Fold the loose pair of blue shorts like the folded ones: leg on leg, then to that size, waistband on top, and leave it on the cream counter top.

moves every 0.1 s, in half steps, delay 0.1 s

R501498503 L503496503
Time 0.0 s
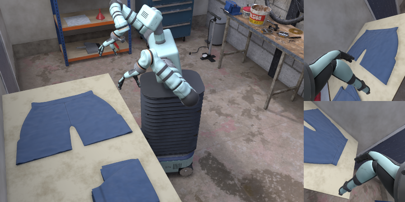C538 R432728656500600500401500489081t513490603i518589604m503590605e441679732 L472718556500600500599500511081t513510603i518411604m503410605e549720536

B496502504
B486506514
B473511526
B461516537
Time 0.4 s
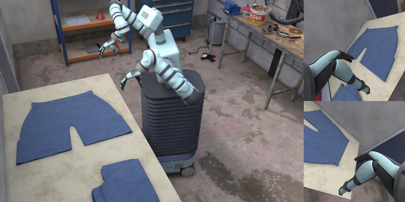C538 R437729651501600500401501485081t513490603i518589604m503590605e445678726 L481719553501600500599499515081t513510603i518411604m503410605e561720536

R519490497 B452520546
B446521551
B446521552
B450520548
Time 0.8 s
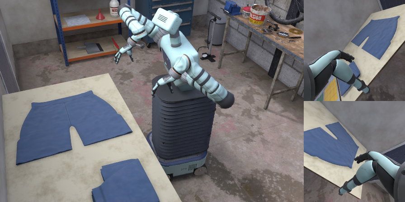C538 R468728630500600501405500470081t513490603i518589604m503590605e461678707 L526719540500600500595500530081t513510603i518411604m503410605e604720536

B457517541
B467513532
B480508520
hold
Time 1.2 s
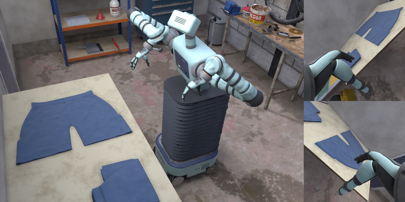C538 R486728621500600500408500461081t513490603i518589604m503590605e471679697 L553718537500600500592500539081t513510603i518411604m503410605e628719538

hold
hold
hold
hold
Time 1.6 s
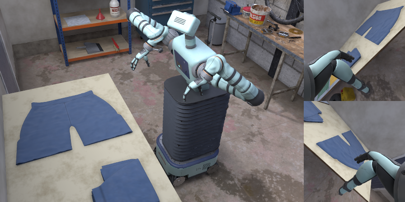C538 R485729620501600500408501461081t513490603i518589604m503590605e472679696 L552719536501600500592499539081t513510603i518411604m503410605e632720539

hold
hold
hold
hold
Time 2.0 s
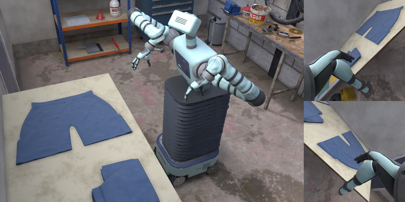C538 R487728620500600500408500461081t513490603i518589604m503590605e473679696 L554718536500600500592500539081t513510603i518411604m503410605e632720539

hold
hold
L502498501
L498502499504498501500
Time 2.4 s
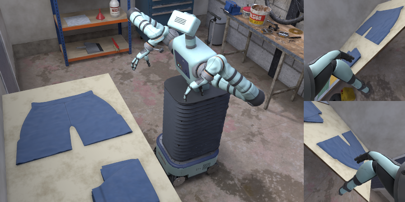C538 R486728620500600500408500461081t513490603i518589604m503590605e473679696 L553719536500600500592500539081t513510603i518411604m503410605e632720539

L491508494507496505500e491512494
L487512490509496506500e487526489
L482518486510496506500e482530486
L474524483513494505500e478528485
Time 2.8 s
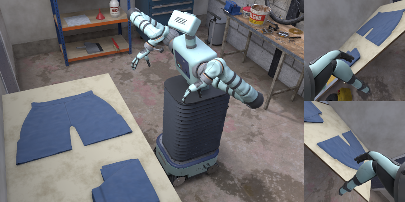C538 R486728620500600500408500461081t513490603i518589604m503590605e473679696 L550721534497600506591500541081t513510603i518411604m503410605e631723538

L467528485515492506500e472530483
L458532486516494508500e468540479
Re500500500 L449538486517494507500e461542478
L442542490517494505500e455544478
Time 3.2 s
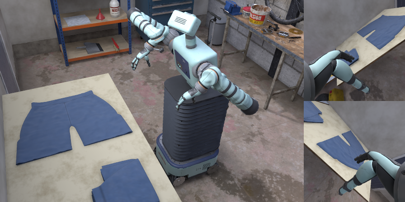C538 R486728620500600500408500461081t513490603i518589604m503590605e473678696 L540730530491598519589499546081t513510603i518411604m503410605e623732533

L433544495517496505500e447544477
L421544503516498504500e434538476
L415546509514500503500e427536478
L408542520513502501500e423528478
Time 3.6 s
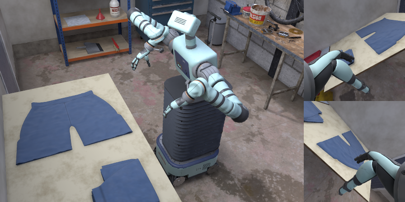C538 R486728620500600500408500461081t513490603i518589604m503590605e473678696 L526739530489595530588495547081t513510603i518411604m503410605e613739529

L405542529509502499500e416522479
L402538536504502500500e412516484
L401534543501504498500e408508487
L405530549497506497500e409494490
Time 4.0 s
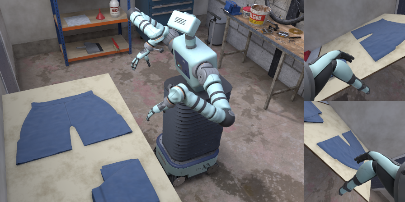C538 R486728620500600500408500461081t513490603i518589604m503590605e473678696 L504749536492593536589490545081t513510603i518411604m503410605e596742525

L412526549493506497500e412488495
L418520549488506497500e415482498
L426516546484506498500e420474501
L434514541482504497500e428468504
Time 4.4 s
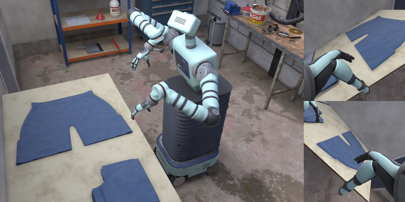C538 R486728620500600500408500461081t513490603i518589604m503590605e473678696 L485755545498595530590489541081t513510603i518411604m503410605e576739523

L443510535481504499500e437464507
L451504530480504501500e445464508
L460502521480502501500e453462509
L466500515480502501500e460464510
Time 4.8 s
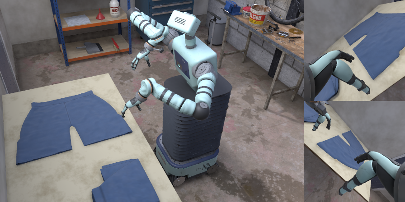C538 R486728620500600500408500461081t513490603i518589604m503590605e473678696 L473758551501599516591493540081t513510603i518411604m503410605e562731524

L472496510482502502500e466468510
L480496507485500500500e473474509
L485494505488500502500e480478507
L490496503491500501500e484484507
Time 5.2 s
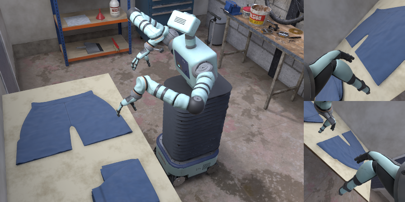C538 R486728620500600500408500461081t513490603i518589604m503590605e473678696 L467759552501600503592498540081t513510603i518411604m503410605e555723526

L495496502e490492504
L499496502497500501500
hold
hold
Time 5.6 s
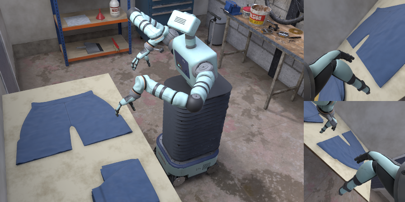C538 R486728620500600500408500461081t513490603i518589604m503590605e473678696 L466759552500600500592500540081t513510603i518411604m503410605e554721527

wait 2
L503494503
L502492505
hold
L503496503
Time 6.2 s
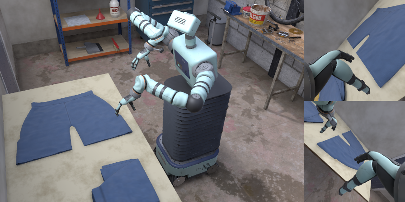C538 R486728620500600500408500461081t513490603i518589604m503590605e473678696 L466758552500600500592500540081t513510603i518411604m503410605e554720527

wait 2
L501496503
R504500501499500497500
R507504498497502490500
R510510496495506481500e491514501
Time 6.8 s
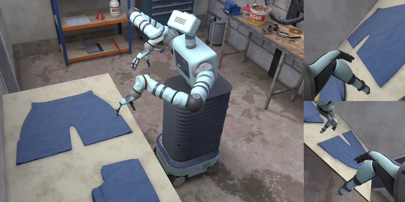C538 R487729620502600500408502461081t513490603i518589604m503590605e473678696 L466758552500600500592500540081t513510603i518411604m503410605e554720527

R514516491490510470500e490516504
R520518487488516461500e485522505
R527518481486520449500e481530503
R534518475482526437500e478536506
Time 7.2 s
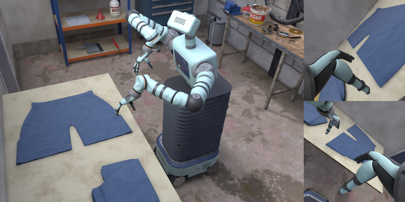C538 R492733616532594489409528471081t513490603i518589604m503590605e470683696 L466758552500600500592500540081t513510603i518411604m503410605e554721527

R537510467479534427500e477540510
R535496460477544416500e477544510
R528482451478554403500e473554513
R512464442478564392500e473556513
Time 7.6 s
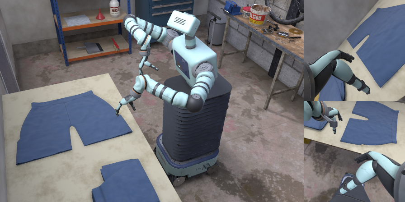C538 R501732605572556459436576489081t513490603i518589604m503590605e465692698 L466758552500600500592500540081t513510603i518411604m503410605e554720527

R488448437482574383500e476560518
R454438437485582374500e479560522
R412438439488588366500e480564522
R365446449492594357500e482570523
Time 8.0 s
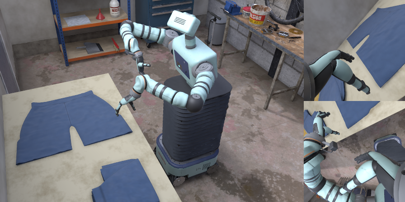C538 R494720591559492419508600496081t513490603i518589604m503590605e461701701 L466758552500600500592500540081t513510603i518411604m503410605e554721527

R324470467495596350500e485572526
R302504490497594346500e489574523
R295526511494592347500e493564519
R298524532488592357500
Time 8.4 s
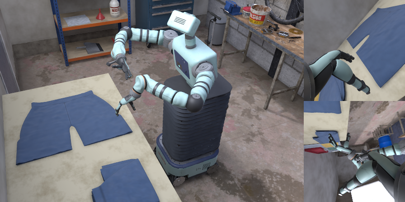C538 R446717585455480413583527451081t513490603i518589604m503590605e458718707 L466758552500600500592500540081t513510603i518411604m503410605e554720527

R304520556481594368500
R321528577480594378500
R348548595479590384500
R381564604478586392500
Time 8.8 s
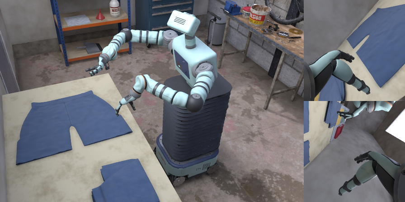C538 R405727601417540461523459411081t513490603i518589604m503590605e458720710 L466758552500600500592500540081t513510603i518411604m503410605e554720527

R416574604481582400500
R448574600485574408500
R473568590487566418500e500510500
R492560581492560428500
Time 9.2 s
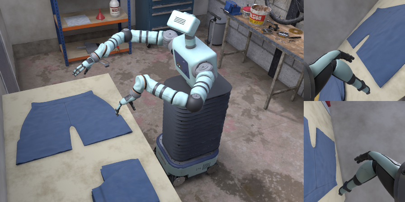C538 R393743621445583490451458423081t513490603i518589604m503590605e458721711 L466758553500600500592500540081t513510603i518411604m503410605e554720527

R507552569495552438500
R514540557497544447500
R516530545499534459500
R516520534500526468500e500508496
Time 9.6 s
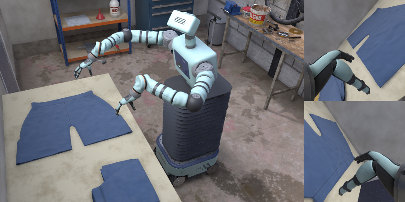C538 R395756637488599500413489452081t513490603i518589604m503590605e458722713 L466758553500600500592500540081t513510603i518411604m503410605e554720527

R514512525499518476500
R509506514501510487500
R506500507501504496500
R504496501
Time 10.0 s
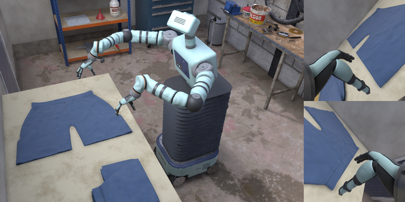C538 R398759640500600500408500460081t513490603i518589604m503590605e458723713 L466758553500600500592500540081t513510603i518411604m503410605e554720527

R502496501500500500500
R502496501
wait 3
R506494502
hold
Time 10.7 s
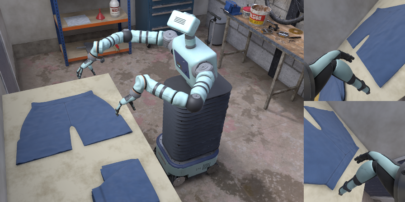C538 R398758640500600500408500460081t513490603i518589604m503590605e458723713 L466758553500600500592500540081t513510603i518411604m503410605e554720527

hold
Lm500501500
R501504503t500503501i500498501m500499500 L501506503t500497501i500502501
R499514502t500509503i500494502m500497501 L499514504t500491503i500506502m500503501
R499522502t500502500i500499500m500499500 L499522504t500498500i500501500m500501500
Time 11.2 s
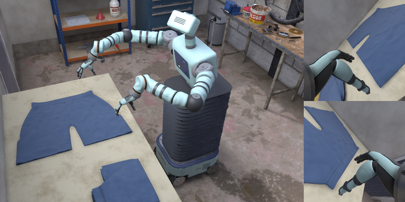C538 R398759640500600500408500460081t513490603i518589604m503590605e458723713 L466759553500600500592500540081t513510603i518411604m503411605e554721527

R499526502t500512502i500492502m500494500 L499526504t500489502i500508502m500506500
R499528502t500499500i500500499m500499500 L499530504t500501500i500500499m500501500
R497530501t500501500i500499499m500496500 L499532504t500496501i500499500
R497534501i500503498m500497500 L499534504t500486501i500504501m500503501
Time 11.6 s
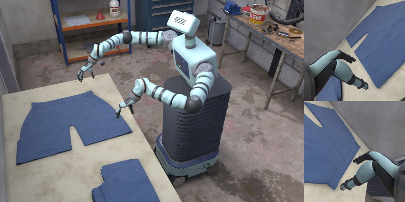C538 R397765640500600500408500460071t513499605i518580607m503585605e458726713 L465765553500600500592500540072t513502605i518420607m504415605e553724527

R499536502t500502499m500496499 L498534506t500498499i500498498m500504499
R499534502t500502500m500496500 L498534506i500499499
R497534501t500504500i500500498m500495500 L499534504t500504498i500499498m500503499
R497534501i500503499m500499500 L499534504t500501500i500501499m500501500
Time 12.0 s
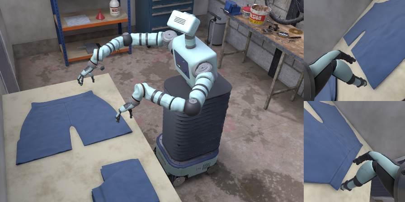C538 R396773640500600500408500460069t513498605i517579607m503581605e458730713 L464773554500600500592500540066t513498605i518421607m504418605e552728527

R499532502t500512501i500499500m500496500 L499532504t500490500i500501500m500505500
R499530502t500502500i500502499m500496500 L499530504t500498500i500496499m500503500
R499526502t500502499i500495499m500495500 L499526504t500498499i500501499m500505500
R499522502t500499500i500501500m500499500 L499522504t500501500i500505499m500504501
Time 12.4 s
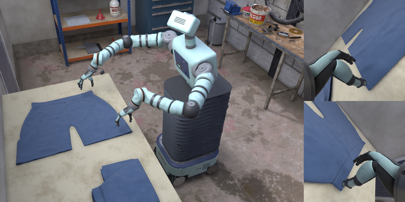C538 R395781640500600500408500460060t513506605i517580606m504577605e459734712 L463781554500600500592500540060t513494605i518420607m504422605e551733528

R501518503t500514499i500493501m500495500 L499518504t500492500i500502500m500503500
R501508503t500500499i500498500m500499500 L499508502t501481499i500508501m500507500
Rt500498499i500498499 L502500501t500501500i500503500m500501500
Li500502499
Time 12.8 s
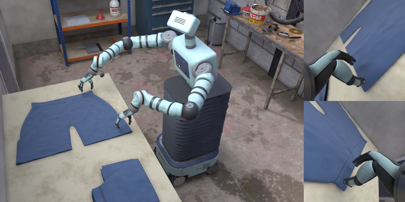C538 R395785640500600500408500460051t513510604i517575606m504573605e459736711 L463785555500600500592500540045t513485604i517426606m504428605e550735528

Ri500499499
hold
Ri500498500
hold
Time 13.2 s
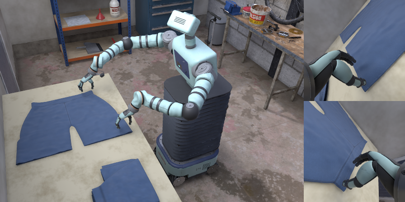C538 R395785640500600500408500460056t513505604i517574605m504574605e459736711 L463785555500600500592500540056t513495605i518426605m504426605e551735528

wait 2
R502502501 L502502501
R502506501 L502506501
R504510501 L502510501
R504512501 L502512501
R501512503 L502512501
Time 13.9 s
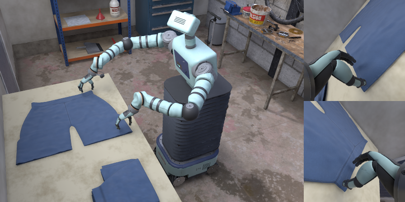C538 R395787640500600500408500460056t513505604i517574605m504574605e459737711 L463787555500600500592500540056t513495605i518426605m504426605e550736529

R501512503 L503514503
R504512501 L503514503
R504514501 L502514501
R502514501 L502514501
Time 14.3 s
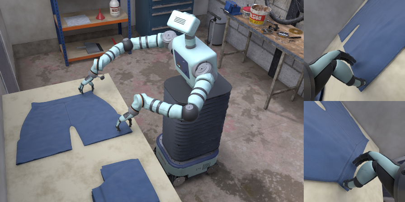C538 R395791640500600500408500460056t513505604i517574605m504574605e459740711 L463791555500600500592500540056t513495605i518426605m504426605e551739529

R501512503 L502512501
R501510503 L502508501
R502506501 L504506501
hold
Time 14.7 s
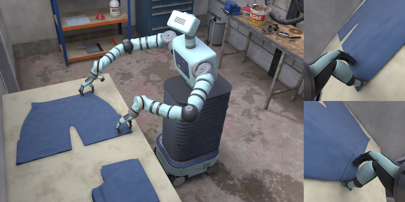C538 R395795641500600500408500460056t513505604i517574605m504574605e460741710 L463794555500600500592500540056t513495605i518426605m504426605e551741529

R504498501 L502500501
hold
hold
R502498501
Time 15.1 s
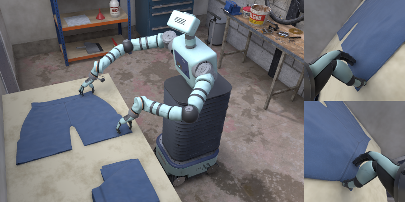C538 R395795641500600500408500460056t513505604i517574605m504574605e460741710 L463795555500600500592500540056t513495605i518426605m504426605e551741529

R502500501 L502500501
R502502501
R502502501 L502500501
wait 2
Rt500503500m500499500 Lt500497500i500503500m500501500
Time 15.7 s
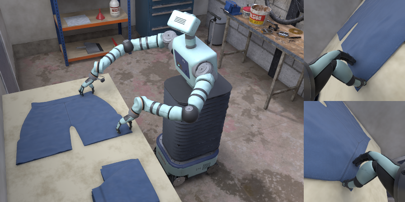C538 R395795641499600500408500460056t513505604i517574605m504574605e460742710 L463795555500600500592500540056t513495605i518426605m504426605e551741529

R504500501t500511500i500495500m500497500 Lt501486499i500510500m500505499
Rt501524497i500486499m500492499 Lt502473496i500518499m500509499
Rt502534492i500477497m500487498 Lt503464491i500525496m500514498
Rt502528492i500478496m500487498 Lt502476493i500520496m500513498
Rt501516495i500485497m500491499 Lt500490496i499511497m500509499
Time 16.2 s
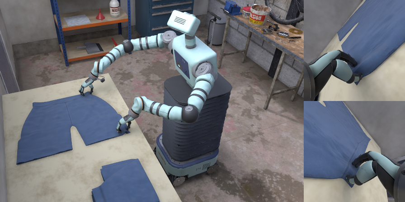C538 R395795640500600500408500460019t514531601i518560604m504564603e460742710 L463795555500600500592500540013t515466600i518445604m504437604e551741529

Rt500499501i500497500m500498501 Lt499503501i499502499m500502500
Rt499484505i500507502m500505502 Lt498515505i500493502m500495502
Rt498475506i500512502m500508502 Lt498522505i500487502m500491502
Rt498476504i500513501m500508501 Lt499521503i501486502m500491502
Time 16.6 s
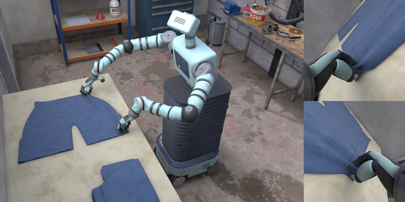C538 R395795640500600500408500460012t514533600i518555604m504560604e460742710 L463795555500600500592500540013t514469601i517445604m504441603e551741529

Rt499481502i500512501m500506501 Li500488501m500492501
Rt500486500i500509500m500504501 L499500502t500508500i500492500
Lt500505500i500494500m499497500
Ri500504500 Lt500501500
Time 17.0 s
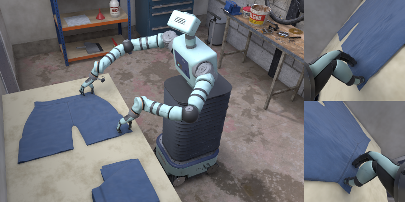C538 R395795641500600500408500460045t512510605i518568605m504568605e460742710 L463795555500600500592500540044t513488604i517433605m504432605e551741529

Rt500502500i500499500m500499500 Lt500497500i500501500m500501500
Rt500508500i500496500m500498500 Lt500492500i500503500
Rt501523497i500486499m500493499 Lt501480497i500512499m500506499
Rt503535491i500478496m500489497 Lt502470491i500520496m500511498
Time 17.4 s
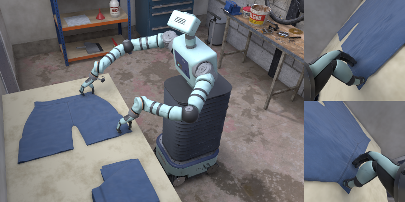C538 R395795641500600500408500460048t512508604i518569605m504567605e460742710 L463795555500600500592500540043t513487604i517432605m503431605e551741529

R502500501t503535488i499476494m500487497 Lt503468488i500523494m500513497
Rt502523492i499482495m500488498 Lt502481493i500515496m500511498
Rt500505499i500492498m500493500 Lt500497500i500506499m500505500
Rt500501500i500494499m500497500 Lt499501502i499505499m500502501
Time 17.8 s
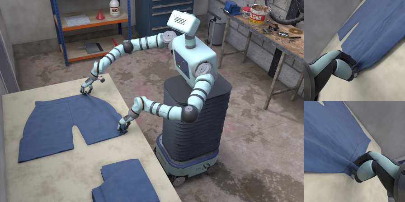C538 R395795640500600500408500460003t514537599i517552603m504554602e460742710 L463796555500600500592500540003t515461598i518447603m503443602e551741529

Rt499494503i500500501m500502501 Lt498509504i500500501m500499502
Rt499485505i500507502m500506502 Lt498516505i500494502m500496502
Rt499483504i500509502m500508502 Lt498517504i500492502m500495502
Rt499484503i501510502m500507502 Lt499515502i500491501m500495501
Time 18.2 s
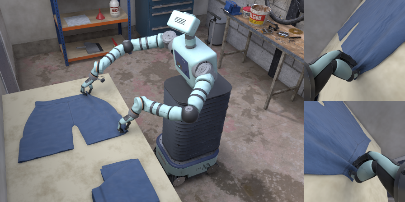C538 R395795640500600500408500460010t514531602i517552604m504555604e460742710 L463795555500600500592500540012t514469602i518447604m503444604e551741529

Rt499488501i501508501m500506501 Lt499508501i500493501m500496501
Rt499491501i501506501 Lt500505500i500494500m500497500
Ri500505500 Lt500503500
Rt500505500i500498500m500499500 Lt500496500i500501500m500501500
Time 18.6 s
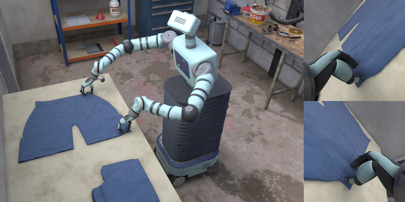C538 R395795641500600500408500460033t512516605i518561606m504562605e460742710 L463795555500600500592500540031t513482604i518439605m503439605e551741529

Rt501516497i500491498m500495499 Lt501487498i500507499m500504499
Rt503527493i499484496m500492498 Lt502476494i500514497m500508498
Rt504531489i499481494m500490497 Lt503469488i500520494m500511497
Rt503526489i499483494m500491497 Lt503475488i499517494m500509497
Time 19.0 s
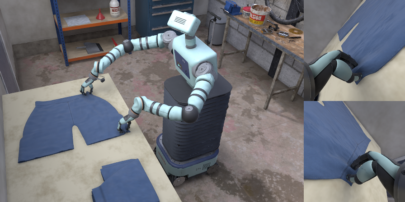C538 R395795641500600500408500460017t513527603i518554604m504558604e460742710 L463795555500600500592500540016t513472603i518444604m503442604e551741529

Rt501514495i500489497m500494499 Lt501487494i499512496m500506499
Rt502514494i500488496 Lt500490496
Rt501512495i500489496 Lt500492497i500511497
Rt501514494i500487496m500494499 Lt501486493i500515494m501507498
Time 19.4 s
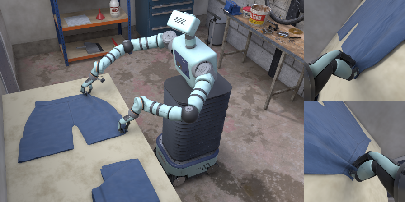C538 R395795641500600500408500460003t514535602i518550604m504551604e460742710 L463795555500600500592500540000t515461600i518449604m504448604e551741529

Rt501511495i500489496m500495499 Lt501487494i500515495
Rt502520490i499483493m500492497 Lt502482490i499518492m501509497
Ri499483493m500492497 Lt502481489i499520491m500509496
Rt503524487i499480491m500491496 Lt502480488m500510496
Rt503525486m500491496
Ri497480491m501490496 Li501521491
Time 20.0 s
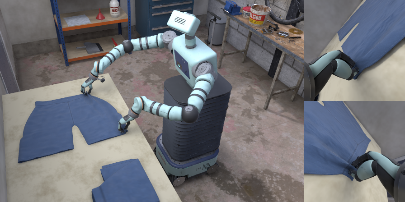C538 R395795641500600500408500460002t515535602i520549604m503551604e460742710 L463795555500600500592500540000t514461600i515449604m504449604e551741529

Rt503526485i498479490m501490496 Lt503479488
hold
Li498521490m500509496
hold
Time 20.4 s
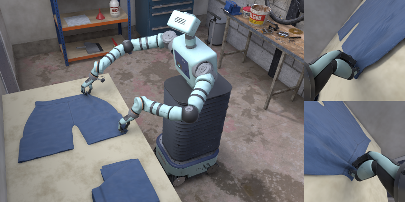C538 R395795640500600500408500460002t514535602i518549605m504550604e460742710 L463795555500600500592500540000t516461600i519449605m503451604e551741529

Ri498478490 Lt501478487m500509496
Li498522490
Rt503527485
Rm500489495 Lm501509496
Rt503528484
Ri497478489 Lt501477487m501509496
R502498501 L502498501
R502496501m501489495 L502494501
R504492501 L501490503t501477486i497523489m501510495
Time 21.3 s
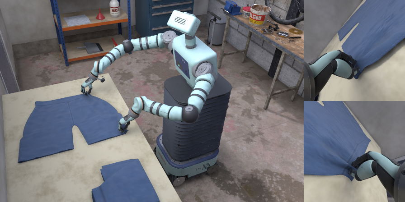C538 R395795641500600500408500460002t514535602i519549605m503550605e460742710 L463795555500600500592500540000t517461601i520449605m503451604e551741529

R504488501 L503486503
R504486501 L504484501t501477486i497524489
R506484502 L506484502
R505486504 L507482503
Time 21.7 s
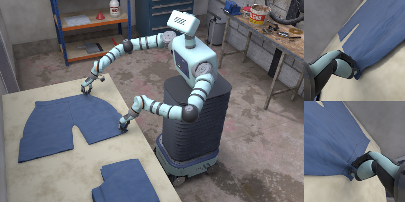C538 R395794641500600500408500460002t515535602i519549605m504550605e459741711 L463793555500600500592500540000t516460601i518449605m504452604e551740529

R505486504 L507482503
R509486506 L507482503i498524488
R510488506 L511482504
R517488507 L516480508
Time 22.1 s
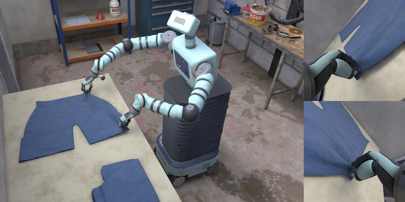C538 R396791641500600500408500460002t515535602i519549605m504550605e459740712 L464790555500600500592500540000t516461601i518449606m504452604e552738528

R522488509 L520480510
R525488512 L524478510
R527488513e501490520 L528478511
R531488514 L530480512
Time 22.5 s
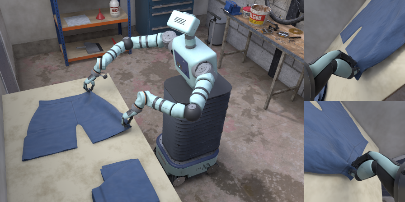C538 R400789643500600500408500460002t515535602i519549605m504550605e460738718 L469786557500600500592500540000t516461601i518449606m504452604e555735527

R532488513 L531482514
R532490513 L532482513
R531492514 L529484514e510484496
R529494514 L528486511
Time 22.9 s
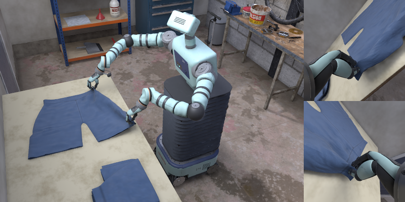C538 R406787645500600500408500460002t515535602i519549605m504550605e460736722 L474783560500600500592500540000t516461601i518449606m504452604e557733525

R527494513 L528488511
R527494513 L528490511
R528494511 L525488512
R528494511 L525488512
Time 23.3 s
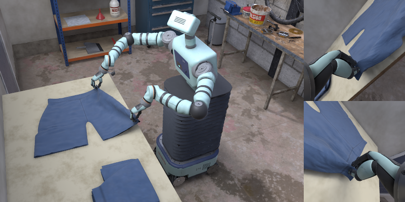C538 R412787648500600500408500460002t515535602i519549605m504550605e462735727 L480781562500600500592500540000t516461601i518449606m504452604e560730524

R527494513 L528490511
R525494512 L526490510
R524494510 L524490510
R524494510 L523492511
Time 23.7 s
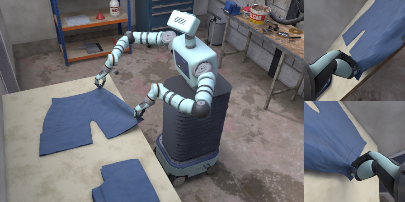C538 R418786651500600500408500460002t515535602i519549605m504550605e463734732 L486779565500600500592500540000t516461601i518449606m504452604e564728524

R522496511 L522494511
R522496511 L522494509
R520496508 L520494508
R519496507 L519496507
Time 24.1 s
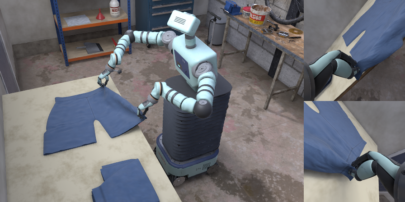C538 R422786652500600500408500460002t515535602i519549605m504550605e464734734 L490778567500600500592500540000t516461601i518449606m504452604e565727523

R516496508 L517496507
R513496505 L513496505
hold
hold
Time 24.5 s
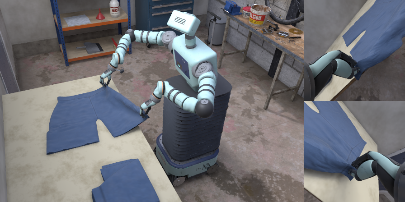C538 R425786654500600500408500460002t515535602i519549605m504550605e464733736 L493778568500600500592500540000t516461601i518449606m504452604e567726523

hold
L500496500
R500492500 L496488499
R496488500 L491478496
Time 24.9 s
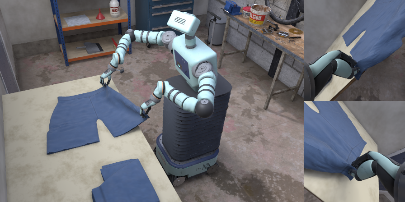C538 R425786654500600500408500460002t515535602i519549605m504550605e464733736 L493778568500600500592500540000t516461601i518449606m504452604e567726523

R492486499 L485474494
R493486497 L481472493
R491484496 L480470490
R491482496 L478468489
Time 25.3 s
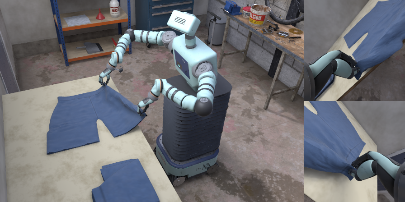C538 R423783653500600500408500460002t515535602i519549605m504550605e464732735 L489773566500600500592500540000t516461601i518449606m504452604e565724523

R491482496 L476466490
R489482496 L474464490
R486482497 L473464487
R484480496 L471464486
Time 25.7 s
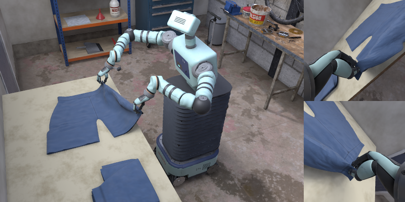C538 R420780652500600500408500460002t515535602i519549605m504550605e463731733 L483766563500600500592500540000t516461601i518449606m504452604e563722524

R485480494 L468462487
R485480494 L468462487
R485480494 L468464487
R483478493 L467464485
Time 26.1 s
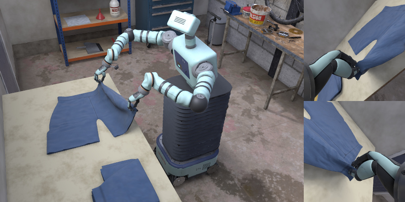C538 R417776650500600500408500460002t515535602i519549605m504550605e462730731 L476758560500600500592500540000t516461601i518449606m504452604e559719525

R483480493 L465466484
R483480493 L465466486
R481480493 L465466486
R481480493 L463466485
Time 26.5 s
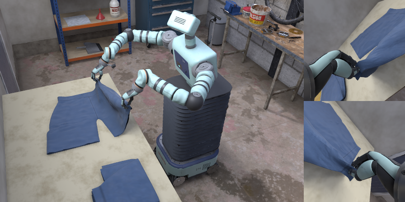C538 R412773648500600500408500460002t515535602i519549605m504550605e461729728 L468751557501600500592499540000t516461601i518449606m504452604e554718527

R481482493 L464468483
R481482493 L465470484
R481482493 L465472486
R483482493 L463472485
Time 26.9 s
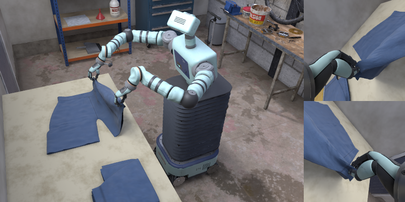C538 R408769646500600500408500460002t515535602i519549605m504550605e460728725 L459745553500600500592499540000t516461601i518449606m504452604e547717529

R483482493 L465472486
R481484493 L467474487
R481486493 L467476485
R483486493 L469476486
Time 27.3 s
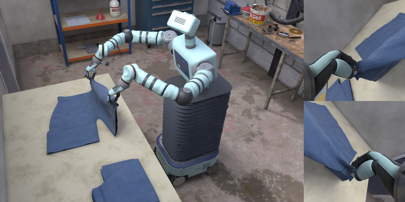C538 R403766644500600500408500460002t515535602i519549605m504550605e459727720 L450740549500600500592499540000t516461601i518449606m504452604e539715534

R486486492 L470480488
R485486494 L472480489
R487486495 L474482490
R490488494 L476484490
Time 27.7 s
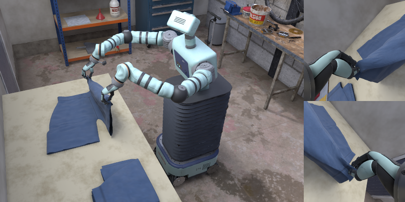C538 R399764642500600500408500460002t515535602i519549605m504550605e458726716 L443736546501600500592499540000t516461601i518449606m504452604e534714538

R489490496 L478484491
R491490496 L482486491
R496492499
L500494500
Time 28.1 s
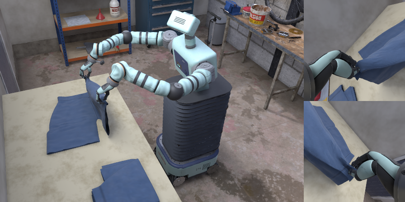C538 R396763641500600500408500460002t515535602i519549605m504550605e458726714 L439734544500600500592500540000t516461601i518449606m504452604e530713541

hold
hold
hold
hold
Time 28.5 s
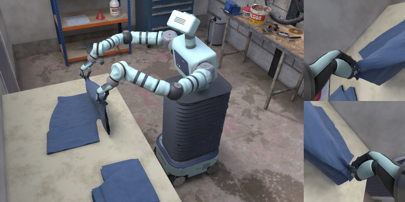C538 R396763641500600500408500460002t515535602i519549605m504550605e458726714 L438734544500600500592500540000t516461601i518449606m504452604e530713541

hold
L506496502
hold
hold
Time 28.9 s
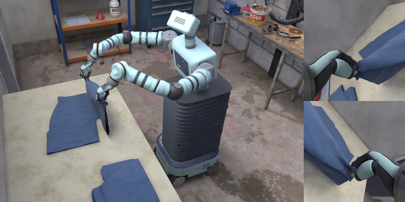C538 R396763641500600500408500460002t515535602i519549605m504550605e458726714 L439734544500600500592500540000t516461601i518449606m504452604e530713541

hold
hold
hold
hold
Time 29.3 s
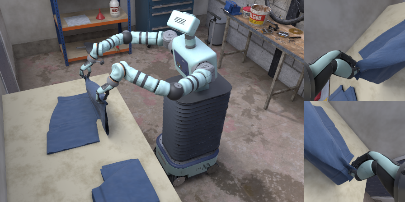C538 R396763641500600500408500460002t515535602i519549605m504550605e458726714 L439734544500600500592500540000t516461601i518449606m504452604e530713541

hold
hold
hold
hold
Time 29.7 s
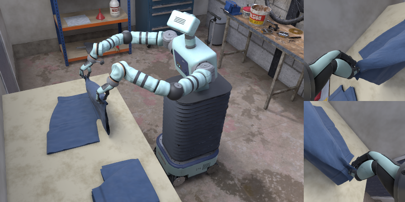C538 R396763641500600500408500460002t515535602i519549605m504550605e458726714 L439734544500600500592500540000t516461601i518449606m504452604e530713541

hold
hold
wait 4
R506496502 L506496502 B501500500
R507496503 L509496504 B502500500
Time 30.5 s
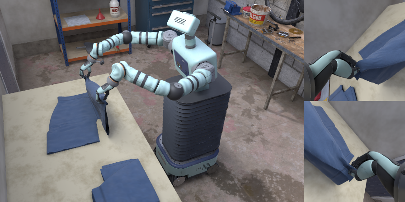C538 R396763641500600500408500460002t515535602i519549605m504550605e458726714 L439734544500600500592500540000t516461601i518449606m504452604e530713541

R509498504 L510498502 B504500500
R511498504 L510498502 B505500500
R511498504 L511496504 B505500500
R513496505 L515496506 B506500500
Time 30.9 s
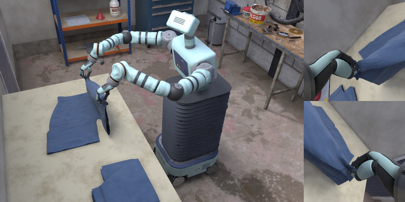C538 R397763641500600500408500460002t515535602i519549605m504550605e457726715 L439734544500600500592500540000t516461601i518449606m504452604e530713539

R516494508 L519496507 B507500500
R518496509e501494509 L519496507 B508500500
R519496507 L519496507 B509500500
R520496508 L520496508 B510500500
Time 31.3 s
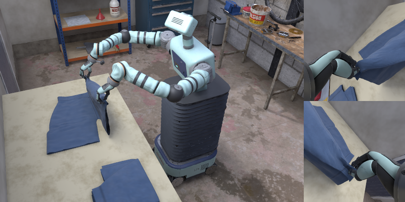C538 R397763642500600500408500460002t515535602i519549605m504550605e455725716 L439734544500600500592500540000t516461601i518449606m504452604e530713536

R522498509 L522498509 B511500500
R522496511 L524496510 B512500500
R523496511 L524496510 B512500500
R526496510 L526496510 B513500501
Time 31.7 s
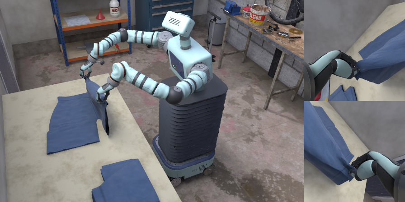C538 R396763641500600500408500460002t515535602i519549605m504550605e450724719 L439734544500600500592500540000t516461601i518449606m504452604e528713531

R527496513 L527496513 B514500501
R530498512 L528496511 B514500500
R530498512 L528496511 B514501500
R530496512 L532496513 B515501500
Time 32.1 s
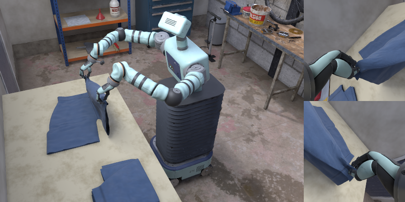C538 R397763641500600500408500460002t515535602i519549605m504550605e446723721 L439734544500600500592500540000t516461601i518449606m504452604e527712526

R531496514 L532496513 B516500500
R532496513 L532496513 B516500500
R531498514 L531496514 B516500500
R533498515 L533496513 B516500500
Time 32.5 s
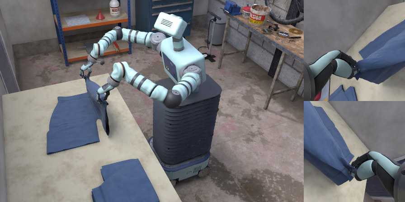C538 R397763641500600500408500460002t515535602i519549605m504550605e442722722 L439734544500600500592500540000t516461601i518449606m504452604e526712522

R533496515 L533496513 B517500500
R533496513 L533496513 B517500500
R532496513 L532496513 B517500500
R533496515 L533496515 B517500501
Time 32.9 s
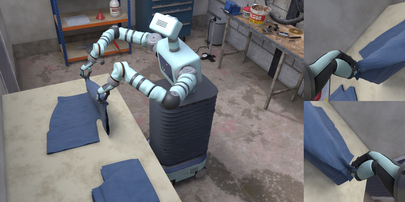C538 R397763641500600500408500460002t515535602i519549605m504550605e436721724 L439734544500600500592500540000t516461601i518449606m504452604e523710516

R533496515 L533496515 B517500501
R533498515 L533496513 B517500500
R533498515 L533496513 B517500500
R532496513 L533496513 B516500500
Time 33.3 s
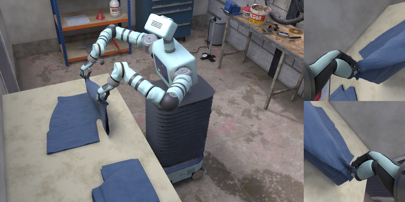C538 R397763641500600500408500460002t515535602i519549605m504550605e432720725 L439734544500600500592500540000t516461601i518449606m504452604e522709513

R532496513 L532496513 B516500500
R531496514 L532496513 B516500500
R529498514 L530496512 B516500500
R530498512 L529496514 B515500500
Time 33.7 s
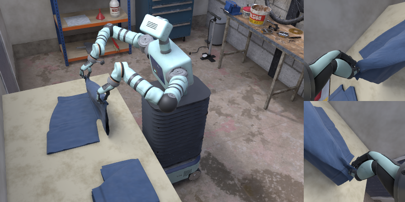C538 R397763641500600500408500460002t515535602i519549605m504550605e426718725 L439734544500600500592500540000t516461601i518449606m504452604e519707508

R527496513 L529496514 B515500500
R527496513 L528496511 B514501500
R528498511 L526496510 B513501500
R526496510 L526496510 B513500500
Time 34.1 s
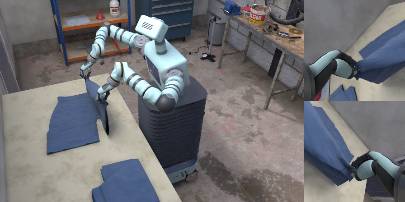C538 R396763641500600500408500460002t515535602i519549605m504550605e423717726 L439734544500600500592500540000t516461601i518449606m504452604e517705505

R524496510 L526496510 B512500501
R522498511 L522496511 B511500501
R522498511 L520496508 B510500500
R520496508 L520496508 B510500500
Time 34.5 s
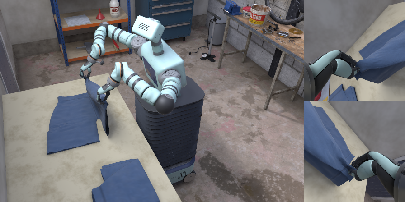C538 R397763641500600500408500460002t515535602i519549605m504550605e420716725 L439734544500600500591500540000t516461601i518449606m504452604e516704504

R519496507 L519496507 B509500500
R515496506 L517498507 B508500500
R515496506 L515496506 B507500500
R513496505 L515496506 B506500500
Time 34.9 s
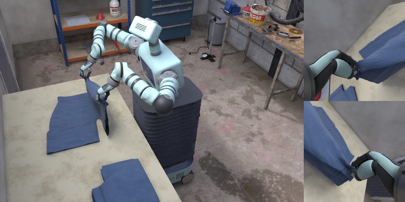C538 R397763641500600500408500460002t515535602i519549605m504550605e418715725 L439734544500600500591500540000t516461601i518449606m504452604e514703502

R511498504 L513496505 B505500500
R511498504 L509496504 B504500500
R509496506 L507496503 B504500500
hold
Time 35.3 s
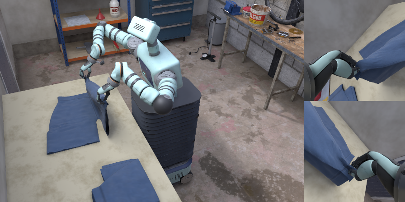C538 R397763641500600500408500460002t515535602i519549605m504550605e416714725 L439734544500600500591500540000t516461601i518449606m504452604e514703501

L504496501
hold
R504496501 L506496502
hold
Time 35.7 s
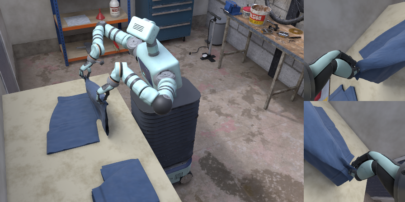C538 R396763641500600500408500460002t515535602i519549605m504550605e416714725 L439734544500600500592500540000t516461601i518449606m504452604e513702501

hold
hold
hold
R498498499501500498500 L496500499501500498500
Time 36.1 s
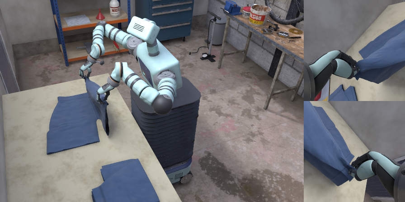C538 R396763641500600500408500460002t515535602i519549605m504550605e416714725 L439734544500600500591500540000t516461601i518449606m504452604e513702501

R494500498501500496500 L489502496
R491502496502500494500 L481504493501500496500
R489502496502500494500 L480506492501500496500
R489502496502500494500m500489495 L480506492501500496500
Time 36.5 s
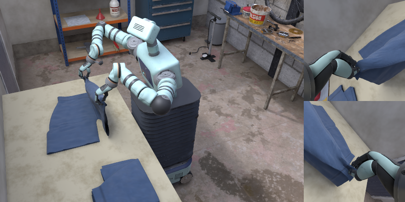C538 R395763640503600501408503460002t515535602i519549605m504550605e415715724 L437735543502600501592498540000t516461601i518449606m504452604e511703501

R489502496503500493500 L480508492502500494500
R489502496503500493500 L478510491502500494500
R487504495503500493500i497477489 L474510490501500496500
R485506494504500491500 L472512489502500494500
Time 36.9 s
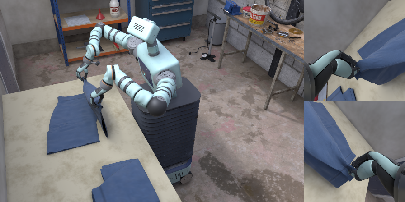C538 R392765639509600504409510460002t515535603i519549605m503549605e413716721 L431738541507600503591493540000t516461601i518449606m504452604e505706501

R485506494504500491500m501489495 L472514489502500494500
R485506494503500493500t503530483 L472516489502500494500
R485506494504500491500i498477488 L472516489504500495500
R485506494506500491500 L470516488504500495500
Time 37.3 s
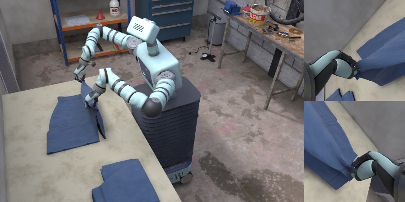C538 R388767637516598507410517461002t514534603i518548605m504549605e411718718 L424742538512599505591487540000t516461601i518449606m504452604e500709502

R485508494506500491500m500488494 L468518487502500494500
R485508494504500491500 L468520487502500494500
R485508494504500491500 L468522487502500494500
R485510494504500491500 L468524487502500494500
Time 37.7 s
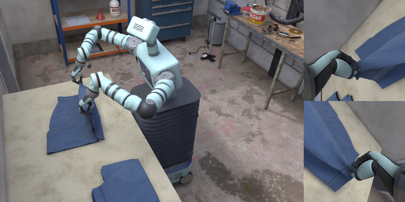C538 R385769636523597510411525461001t514534603i517549605m504549605e409719715 L418746535516598507590483539000t516461601i518449606m504452604e495712503

R485512494503500493500 L467526487502500494500
R485514494503500493500 L467530487502500494500
R485514494504500491500 L467532487502500494500
R485514494504500491500 L468530487502500494500
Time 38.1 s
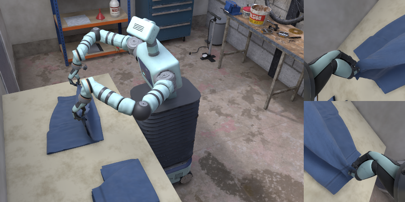C538 R381772635529595513413532462001t514534603i517548605m504548605e407721711 L410753532521597509589477539000t516461601i518449606m504452604e489716505

R485512494504500491500 L468530487501500496500
R485512494503500493500 L468532487501500496500
R487512495503500493500 L468532487502500494500
R489514496505500493500 L470532488502500494500
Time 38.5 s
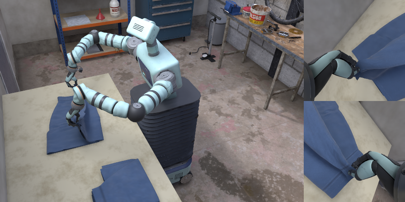C538 R378776633536592515416539463001t514534603i517548605m504548605e405723707 L403761529526596511588472538000t516461601i518449606m504452604e482721508

R489512496505500493500 L472530489501500496500
R489510496503500493500 L474528490501500498500
R489510496503500493500 L476528490501500498500
R491510496502500494500 L476528490
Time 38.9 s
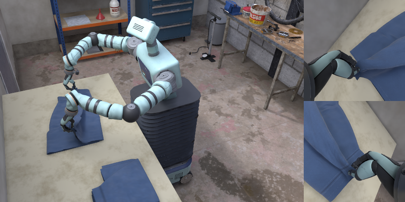C538 R375780632543589518419546465001t514534603i517548605m504548605e403726701 L395769526530595513587468537000t516461601i518449606m504452604e475726513

R491508496502500494500 L478528491501500498500
R493508497502500494500 L480526492
R493508497502500494500 L480524492501500498500
R494508498 L481524493
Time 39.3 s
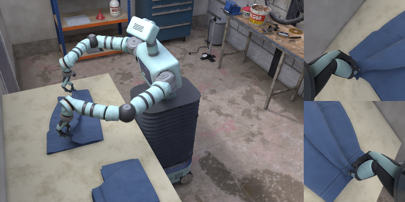C538 R373782631546586520421550466001t514534603i517548605m504548605e402727699 L390775524531594514586466537000t516461601i518449606m504452604e471729517

R494508498501500496500 L483522493
R494506498502500494500 L483520493501500498500
R496504499502500494500 L485520494
R496506499503500497500 L487518495
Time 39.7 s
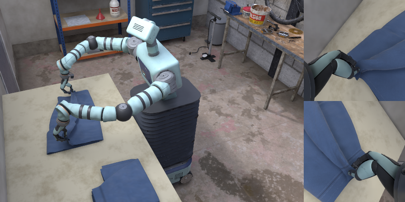C538 R371784630550584521423554466001t514534603i517548605m504548605e402728696 L386781523533593515586464537000t516461601i518449606m504452604e466732522

R496504499503500497500 L490516494498498499500
R498502499 L491514494
R498502499501500498500 L493512497500500500500
L498506499
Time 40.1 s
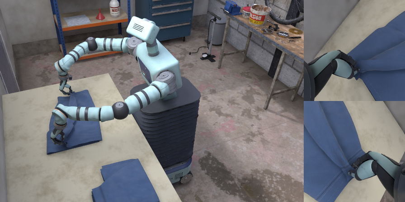C538 R370786630552582523424557468001t514534603i517548605m504548604e401729693 L382786521534593515585463537000t516461601i518449606m504452604e462734527

hold
L504496500
hold
hold
R502498501
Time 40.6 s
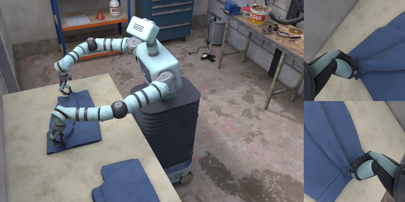C538 R370786630552582523425557468001t514534603i517548605m504548604e401730692 L381787521534593515585463537000t516461601i518449606m504452604e461734529

R498498499 L503498499
R495500496499498502500 L499498497499500502500
R493500495 L498498499
R495500496499500504500 L498498499499500504500
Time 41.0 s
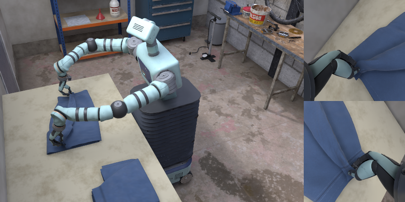C538 R369787629552582523425557467001t514534603i517548605m504548604e401730692 L381787520533593515585464537000t516461601i518449606m504452604e461734529

R495498496 L498498499
R494498498499500504500 L499498497499500504500t501478488i498522490m500508496
R496498499498500506500t502524488i499482492m500492496 L498496499499500504500t500484492i499519492m500506497
R497496497497500507500t500508497i500493497m500498499 L500496500499500504500t499486493i498517493
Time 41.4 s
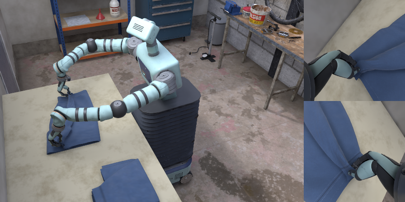C538 R367787628550584522423554467001t514534603i517548605m504548604e401731691 L379788520531594514586466537000t517461601i519449606m504452604e460734530

R497496497496500509500t498496501i500501500m499502501 L500496500498500506500t497491496i496513495m499504498
R496496499494500509500t498494501i498503500m500502501 L501496498497500507500t495502501i495506498m499500500
R496494499494500509500t498492500i499505500m500505500 L501496498498500506500t496512503i498499500m500495501
R496494499496500509500t498494500i499503500m500503500 L498496499498500506500t496512503i499500500m500496501
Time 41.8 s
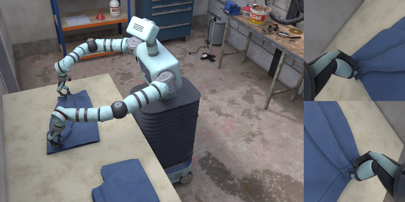C538 R365787627544588519419548465010t513528604i518551605m504551605e401731693 L378788519527596512588470538002t515465603i518450605m503451605e461735529

R498496499496500509500t499494500i500505500m500505500 L498496499498500506500t496515502i500495500m500493501
R498496499496500509500t500497500i500502500m500503500 L500496500498500506500t499506501i500498500m500498501
R497496497496500509500t500496500i500504500m500505500 L501496498498500506500t500506500i500494500m500495500
R499496497496500509500t500498500i500502500m500502500 L499496497498500506500t501500500i500498500m500499500
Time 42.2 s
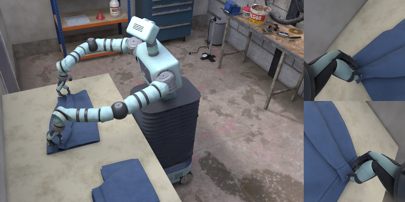C538 R364787627538591517417542464019t513523604i517555605m504555605e401731694 L377788519524597510589474538018t512476605i518447605m503446606e461735528

R498496499496500509500t500496500i500505500m500505500 L498496499498500506500t500505500i500494500m500494500
R498496499496500509500t500498500i500502500m500502500 L500496500498500506500t500501500i500499500m500499500
R498496499496500509500t500495500i500505500m500505500 L500496500498500506500t500506500i500494500m500494500
R498496499496500509500t500498500i500502500m500502500 L500496500498500506500t500501500i500499500m500499500
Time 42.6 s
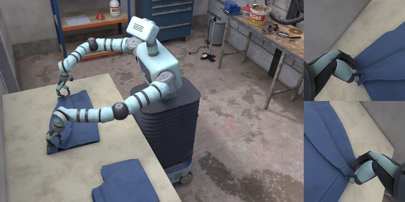C538 R363787626531594514414534463027t512520604i517559605m504559605e402732697 L375788518519598509590479539025t513479605i518442606m503442606e462735527

R499496497496500509500t500494500i500505500m500505500 L500496500498500506500t500506500i500494500m500494500
R498496499494500509500t500498500i500502500m500502500 L500496500498500506500t500501500i500499500m500499500
R498496499494500509500t500494500i500506500m500506500 L500496500498500506500t500506500i500494500m500494500
R500496500496500509500t500498500i500502500m500502500 L499494497497500507500t500501500i500499500m500500499
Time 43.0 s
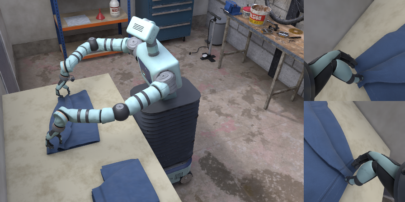C538 R362787626526596511412528462035t512516604i517563605m504563605e402732698 L374788518516598507590483539033t512483605i518438606m503438606e463736526

R500496500497500507500t500494500i500506500m500506500 L499494497497500507500t500506500i500494500m500494500
R501496498496500509500t501498500i500502500m500501500 L500496500498500506500t500501500i500499500m500499500
R501496498496500509500t501493500i500506500m500506500 L500496500498500506500t500507500i500494500m500494500
R500496500497500507500 L500496500498500506500t500507500i500494500m500494500
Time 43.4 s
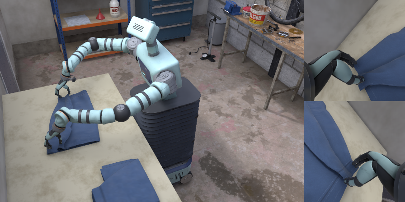C538 R361787625519598508410521461044t513511604i518568605m503568605e403733700 L373787517511599505591488539040t512487605i518434606m503434606e464736525

R502496501498500506500t500496500
hold
hold
hold
R508494497498500506500 L506490507498500506500
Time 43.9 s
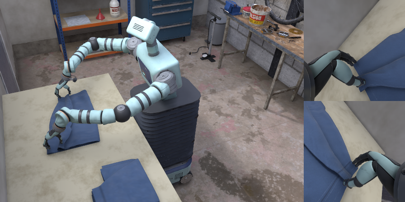C538 R361787625516599507410517461052t513507604i518572605m503572605e403733701 L373787517509599504591490540053t512493605i518428606m503428605e465736524

R514488491496500511500 L509484516496500511500
R519484486495500513500 L513482522494500515500
R521486485492500516500 L516482526493500517500
R523488481491500518500 L516484530493500519500
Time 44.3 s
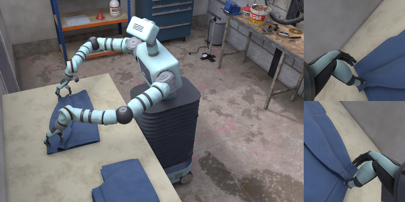C538 R363785623509599504409510460052t513507604i518572605m503572605e404733702 L374785520502600501592497540053t512493605i518428606m503428605e469736520

R523488479492500520500 L516486534491500518500
R524492477492500520500 L518492542493500519500
R527496474492500520500 L522496547493500519500
R530498469492500520500 L528498554493500519500e514512491
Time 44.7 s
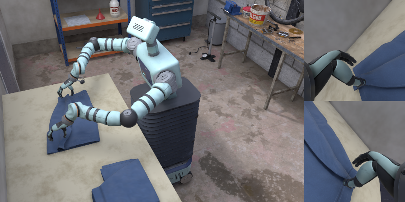C538 R367783618492600497409492460052t513507604i518572605m503572605e404736702 L377783529486599494591515540053t512493605i518428606m503428605e475738514

R529500464490500520500 L530498559493500517500
R526500467490500520500 L529502557493500517500
R522500472493500519500 L526504549493500517500
R516502481493500517500 L519506533495500513500
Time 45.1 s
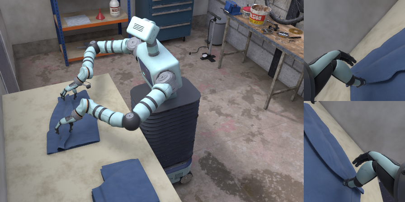C538 R373784610477597490411475461052t513507604i518572605m503572605e404742698 L382783540473596488587530538053t512493605i518428606m503428605e478743514

R510504491494500515500 L512508518496500509500
R506510496496500509500 L507512509498500506500
R505512498495500507500e501510496 L506514507499500504500
R504514500495500507500 L505516504
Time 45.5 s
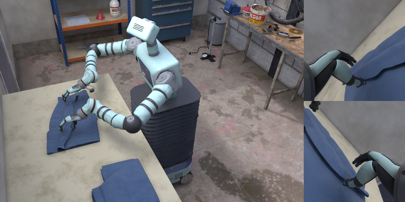C538 R374786608469594487414466463052t513507604i518572605m503572605e405745698 L384786544467593486585536538053t512493605i518428606m503428605e479746514

R502512501498500506500 L502514501499500502500
R498506499 L496508499
R493500497 L493500497
R489496496 L490496494
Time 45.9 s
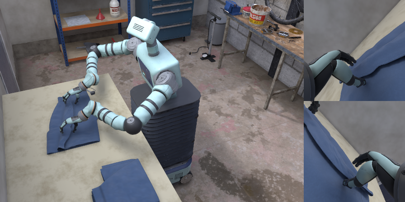C538 R373788608466593485415463463052t513507604i518572605m503572605e405747697 L384789544466593485585537538053t512493605i518428606m503428605e478748515

R489496496 L486496492
R487496495 L485496494
R484496496 L484496492
R484496496 L483496489e489490506
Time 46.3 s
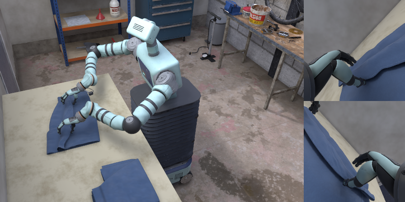C538 R370788606466593485415463463052t513507604i518572605m503572605e405746696 L380789543466593485585537538053t512493605i518428606m503428605e477747516

R484496496 L483496489
R482496497 L483494489
R480496496 L481494488
R481494494 L478496489
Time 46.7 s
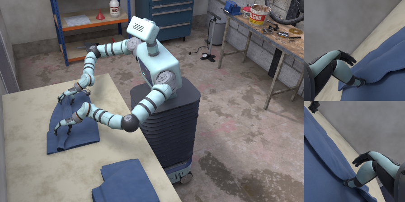C538 R366788606466593485415463463052t513507604i518572605m503572605e404746695 L376789540466593485585537538053t512494605i518428606m503428605e475746517

R478494496 L479496487499500502500
R477494497 L480494486
R477494499 L480492486
R477492499 L481490484499500502500
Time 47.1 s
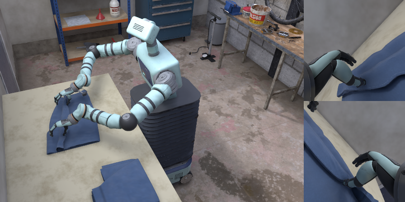C538 R361788604466593485415463463052t513507604i518572605m503572605e404745694 L370788537466593485585538537053t512494605i518428606m503428605e472745519

R477492499e495488491 L481490482
R474492500 L481492482499500502500
R473494502 L480494481
R476494501 L479494483497500503500
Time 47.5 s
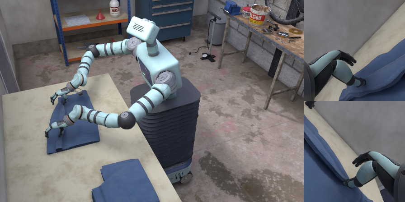C538 R355787604466593485415463463052t513507604i518572605m503572605e403743693 L366787533465592485585538537053t512494605i518428606m503428605e471744520

R476496501 L481494484e485492516
R476496501 L483494483499500504500
R478496502 L483494483
R478498502 L483496483499500504500
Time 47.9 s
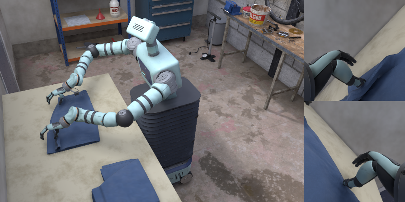C538 R349787604466593485415463463052t513507604i518572605m503572605e403742691 L361787528463591484584540537053t512494605i518428606m503428605e467743523

R478496502 L483496483499500504500
R478496502 L483496483499500504500
R480496503 L485496483499500504500
R482496502 L487496484499500504500
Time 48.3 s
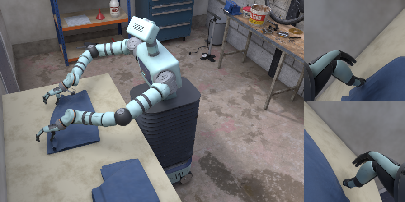C538 R344787605466593485415463463052t513507604i518572605m503572605e402742690 L357787525461591483583542536053t512494605i518428606m503428605e466743525

R482496502 L488494487
R484496502 L490494487499500502500
R486496503 L491496486499500504500
R486496503 L492498488
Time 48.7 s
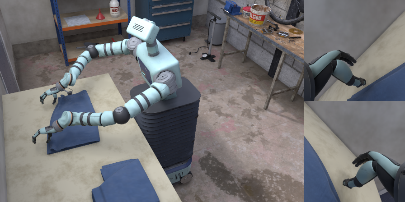C538 R339787605466593485415463463052t513507604i518572605m503572605e402741689 L353786521460590482582544536053t512494605i518428606m503428605e463743528

R488496504 L493496491
hold
hold
R502496501
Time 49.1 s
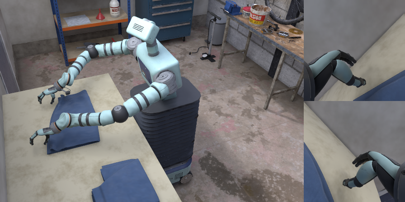C538 R337787605466593485415463463052t513507604i518572605m503572605e402741688 L351786519459589482582545536053t512494605i518428606m503428605e462743530

hold
hold
R504490501501496498500 L507488505501502498500
R507482505501492496500 L510478508501504496500
R508478507503492497500 L513472511502506494500
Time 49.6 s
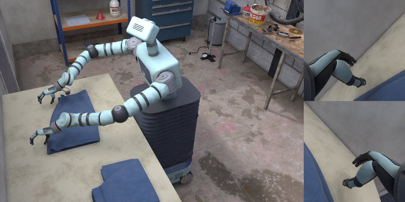C538 R337786605467593485415464461052t513507604i518572605m503572605e402739689 L351785520459590483583544535053t512494605i518428606m503428605e462741529

R508476507503490497500t500499500e496474505 L514470514503506493500
R508476507502490494500 L515470517503508493500
R508474507502490494500 L516468519503508493500
R507476509503488493500 L515468521503508493500e500472494
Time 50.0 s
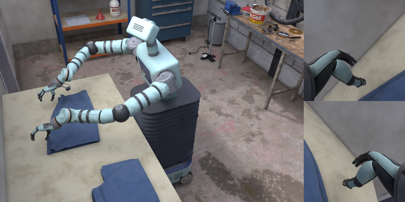C538 R338781607471595485417467455053t513506604i518572605m503572605e401734692 L354780523463592486586539531053t512494605i518428606m503428605e464737525

R509478510503486493500i500501500m500501500 L518470526504508491500i500499500m500499500
R511480511505486493500 L519472529504510491500
R511482511505486493500t500499500 L521476534504512491500t500501500
R510484513505482493500 L522478537502516490500
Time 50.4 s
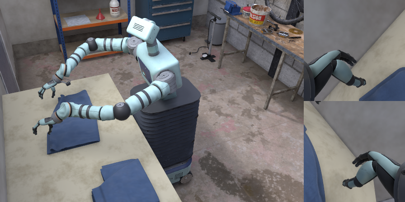C538 R340777609478596485421473445054t513506604i518572605m503573605e401728695 L357774529468594491591533526054t512494605i518427606m503427605e465731523

R514488514506476496500i500501500m500501500 L524480544500522489500
R514490519506474496500 L526482553499526491500
R516490519506474496500 L529482563499526491500i500499500m500499500
R515488521506474496500 L531482568499526491500
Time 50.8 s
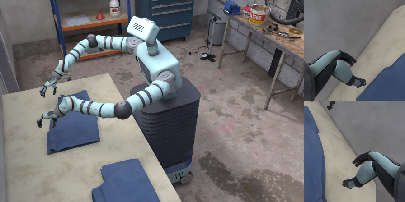C538 R342776612483597486429478433055t513506604i518573605m503573605e402725698 L361771538473596495595527513055t512494605i518427606m503427605e467728521

R515490521507474494500t500499500 L533482575499526491500t500501500
R518490520507472494500 L532484582502528490500
R520490521506472496500i500501500m500501500 L533486586502528490500e489484511
R518492520506472496500 L532488588499528491500
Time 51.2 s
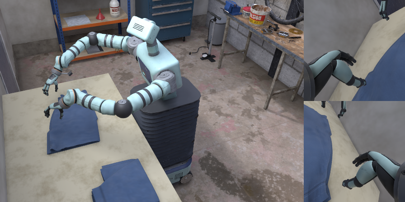C538 R345774616489599488444484419056t513505604i518573605m503574605e403723702 L368768554480598499598520493056t512495605i518426606m503426605e467726521

R518494520507472494500t500499500 L532490588500528489500i500499500m500499500
R517494517507472494500 L528490586500528489500
R518494514506470496500 L527492584499530491500t501501500
R516494508505470498500 L525492579499530491500
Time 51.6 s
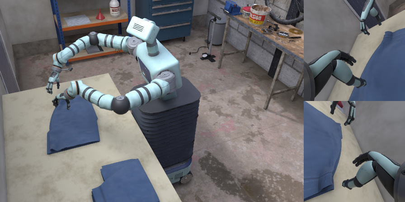C538 R348773621495599490462489408057t513504604i518574605m503574605e404725704 L374766574487599502595513472057t512495605i518426606m503426605e464723524

R515496506505472498500i500501500m500501500 L522496575499528491500
R516498504505474498500 L520500575500528496500
R516500504504474500500t500499500 L519502572499528497500t500501500i500499500m500499500
R516500504504474500500 L518506569499528497500
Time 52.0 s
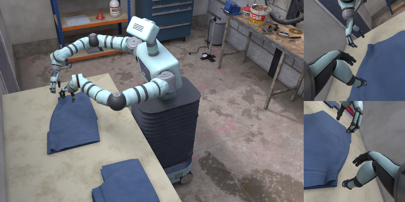C538 R351773623499600493482493402058t513504604i518575605m503575605e403727703 L379766591493600503587508452057t513496605i518426606m503426605e459723531

R514502503504476500500 L516508569499528497500
R512504503502476501500 L515512566499526497500
R512504503502476501500t500499500i500501500m500501500e495504481 L514514563498526499500t500501500
R512506503504478501500 L512516561498526499500
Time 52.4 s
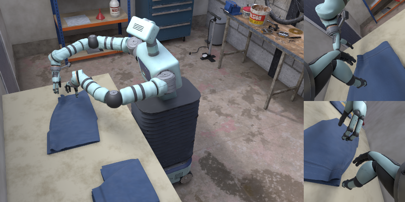C538 R354775624500600496504496400059t513504604i518575605m503575605e403729700 L382769608496600503574505432059t513496605i518425606m503425605e453726541

R513506501504478501500 L511516558499524497500
R512506503503480499500 L510516556499524497500
R510506502503480499500 L509518553498522499500i500499500m500499500
R509508499502480501500 L508518550498520499500
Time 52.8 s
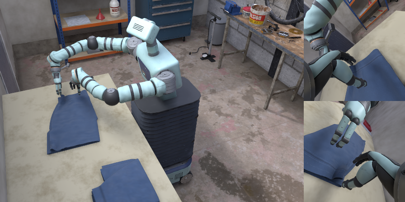C538 R356777625500600498518498402060t513503604i518576605m503576605e402730698 L383773620498600502561503421059t513497605i518425606m503425605e450729549

R509508499502482501500 L509518547498520499500
R509506499502484501500 L508518544498518499500
R506506500502486501500t500499500i500501500 L505516541500516500500t500501500
R506506500502486501500 L506514535500516500500
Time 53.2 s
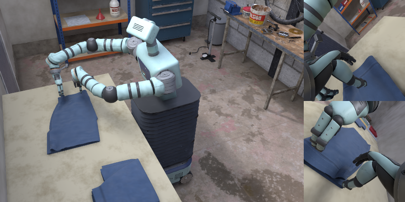C538 R357779625500600499532499405060t513503604i518576605m503576605e402732695 L384778630499600500549501413060t513497605i518424606m503424605e448733559

R507504498502488501500 L505512530498514499500
L504506517
R504496500500498500500
hold
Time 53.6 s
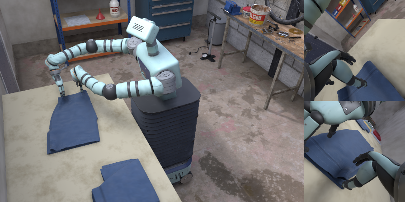C538 R357781625500600500540500408061t513502604i518576605m503576605e401733692 L385781637500600500540499408061t513498605i518424606m503424605e447735567

hold
L503496499
hold
R503500499 L504498500
R504506500 L504504500
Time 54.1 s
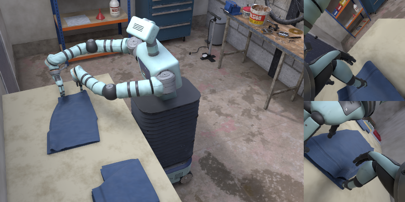C538 R358781625500600500540499408061t513502604i518576605m503576605e401733692 L385781637500600500540500408061t513498605i518424606m503424605e447735567

R504512500498500499500 L503512497
R505514498 L503516497498500499500
R507516498498500499500 L504516500
R506516500496500499500 L505516498498500499500
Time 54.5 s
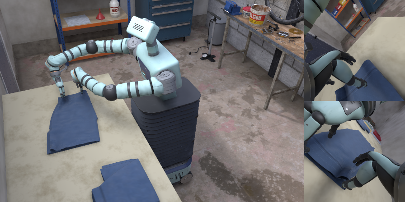C538 R358784625501600499540498408061t513502604i518576605m503576605e402735692 L385784637500600499540499408061t513498605i518424606m503424605e447737568

R504518500496500499500 L505518498
R505518498496500499500 L505518498498500499500
R505516498 L505516498
R504514500498500499500 L504514500498500499500
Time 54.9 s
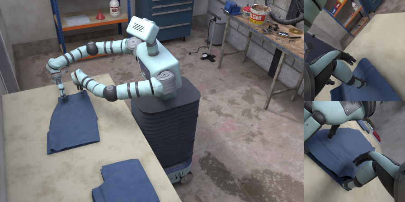C538 R358789624502600496540495408061t513502604i518576605m503576605e402738692 L385789637501600498540497408061t513498605i518424606m503424605e448740569

R504512500498500499500 L503512499
R504510500 L503510499
R503508499 L503508497e500502506
R503508499 L505508498
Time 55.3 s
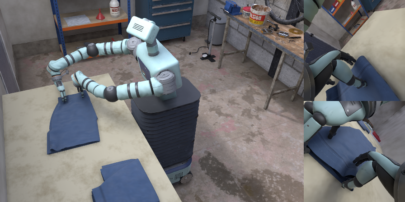C538 R359792624503600495540494409061t513502604i518576605m503576605e402740692 L385792637502600497540496408061t513498605i518424606m503424605e448741570

R504508500 L505506498
R504506500 L504506500
R504504500 L503504499
R503504499 L503502499
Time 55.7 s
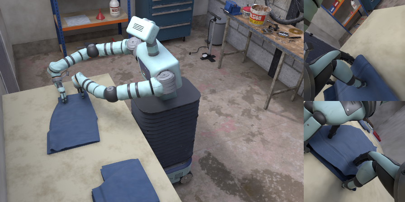C538 R358794624503600495540494408061t513502604i518576605m503576605e402741691 L385794637502600497540497408061t513498605i518424606m503424605e448741570

L503502499
R504500500m500501500
hold
Lt499500499
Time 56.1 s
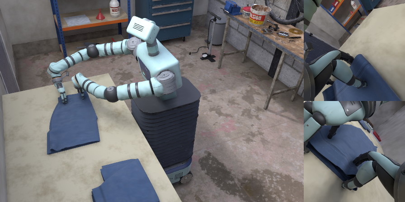C538 R359795624502600495540494408062t512502604i518577605m503576605e403742691 L385795637502600497540496408061t513498605i518424606m503424605e448742570

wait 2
Rm500501500
hold
L503498497
Lm501499500
L503498497
Rm500501500
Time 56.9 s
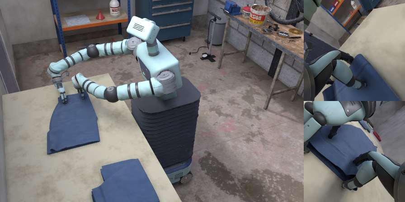C538 R359795624502600495540494408061t513502604i518576605m503576605e403742691 L385795636502600497540497409061t513498604i518424606m504423605e448742570

Ri500499499 Lt499500501
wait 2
R503502499 L503500499
R503504499t500501500i500497500 L503502499t500499500i500501500m500502500
R505504498t500506500i500494501m500498500 L503502497t500497500
R504504495t501513500i500490501m500496500 L504502495t501487500i500508500m500505500
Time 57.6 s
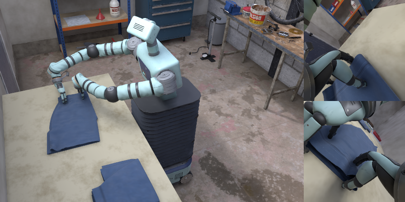C538 R359795624502600495540494408061t512502604i518575605m503576605e403742690 L385795636502600497540496409061t512497605i518424606m504423605e448742570

R504504495t502525499i500484500m500492500 L503502493t501475497i499515499m500509499
R504504495t502535494i499478497m500488499 L503502493t503463492i499523497m500514498
R504504495t502532492i499479495m500488498 L504502495t503463489i499523495m500515497
R503504497t501519494i500484496m500490499 L503502497t503474491m500513498
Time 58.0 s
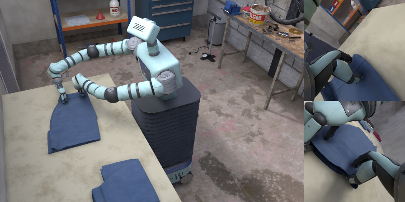C538 R359795623502600495540494409024t514526603i517560605m503566604e403742690 L386795635502600497540496409024t513475603i517442604m504434604e448742569

R503502499t500502499i500495499m500497500 L503500497t501494498i500504499m500505500
R505500498t499489504i500504502m500501502 L506498496t499509504i501495502m500499502
Rt498479504i500512502m500506502 L506498496t499522505i501487502m500492502
R506502496t498484503i501510502m500503502 L504500495t499518505i501492502m500497502
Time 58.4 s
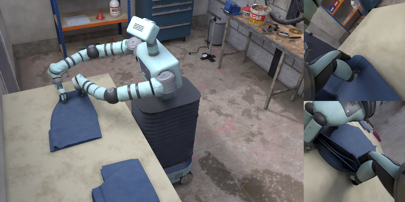C538 R359795622503600494540494408020t514525603i517555604m503561604e403742690 L386795634502600497540497409016t514470602i517443604m504440604e449743567

R505502493t499485502i501511502m500504502 L505500493t499520503i501491501m500496501
R505502493t499495501i501507502m500501502 L506502491t499515502i500499501m500501501
R504504495t500497501 L504504491t499513501m500501500
R504504495t500503500i500500501m500498500 L504504491t500503501i500503500m500503500
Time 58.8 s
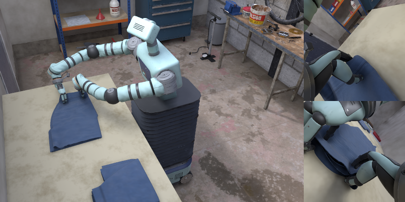C538 R360795622503600494540494408037t513514605i518563605m503563605e403742689 L387795634502600497540496408035t512484604i518436606m504437606e449742567

R504504495t500509499i500497499 Lt501495499m500502499
R505504493t501521496i500489498m500495499 L503504493t501484497i500508498m500504498
R505504493t503531490i499482494m500491497 L504504491t503473492i499515496m500508497
R504504495t504533486i499478493m500489497 Lt504465486i499521493m500511496
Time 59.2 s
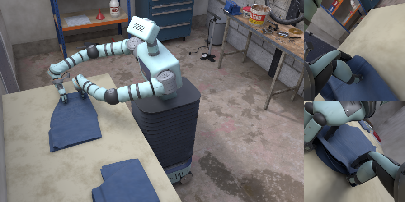C538 R360795620503600494540494408020t513525603i518557604m503558604e402743689 L387795632502600496540496409025t513478603i518442605m504440604e449743565

R503502497i499482493m500490497 L503502497i499517494m500510497
Rt503520490 L505498498t502481491i500514495m500508498
R503502497t503521490i500483494m500493498 L504498495t502480490i500515494m500507498
R504502495t503521489i500482493m501492498 L505500493i500516494m500507498
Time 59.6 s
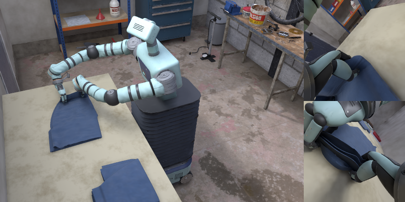C538 R361795620503600494540494409005t514534601i517551603m503552603e402743689 L387796632502600497540496409003t514463600i518449603m504448603e449743564

R505502493t503523488i500481493m501492498 L505500493t503479489i499517493m500508498
R507502494t503524487i499481492m501491497 L505500493i499518493m500509498
R507502494t502525487e498498493 L505500493t502478488i498519492m500509497
Rt501526486m500491497e498498493 L505500493t502478488m500510496
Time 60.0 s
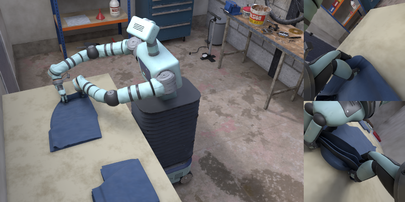C538 R361795619503600494540494408004t515533602i520550604m504550603e402743688 L387795631502600497540497408002t515463601i520449604m503449604e449743563

Rt502525487 Li497519492
R501504496t503523489i499482493m500493498 Lt503479490i500519493m501509497
Rt502522490i500483494m500494498 Lt503481490i501518493m501508497
Rt503526486i501480491m500492497 Lt503477487i500520491m501510496
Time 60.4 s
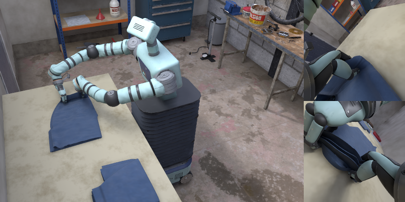C538 R361795618503600494540494409003t514533602i515549604m504548603e402742688 L388795630502600497540497409001t514463601i518449605m503450604e449743562

Rt503528485i501479491 Lt502476486i498521490m501511495
Rt502529484i499479490m500491496 L503502497
R503504499
Li499522490
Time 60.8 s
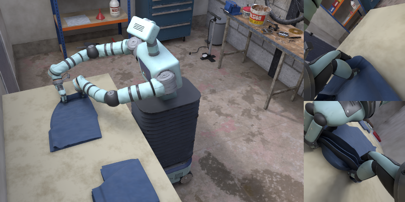C538 R361795618503600494540494408003t515533603i518549605m504548603e402742688 L388795630502600497540497409001t515463601i518449605m504450604e449743562

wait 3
Lt503475485
hold
hold
R503500497 L503498497
R503494497 L503492497
R504488495 L504486495
R507482494t502530483i498478489m500491496 L505482493
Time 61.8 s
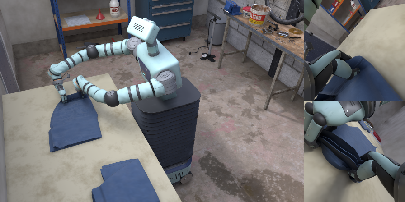C538 R361795618503600495540494408002t515533603i518549605m504548604e402742688 L388795630502600497540496408001t515463602i517449605m504450604e449743561

R507478494 L507478494
R507478494 L507476494
R507476492i498478489m501490496 L506476491
R508474490502500501500 L508474490
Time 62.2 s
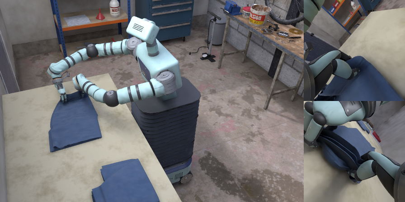C538 R362791617503600495540494408002t515534603i518549605m503547604e402739689 L388790629501600497540497408001t515463602i517449605m504451604e449740558

R508470486 L510472487502500501500
R510468485 L511470483
R512468481i499477489 L512468481502500501500
R513466477502500501500 L513466477502500501500e504482474
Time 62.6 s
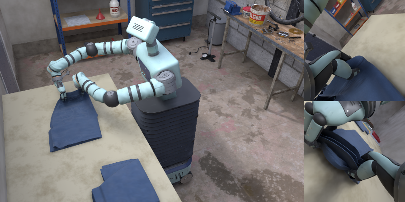C538 R363785614502600496540495408002t515534603i517549605m503547604e401736688 L390785626501600498540498409001t515463602i517449605m504451604e450737553

R515464474t502530483 L515464474502500501500e505480470
R515462474 L515464474502500501500
R517464474t503531482m501491495 L516464472504500501500
R517462472501500503500 L516462472504500501500
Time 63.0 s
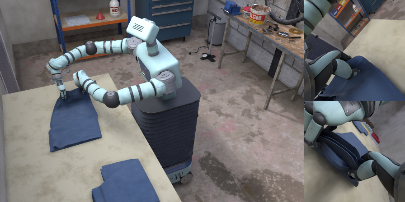C538 R365778609502600497540496408002t515533603i517549605m503546604e401733686 L392778621500600499540499409001t515463602i517449605m504451604e451734548

R516462470 L516462470504500501500
R517460468502500501500e498474471 L519462469506500500500
R519460469 L520460467506500500500
R520460467502500501500 L518460464506502502500
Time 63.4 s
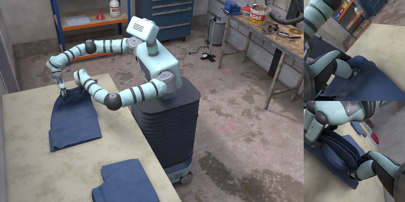C538 R368770603501600498540498408001t515533603i517549605m504546604e400728682 L395771615499600503540503409001t515463602i517449605m504451604e454731539

R518462464 L518462464506502502500
R518462464502500501500 L518464464506500502500
R520466465 L518466464506500502500
R520468467502500501500 L518466464506500502500
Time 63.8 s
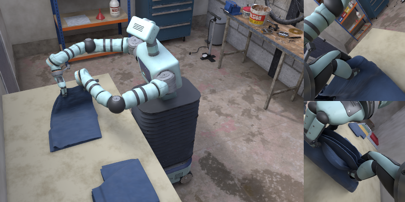C538 R372762594501600500540499408001t515533603i517549605m504546604e400722675 L399762606496600508540508409001t515463602i517449605m504451604e460728529

R518468466 L520468465506500502500
R517470468 L520472467507500503500
R520472467 L518474466507500503500
R517474468 L516474465507500503500
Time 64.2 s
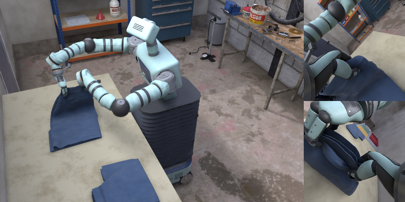C538 R375756588501600500540500408001t515533603i517549605m504546604e401720670 L402756599494599512540513409001t515463602i517449605m504451604e465728523

R517476468 L517476468506500502500
R516478470 L517478468506500500500
R516478472 L516478470506500502500
R516480472 L516482472506500502500
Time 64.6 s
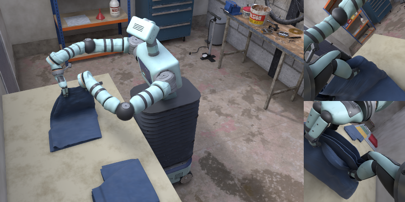C538 R379751579501600500540500408001t515533603i517549605m504546604e403716662 L406751591492598517539519410001t515463602i517449605m504451604e472728516

R515482474 L515482474
R513484477 L514484475504500501500
R513486479 L513486479506500502500
R511488483 L511488483
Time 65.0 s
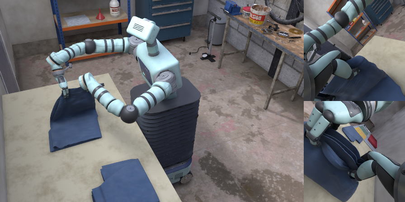C538 R381748574501600500540500408002t515533603i517549605m504546604e404715658 L408748586491597520539522411001t515463602i517449605m504451604e476728513

R508490490 L508492490m500511495
R504494500
hold
hold
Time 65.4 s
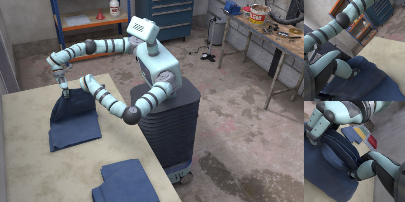C538 R383747571500600500540500408002t515533603i517549605m504546604e405714655 L410747583490597522539524411001t515463602i517449605m504451604e478728511

hold
hold
L501496503
L500496504
hold
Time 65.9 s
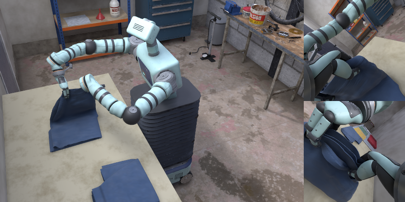C538 R383747571500600500540500408002t515533603i517549605m504546604e405714655 L409747583491597522539524411001t515463602i517449605m503451604e478728511

hold
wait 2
R503496503 L502496505
R502496507 B500502500
R499496508 L500498506 B500503500
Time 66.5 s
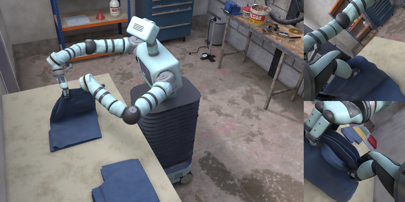C538 R383747572500600500540500408002t515533603i517549605m504546604e405714655 L409747584491597522539524411001t515463602i517449605m503451604e477728512

R500498506 L499498508 B500504500
R501498509e500496504 L498496510502500501500 B500505500
R499496513 L497496512 B500506500
R499496514 L499496514 B500506500
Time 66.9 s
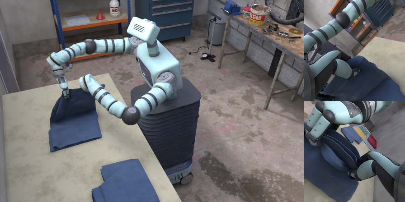C538 R383747571500600500540500408002t515533603i517549605m504546604e405713655 L409747584490597522539524411001t515463602i517449605m503451604e477728510

R496496516 L498496516 B500507500
R494496519 L495496517 B500508500
R496496520 L495498517 B500510500
R496496520 L494498519 B500510500
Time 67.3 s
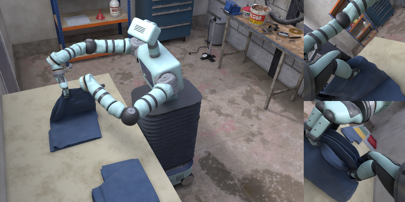C538 R382747572500600500540500408002t515533603i517549605m504546604e405714655 L409747584490597522539524411001t515463602i517449605m503451605e476728510

R494498519 L494496519 B500511500
R493498523 L493496523e483494515 B500512500
R492496525 L492496525 B500512500
R492496525 L492498525 B500513500
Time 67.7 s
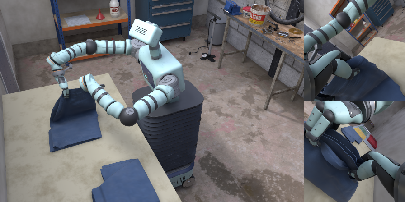C538 R382747572500600500540500408002t515533603i517549605m504546604e406714655 L409747584490597522539524411001t515463602i517449605m503451605e475727508

R492496527 L492496527 B500514500
R493496528 L492496527 B500514500
R493496529 L492498527 B500514500
R490498530 L491498529 B500515500
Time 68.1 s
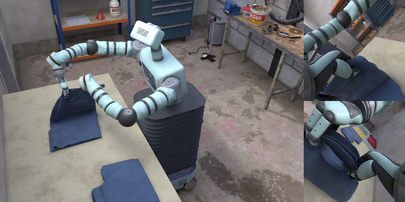C538 R382747572500600500540500408002t515533603i517549605m504546604e408715654 L409747584491597522539524411001t515463602i517449605m503451604e473726506

R490496530 L492496531 B500516500
R491496529 L491496529 B499516500
R490496530 L490496530 B499516500
R492496531 L491496533 B500517500
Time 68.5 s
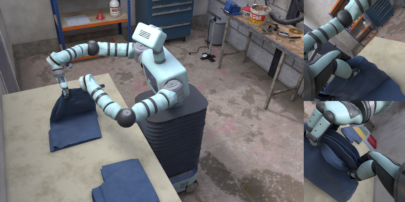C538 R382747572500600500540500408002t515533603i517549605m504546604e410715652 L409747584491597522539524411001t515463602i517449605m503451604e472726504

R489496532 L489496532 B500517500
R488498530 L488498530 B500517500
R489496532 L490496530 B500517500
R489496532e502496516 L490496530 B500517500
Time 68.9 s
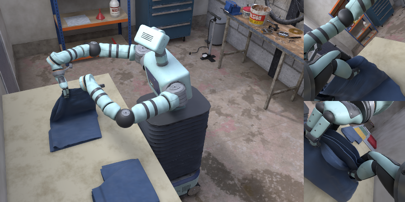C538 R382747572500600500540500408002t515533603i517549605m504546604e412716650 L409747584491597522539524411001t515463602i517449605m503451604e471726503

R490496530 L490496530 B500517500
R490496530 L491496533 B500517500
R490498530 L490496530 B500517500
R490496530 L490496530 B500516500
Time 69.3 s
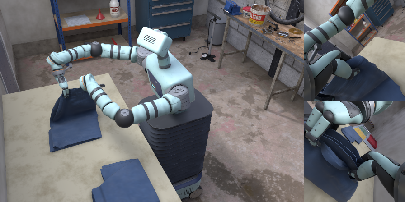C538 R382747572501600500540500408002t515533603i517549605m504546604e416715647 L409747584491597522539524411001t515463602i517449605m503451605e470725502

R490496530 L490498530 B500516500
R490496530 L491498529 B500516500
R492496527 L492496527 B500516500
R493496528 L492496527 B500515500
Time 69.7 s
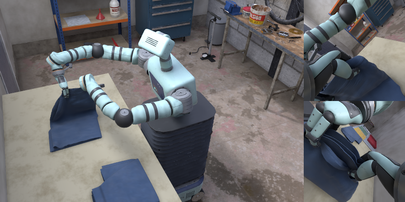C538 R382747572501600500540500408002t515533603i517549605m504546604e419715645 L409747585491597522539524411001t515463602i517449605m503451605e470724502

R492496527 L492496527 B500515500
R492496525 L493496528 B500514500
R492496525 L495496524 B499514500
R493496523 L494496521 B499513500
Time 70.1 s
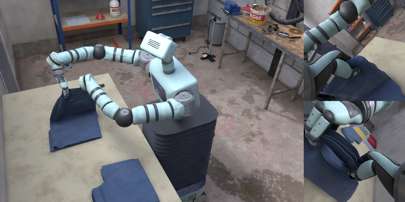C538 R382747572501600500540500408002t515533603i517549605m504546604e422716642 L409747585491597522539524411001t515463602i517449605m503451605e471724502

R496496522 L496496522 B500512500
R496496520 L494496521 B500511500
R493498519 L493498519 B500511500
R495496517 L495496517 B500510500
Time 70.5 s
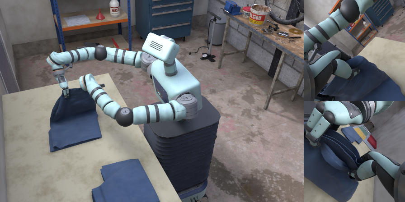C538 R382747572501600500540500408002t515533603i517549605m504546604e424716640 L409747585491597522539524411001t515463602i517449605m503451604e471724503

R498494516 L499494514 B500509500
R499496514 L499496514 B500509500
R499496513 L499496514 B500508500
R498496510 L498496510 B500507500
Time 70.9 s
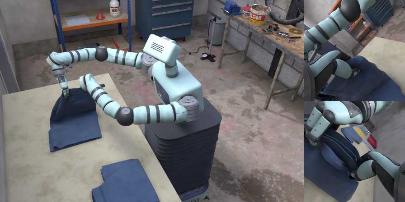C538 R382747572501600500540500408002t515533603i517549605m504546604e426716637 L409747585490597522539524411001t515463602i517449605m503451605e472723503

R498496510 L499496508 B500505500
R499496508 L500496506 B500504500
R500496506 L502496507 B500504500
R502496505 L502496505 B500503500
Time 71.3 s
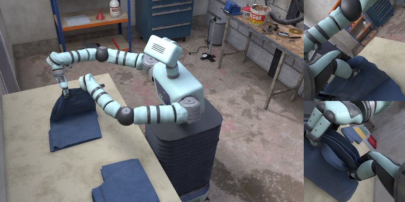C538 R382747573501600500540500408002t515533603i517549605m504546604e427716635 L409747585491597522539524411001t515463602i517449605m503451605e473723504

L504496501 B500502500
hold
hold
hold
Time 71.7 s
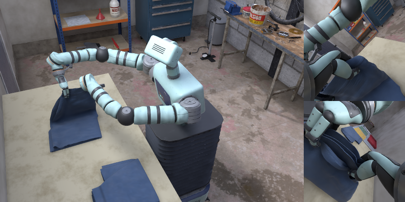C538 R382747572500600500540500408002t515533603i517549605m504546604e428716635 L409747585490597522539524411001t515463602i517449605m503451605e473723504

hold
R508496490502500501500 L508496490502500501500
R511496483504500501500 L512496481
R513496477505500504500e495508481 L513498477504500501500
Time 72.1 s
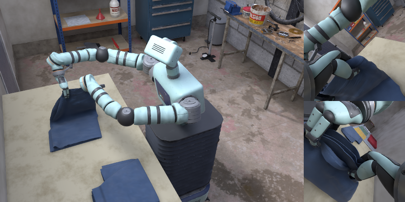C538 R383747571500600501540501408002t515533603i517549605m504546604e428716635 L409747584490597523539525411001t515463602i517449605m503451605e473723503

R516498476507500505500e495512481 L514498475
R516500476507500503500 L517498474504500501500
R514498475507500503500 L515500474
R516498472507500503500 L516500472504500501500
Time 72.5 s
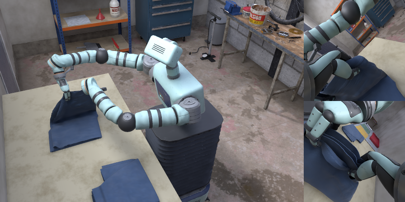C538 R385747566498600506540506409001t515533603i517548605m504546604e427717632 L412747578489596525539527412001t515463602i517449605m503451605e474725496

R516500470507500505500 L516500470504502501500
R519502469507500505500 L517502468504502501500
R519502469509500504500 L517502468506500502500
R517502468509500504500 L517504468506500502500
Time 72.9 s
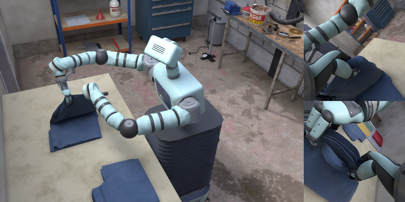C538 R388749559495599513540514409001t515533603i517548605m504546604e426716627 L415748571487595529538531413000t515463602i517449605m503451605e477729486

R518504466509500506500 L520504467504500501500
R518506466509500506500 L520506467504500501500
R520506467509500504500 L518508466506500500500
R520510467511500504500 L518510466506500500500
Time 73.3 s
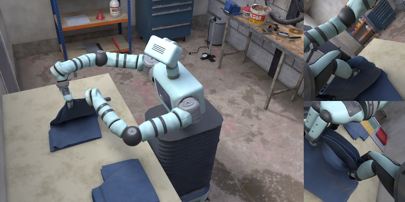C538 R391750553492598519539521410001t515533603i517548605m504546604e426715623 L418750565486594531538534414000t515463602i517449605m503451605e480732481

R518516464510500506500m500491496 L518516466506500502500
R518520464509500506500 L518522464506500502500
R518524466509502504500 L518524464507502503500
R518526466511500504500 L518528466507502503500
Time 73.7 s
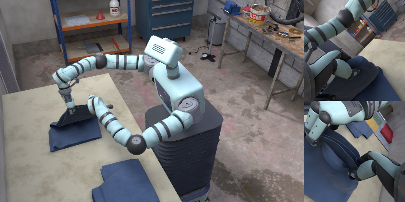C538 R395756545488595527538530412001t515533604i517548605m504546604e427716614 L422755556485592537536540416000t515463601i517449605m503451605e487740472

R520528467510500506500t503532482 L517530468506500502500
R518530471510500506500 L516530472506500502500
R515530474509500504500 L515530474506500502500
R514528475509500504500i499477488m500491495 L513528477506500502500
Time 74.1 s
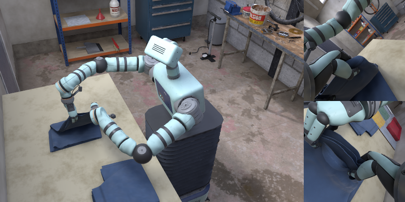C538 R398763538485592535537538415001t515533604i517548605m504546604e428718606 L425763550483590541536544418000t515463601i517449605m503451605e493748467

R513526477509500506500 L513526479506500502500
R512526481507500505500t503533481 L512526481504500501500e522522489
R511526483506500502500 L511526483504500501500
R508524484506500502500 L508526484503500503500
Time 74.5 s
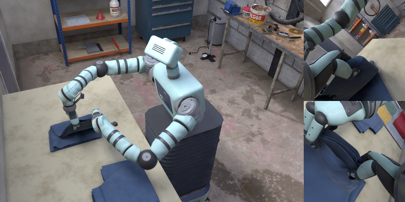C538 R400769534483590540536544417001t515533604i518547605m503546604e429720601 L427768546482588544535547419000t515463601i517449605m503451605e497753464

R508524484505500504500 L508526484504500501500
R510524487505500504500 L508524486504500501500
R509524488506500502500 L507522488
R508522490506500502500 L508522490502500501500
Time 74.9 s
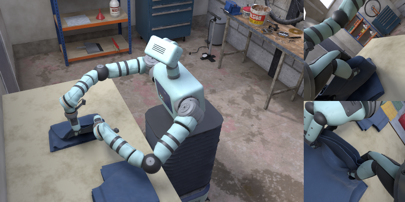C538 R401775531481588544535548419001t515533604i518547605m503546604e430723596 L428775542480587546534550421000t515463601i517449605m503451605e502758463

R507520492505500504500 L507522492504500501500
R507518494 L507520494
R507518494504500501500 L505518493502500501500
R504516495504500501500 L504514495502500501500
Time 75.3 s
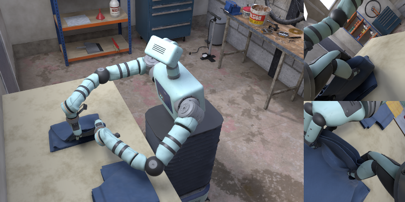C538 R402780528479586547534551421001t515532604i518547605m503546604e432725592 L429780540480585548534552422000t515463601i517449605m503451605e505763463

R503512497504498501500m501491496 L503514497
R504506500
L502500501
hold
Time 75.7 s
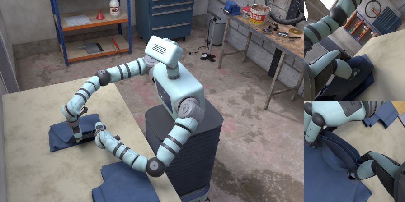C538 R403783528479585549534553423001t515532604i518547605m503545604e433727589 L429783539479585548534553422000t515463601i517449605m503451605e507765464

R501496503m501491495 L504496501502500501500
hold
hold
R504502501 L502502501
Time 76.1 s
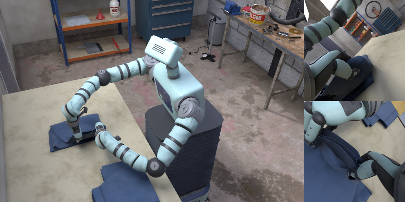C538 R402783528479585549534553422001t515532604i518547605m502545604e433727589 L429782539479585549534553422000t515463601i517449605m503451605e507765464

R504508501 L502508501
R502508501 L502510501
R502508501502500501500 L502508501501500503500
R504506501 L502506501
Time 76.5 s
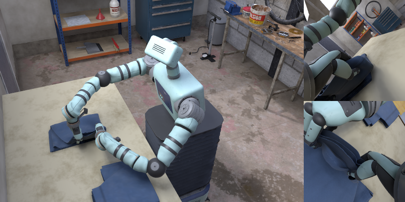C538 R403785527479585549534553423001t515532604i518547605m502545604e433728588 L429785539479585549533553422000t515463601i517449605m503451605e508767464

R504504501i498478489m502491496 L504506500
R504502501t501527487i498482492m502493497
R504500501t499511496i499493498m501499500 L503498499t502477488i499521491m501510496
R503498499498500499500t497499500i499501500m499503501 L503496499498500499500t501483492i499517493m500507496
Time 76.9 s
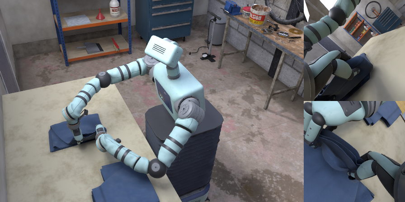C538 R403786527478584549534554423002t516532604i519547605m504545604e434729587 L430786539478584550533554423000t515463601i517449605m503451605e509768465

R503496499496500499500t497498500i499503500m499504501e503496497 L503496499496500499500t501485494i499515494m500507497
R504496500494500498500t497495500i499505500m499506501 L503496499494500498500t499490496i499512495m500505497
R504496500494500500500t497497500i500502500 L503496497494500498500t499502500i501505498m500500499
R504496500494500498500t498494499i500505499m500506500 L503496497494500498500t498511502i500499500m500496500
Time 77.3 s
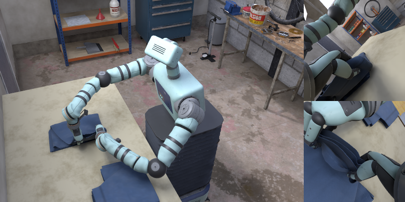C538 R403786526479586547535551421011t513528605i518551606m503551605e434728588 L430786538480586547534551421001t515463602i518448605m503450605e508767464

R503494499t499498500i500502500m500502500 L503496497m500497500
R503496497496500499500t500496500i500504500m501503500 L503496497496500499500t498513502i500494501m500493501
R505496498494500498500 L503496497494500498500i500496500m500497500
R504496500494500498500t501496500i500504500m500504500 L503496497494500498500t500507500i500494500m500495500
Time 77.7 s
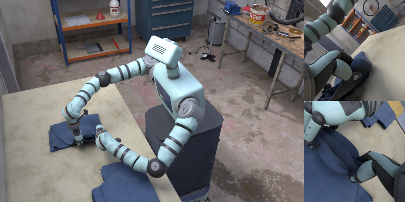C538 R404786525481588544535548420020t512523605i518556605m504555606e433729589 L430786537481588544535548419021t512478605i518445605m503444605e508764462

R505496498494502498500t501498500i500501500m500502500 L505496498494500498500t500501500i500499500m500499500
R505496498494502498500t500495500i500504500m500505500 L506496496494500498500t501503500i500495500m500495500
R505496498496500499500t500498500i500501500m500502500 L504496495496500499500t500501500i500498500m500498500
R505494498496500499500t500495500i500506500m500505500 L503496497496500499500t500505500i500494500m500494500
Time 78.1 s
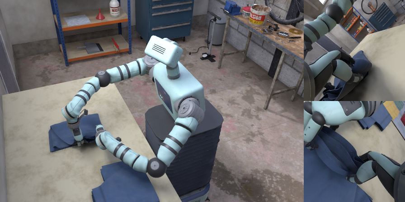C538 R404786524483590541536544418028t513519605i518559605m504560606e433729589 L431786535482590541535544418028t513481605i518441605m503441605e508762461

R505494498494500498500t500499500i500502500m500501500 L503496497494500498500t500501500i500499500m500498500
R505496498494500498500t500494500i500506500m500506500 L503494497494500498500t500506500i500494500m500494500
R503496497494500498500t500498500i500501500m500501500 L503494497494500498500t500502500i500499500m500498500
R503496497494500500500t500493500i500506500m500506500 L503496497494500498500t500506500i500494500m500494500
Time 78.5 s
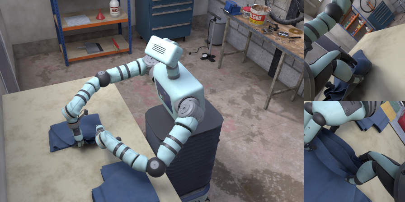C538 R405786523484591538536541416035t513516605i518563606m504563606e433730590 L431786534484591538536541416036t513485605i518437605m503436605e507761461

R504496500494500500500t500498500i500501500m500501500 L503496497494500498500t500501500i500499500m500499500
R504494500494500498500t500494500i500506500m500506500 L505496498494500498500t500506500i500494500m500494500
R503494499493500497500t500499500i500501500m500501500 L505496498493500497500t500502500i500498500m500499500
R505496498493500497500t500494500i500506500m500506500 L503496497493500497500t500507500i500493500m500494500
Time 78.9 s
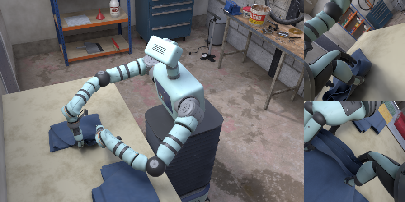C538 R405786522485593534537537415044t512511605i518568606m503568606e432730591 L432786533485593534537537415044t512489605i518432605m503432605e506759460

R504496500494500498500t500498500i500501500m500502500 L503496497494500498500t500502500i500498500m500498500
R504496500494500498500t500493500i500507500m500507500 L503496497494500498500t500506500i500494500m500493500
R505496498493500497500t500498500i500502500m500502500 L503496497494500498500t500503500i500498500m500497500
R503496497493500497500t500493500i500507500m500507500 L503494497493500497500t500506500i500494500m500494500
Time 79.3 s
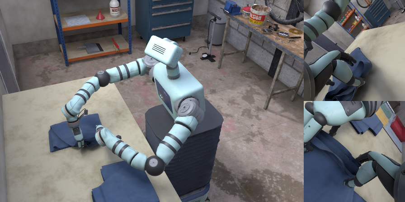C538 R406786521487595529537532413053t512507605i518573606m503573606e432731593 L432786532487595529538532413054t512494605i518427606m503427605e506756459

R503496497494500498500t500497500i500503500m500503500 L503494497493500497500t500503500i500497500m500497500
R504496500494500498500t500493500i500506500m500507500 L505496498494500498500t500506500i500494500m500494500
R504496500494500498500t500496500i500503500m500503500 L505496498494500498500t500504500m500497500
R505496498494500498500t501494500i500506500m500506500 L503496497494500498500t500506500i500494500m500494500
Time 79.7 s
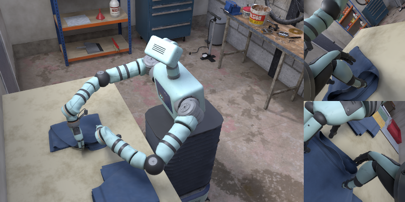C538 R406785520489596525538527412065t512501605i518578606m503578606e431732594 L433785531489596525538527412065t512499605i518422606m503422605e505754458

R505494498493500497500 L503496497493500497500
R503494497493500497500t500495499i500505499m500505499 L503496497493500497500t501505500i500495500m501495500
R503496499494500498500 L503494497494500498500
Rt500497500i500502500 L503496499t500502500
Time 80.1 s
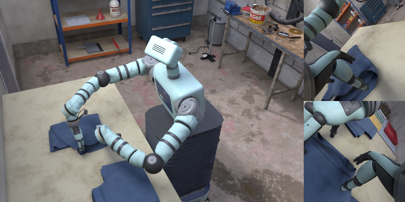C538 R406785518491598520539522410076t513495604i518584605m503584606e431733595 L433785530491598520539522410077t513505605i518415606m503416606e504751458

R504496501m500501500 Lm500499500
hold
hold
R504498501496500499500 L502498501496500499500
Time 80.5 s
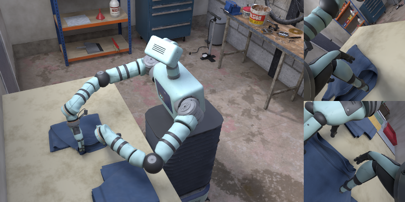C538 R407785518491598519539521410080t513493604i518586605m503585605e431733595 L434785530492598520539521410079t513506604i518414605m504415606e504751458

R506498502493500497500 L500498500493500497500
R507498505491500496500 L500496500493500497500
R507498503491500496500 L499496502493500497500
R507498503491500496500 L500498500491500496500
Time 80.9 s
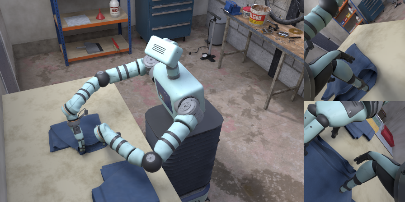C538 R407785518494599514539516409079t513493604i518585606m503585605e430735597 L433785529494599515539516410079t512506604i518414605m504415606e502749458

R508500501491500496500 L501498498489500496500
R506500500491500496500 L501498498489500496500
R506498500489500496500 L501500498489500496500
R509500499487500495500 L501500498489500496500
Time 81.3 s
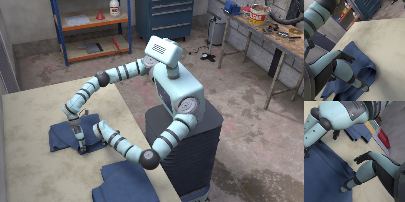C538 R409786518497600506540507408079t513493604i518585606m503585605e430738601 L433786528497600506540507408079t512506604i518414605m504415606e499745459

R509500499487500495500 L501498496489500496500
R507502498489500496500 L501498496487500495500
R508502497487500495500 L504500495487500495500
R509502495486500492500 L504502495487500495500
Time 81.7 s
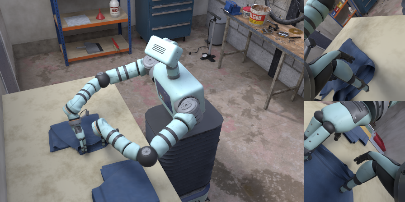C538 R410787517500600498540498408079t513493604i518585606m503585605e430740603 L433786527501600498540498408079t512506604i518414605m504415606e497742460

R507502494488500493500 L504502495487500495500
R507502494491500496500 L505500493489500496500
R507502492492500499500 L506502491491500496500
R509502488493500497500 L507502488493500497500
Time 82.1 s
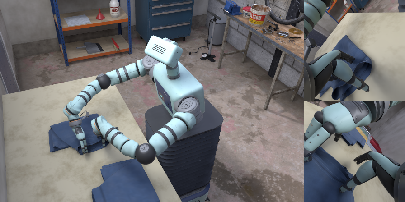C538 R411788515505599490539489409079t513493604i518585606m503585605e430744605 L434787525505599489539488409079t512506604i518414605m504415606e495739461

R509504488493500497500 L507502488494500498500
R508504486494500498500 L510504487494500498500
R508504486494500498500 L510506485493500497500
R510502487493500497500 L508504484493500497500
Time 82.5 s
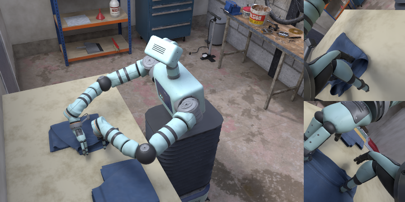C538 R413790511507598484539483410079t513493604i518585606m503585605e432747602 L436789521507598484539482410079t512506604i518414605m504415606e496738460

R510502487493500497500 L508502486494500498500
R510504485 L510502487
R510504485 L510504485498500499500
R510502485t500501500 L508502484
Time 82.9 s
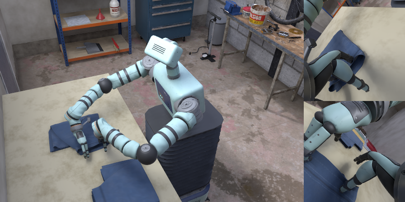C538 R414791508509598481539479410080t513493604i518585606m503585605e433749601 L437790518508598481539480410079t512506604i518414605m504415606e497738459

R510502485 L508502486
R508500486 L508502484
R508500486 L508500484
R510498485 L508498484
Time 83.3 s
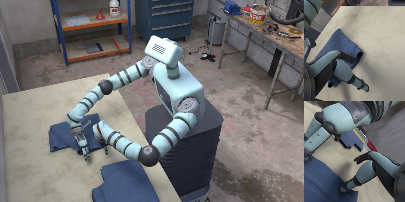C538 R416792504509598481539479410080t513493604i518585606m503585605e434749596 L439791514508598481539479410079t512506604i518414605m504415606e500738457

R511496483 L508498484
R511496483e507492477 L509496482
R510496485 L511494483
R510492487t499502501 L510494485
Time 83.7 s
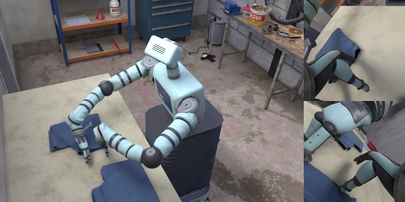C538 R418792500509598481539479410079t513493604i518585606m503585605e435748593 L440791510508598481539479410079t512506604i518414605m504415606e503738454

R510492487t500501501 L508494486
R507490488501500503500t500500501 L507490488502500501500
R506486490505500504500 L506486490506500502500
R507480492506500502500 L506482490506500502500
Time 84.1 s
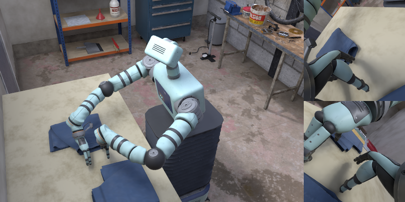C538 R419791497507598482539481410079t513494605i518585606m503585605e436747590 L442790507508598482539481410079t512506604i518414605m504415606e505737453

R507476492506500502500t500499500 L506478491506500502500
R507474494506500502500 L506474491506500502500
R507470494506500502500 L505472493506500502500
R507468494506500502500 L507468494506500502500
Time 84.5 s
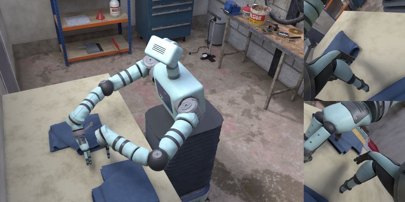C538 R420786495506599487539486409079t513493604i518585606m503585605e437743587 L443785505506599487539486409079t512506604i518414605m504415606e508736450

R506466496505500504500 L506468496506500502500
R505466498503500503500 L504466495504500501500
R505466498504500501500 L504466495504500501500
R505466498504500501500 L503468497504500501500
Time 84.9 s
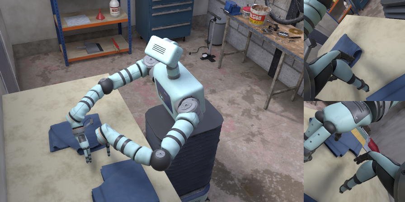C538 R421779493504600491540490409079t513493604i518585606m503585605e437737584 L443778503504600491540490409079t512506604i518414605m504415606e511733448

R505468498504500501500 L503468499504500501500
R504470500504500501500 L503470499504500501500
R504472501 L503472499e501484498
R503482503 L502482501
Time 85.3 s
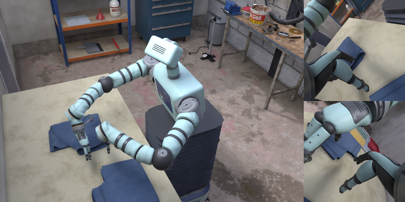C538 R421773492503600493540493409079t513493604i518585606m503585605e437734582 L444773502503600493540493409079t512506604i518414605m504415606e512731447

hold
R501496503
R501496503
R502494505 L502496501
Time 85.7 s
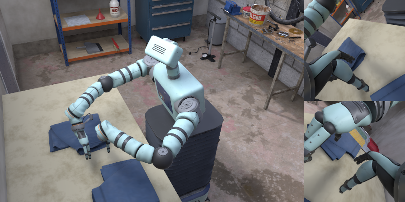C538 R421772492503600493540493409079t513493604i518585606m503585605e437733582 L444771502503600494540493409079t512506604i518414605m504415606e512729447

R502486516502506501500 L507488498501494503500
R500478526502512501500i500501500m500501500 L511480494501488503500t500501500m500499500
R500472537502514501500e476482544 L514476491502486501500
R501470541502516501500t500499500e476478549 L515474489502484501500t500501500i500499500
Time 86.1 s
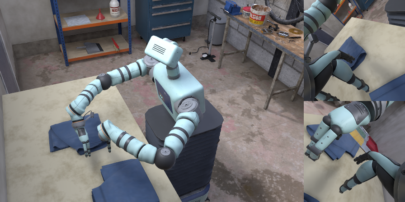C538 R421769495502600494534494406080t513493604i518586605m503586605e435731586 L445769501502600494545494411080t512507604i518414605m504415606e515728446

R499466545502518501500m500501500e478478551 L517472485502482501500m500499500
R501464548501518498500t500498500i500502500m500501500e479476552 L520472482502482501500t500501500m500499500
R501464552503520499500m500501500 L523470481502480501500
R501462556503522499500m500502500 L523468479502478501500t500501500i500498500m500498500
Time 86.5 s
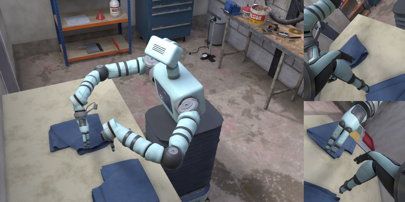C538 R420761506501600496519495402081t513492604i518586605m503587605e428724602 L449763496502600497559496419081t512508604i518414605m504413606e524723442

R502464561503522499500m500501500 L525468480501476503500
R502464565503524499500t500499500i500501500m500502500 L528468479501476503500t500501499i500498499
R502464570504524500500i500501500m500501500 L529468475502476501500
R502466572504526500500t500499500 L530470473502474501500t500502500i500498500m500499500
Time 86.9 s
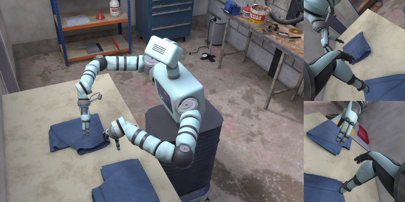C538 R420754520500600497501497400081t513491604i518588605m503588605e426716618 L455756491501600498573498431081t512508604i518413605m504412606e534717440

R503468574504526500500t500499500i500501500m500501500 L532472474502474501500
R503470579503526499500 L534472473502474501500t500500501i500501501m500501500
R502474582503528499500t500499500 L535472471502472501500t500501500i499500500m500499500
R501478584503528499500 L536474469502472501500
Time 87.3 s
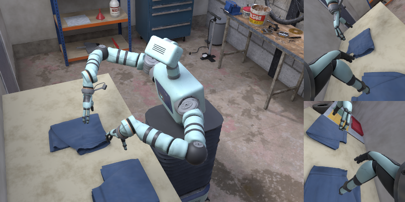C538 R421749535500600499482499402081t513490603i518588605m503589605e428710630 L461751485500600500584500445081t512510603i518412605m504412606e544712439

R502478587502528501500 L538476470500472500500
R503478589502528501500 L539478468498472499500i500499500
R504478592503528499500 L539478468500472500500
R506480593501528498500 L540478469500472500500
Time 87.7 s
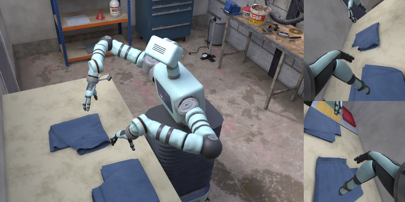C538 R421744557499600500459499409081t512490603i518588605m503589605e436703652 L470746477499600500595501467081t512511603i517411604m504411606e561704442

R506482595501528498500 L541478467500472500500
R506482595503526499500 L541480467501472498500
R506484595502526501500 L541482467499474497500
R504486592502526501500 L541484467498476499500
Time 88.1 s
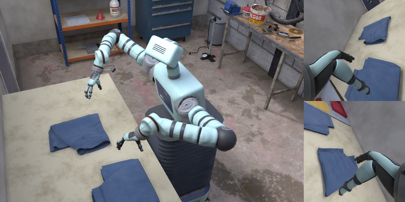C538 R422741574500600499443499418081t513490603i518588605m503589605e445701665 L478743471500600501599500486081t512511603i517412605m504411606e571700446

R505486590501524498500 L540484469500476500500
R506488588501524498500 L540486471500476500500
R507490585502522501500 L540488471498478499500
R506492582502520501500 L537488472498480499500
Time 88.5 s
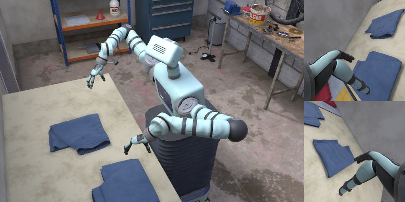C538 R423739596499600499427499431081t513490603i518588605m503589605e465700683 L488740463500600500600500506081t512511603i517412605m504411606e585694455

R507494576503520499500 L534490473501480498500e532494523
R507494569501518498500 L531492476501482498500
R505496562500516500500 L529494477500484500500
R505496553502514501500e547506517 L527494481500486500500
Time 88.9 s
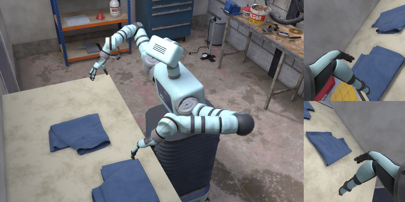C538 R424738610500600499419499441081t513490603i518588605m503589605e477699688 L494738458500600501598500518081t512511603i517412605m504411606e590692460

R505496532e522508509
L505496498498498499500
R499498502
R500498500
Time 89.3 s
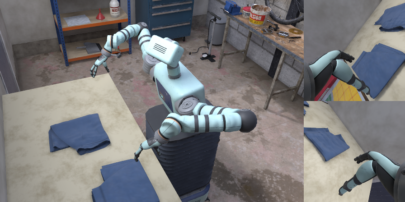C538 R425738616499600500417500444081t513490603i518588605m503589605e484701691 L497738456500600500597500523081t512511603i517412605m504411606e593691463

hold
hold
hold
hold
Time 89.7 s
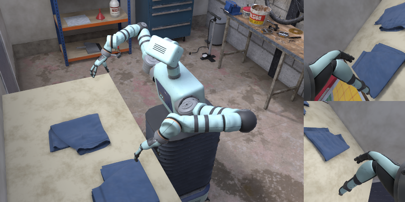C538 R425738616499600500417500444081t513490603i518588605m503589605e484701691 L497738456500600500597500523081t512511603i517412605m504411606e593691463

hold
hold
hold
hold
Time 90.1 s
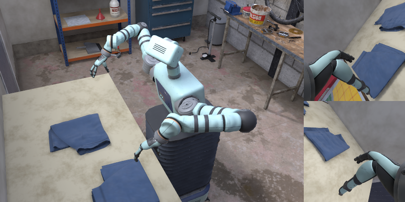C538 R425738616499600500417500444081t513490603i518588605m503589605e484701691 L496738456500600500597500523081t512511603i517412605m504411606e593691463

hold
hold
hold
hold
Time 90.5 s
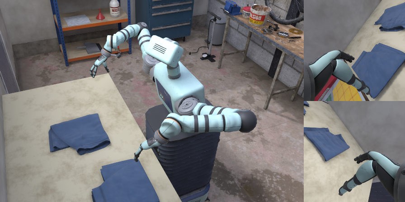C538 R425738616499600500417500444081t513490603i518588605m503589605e484701691 L497738456500600500597500523081t512511603i517412605m504411606e593691463

done
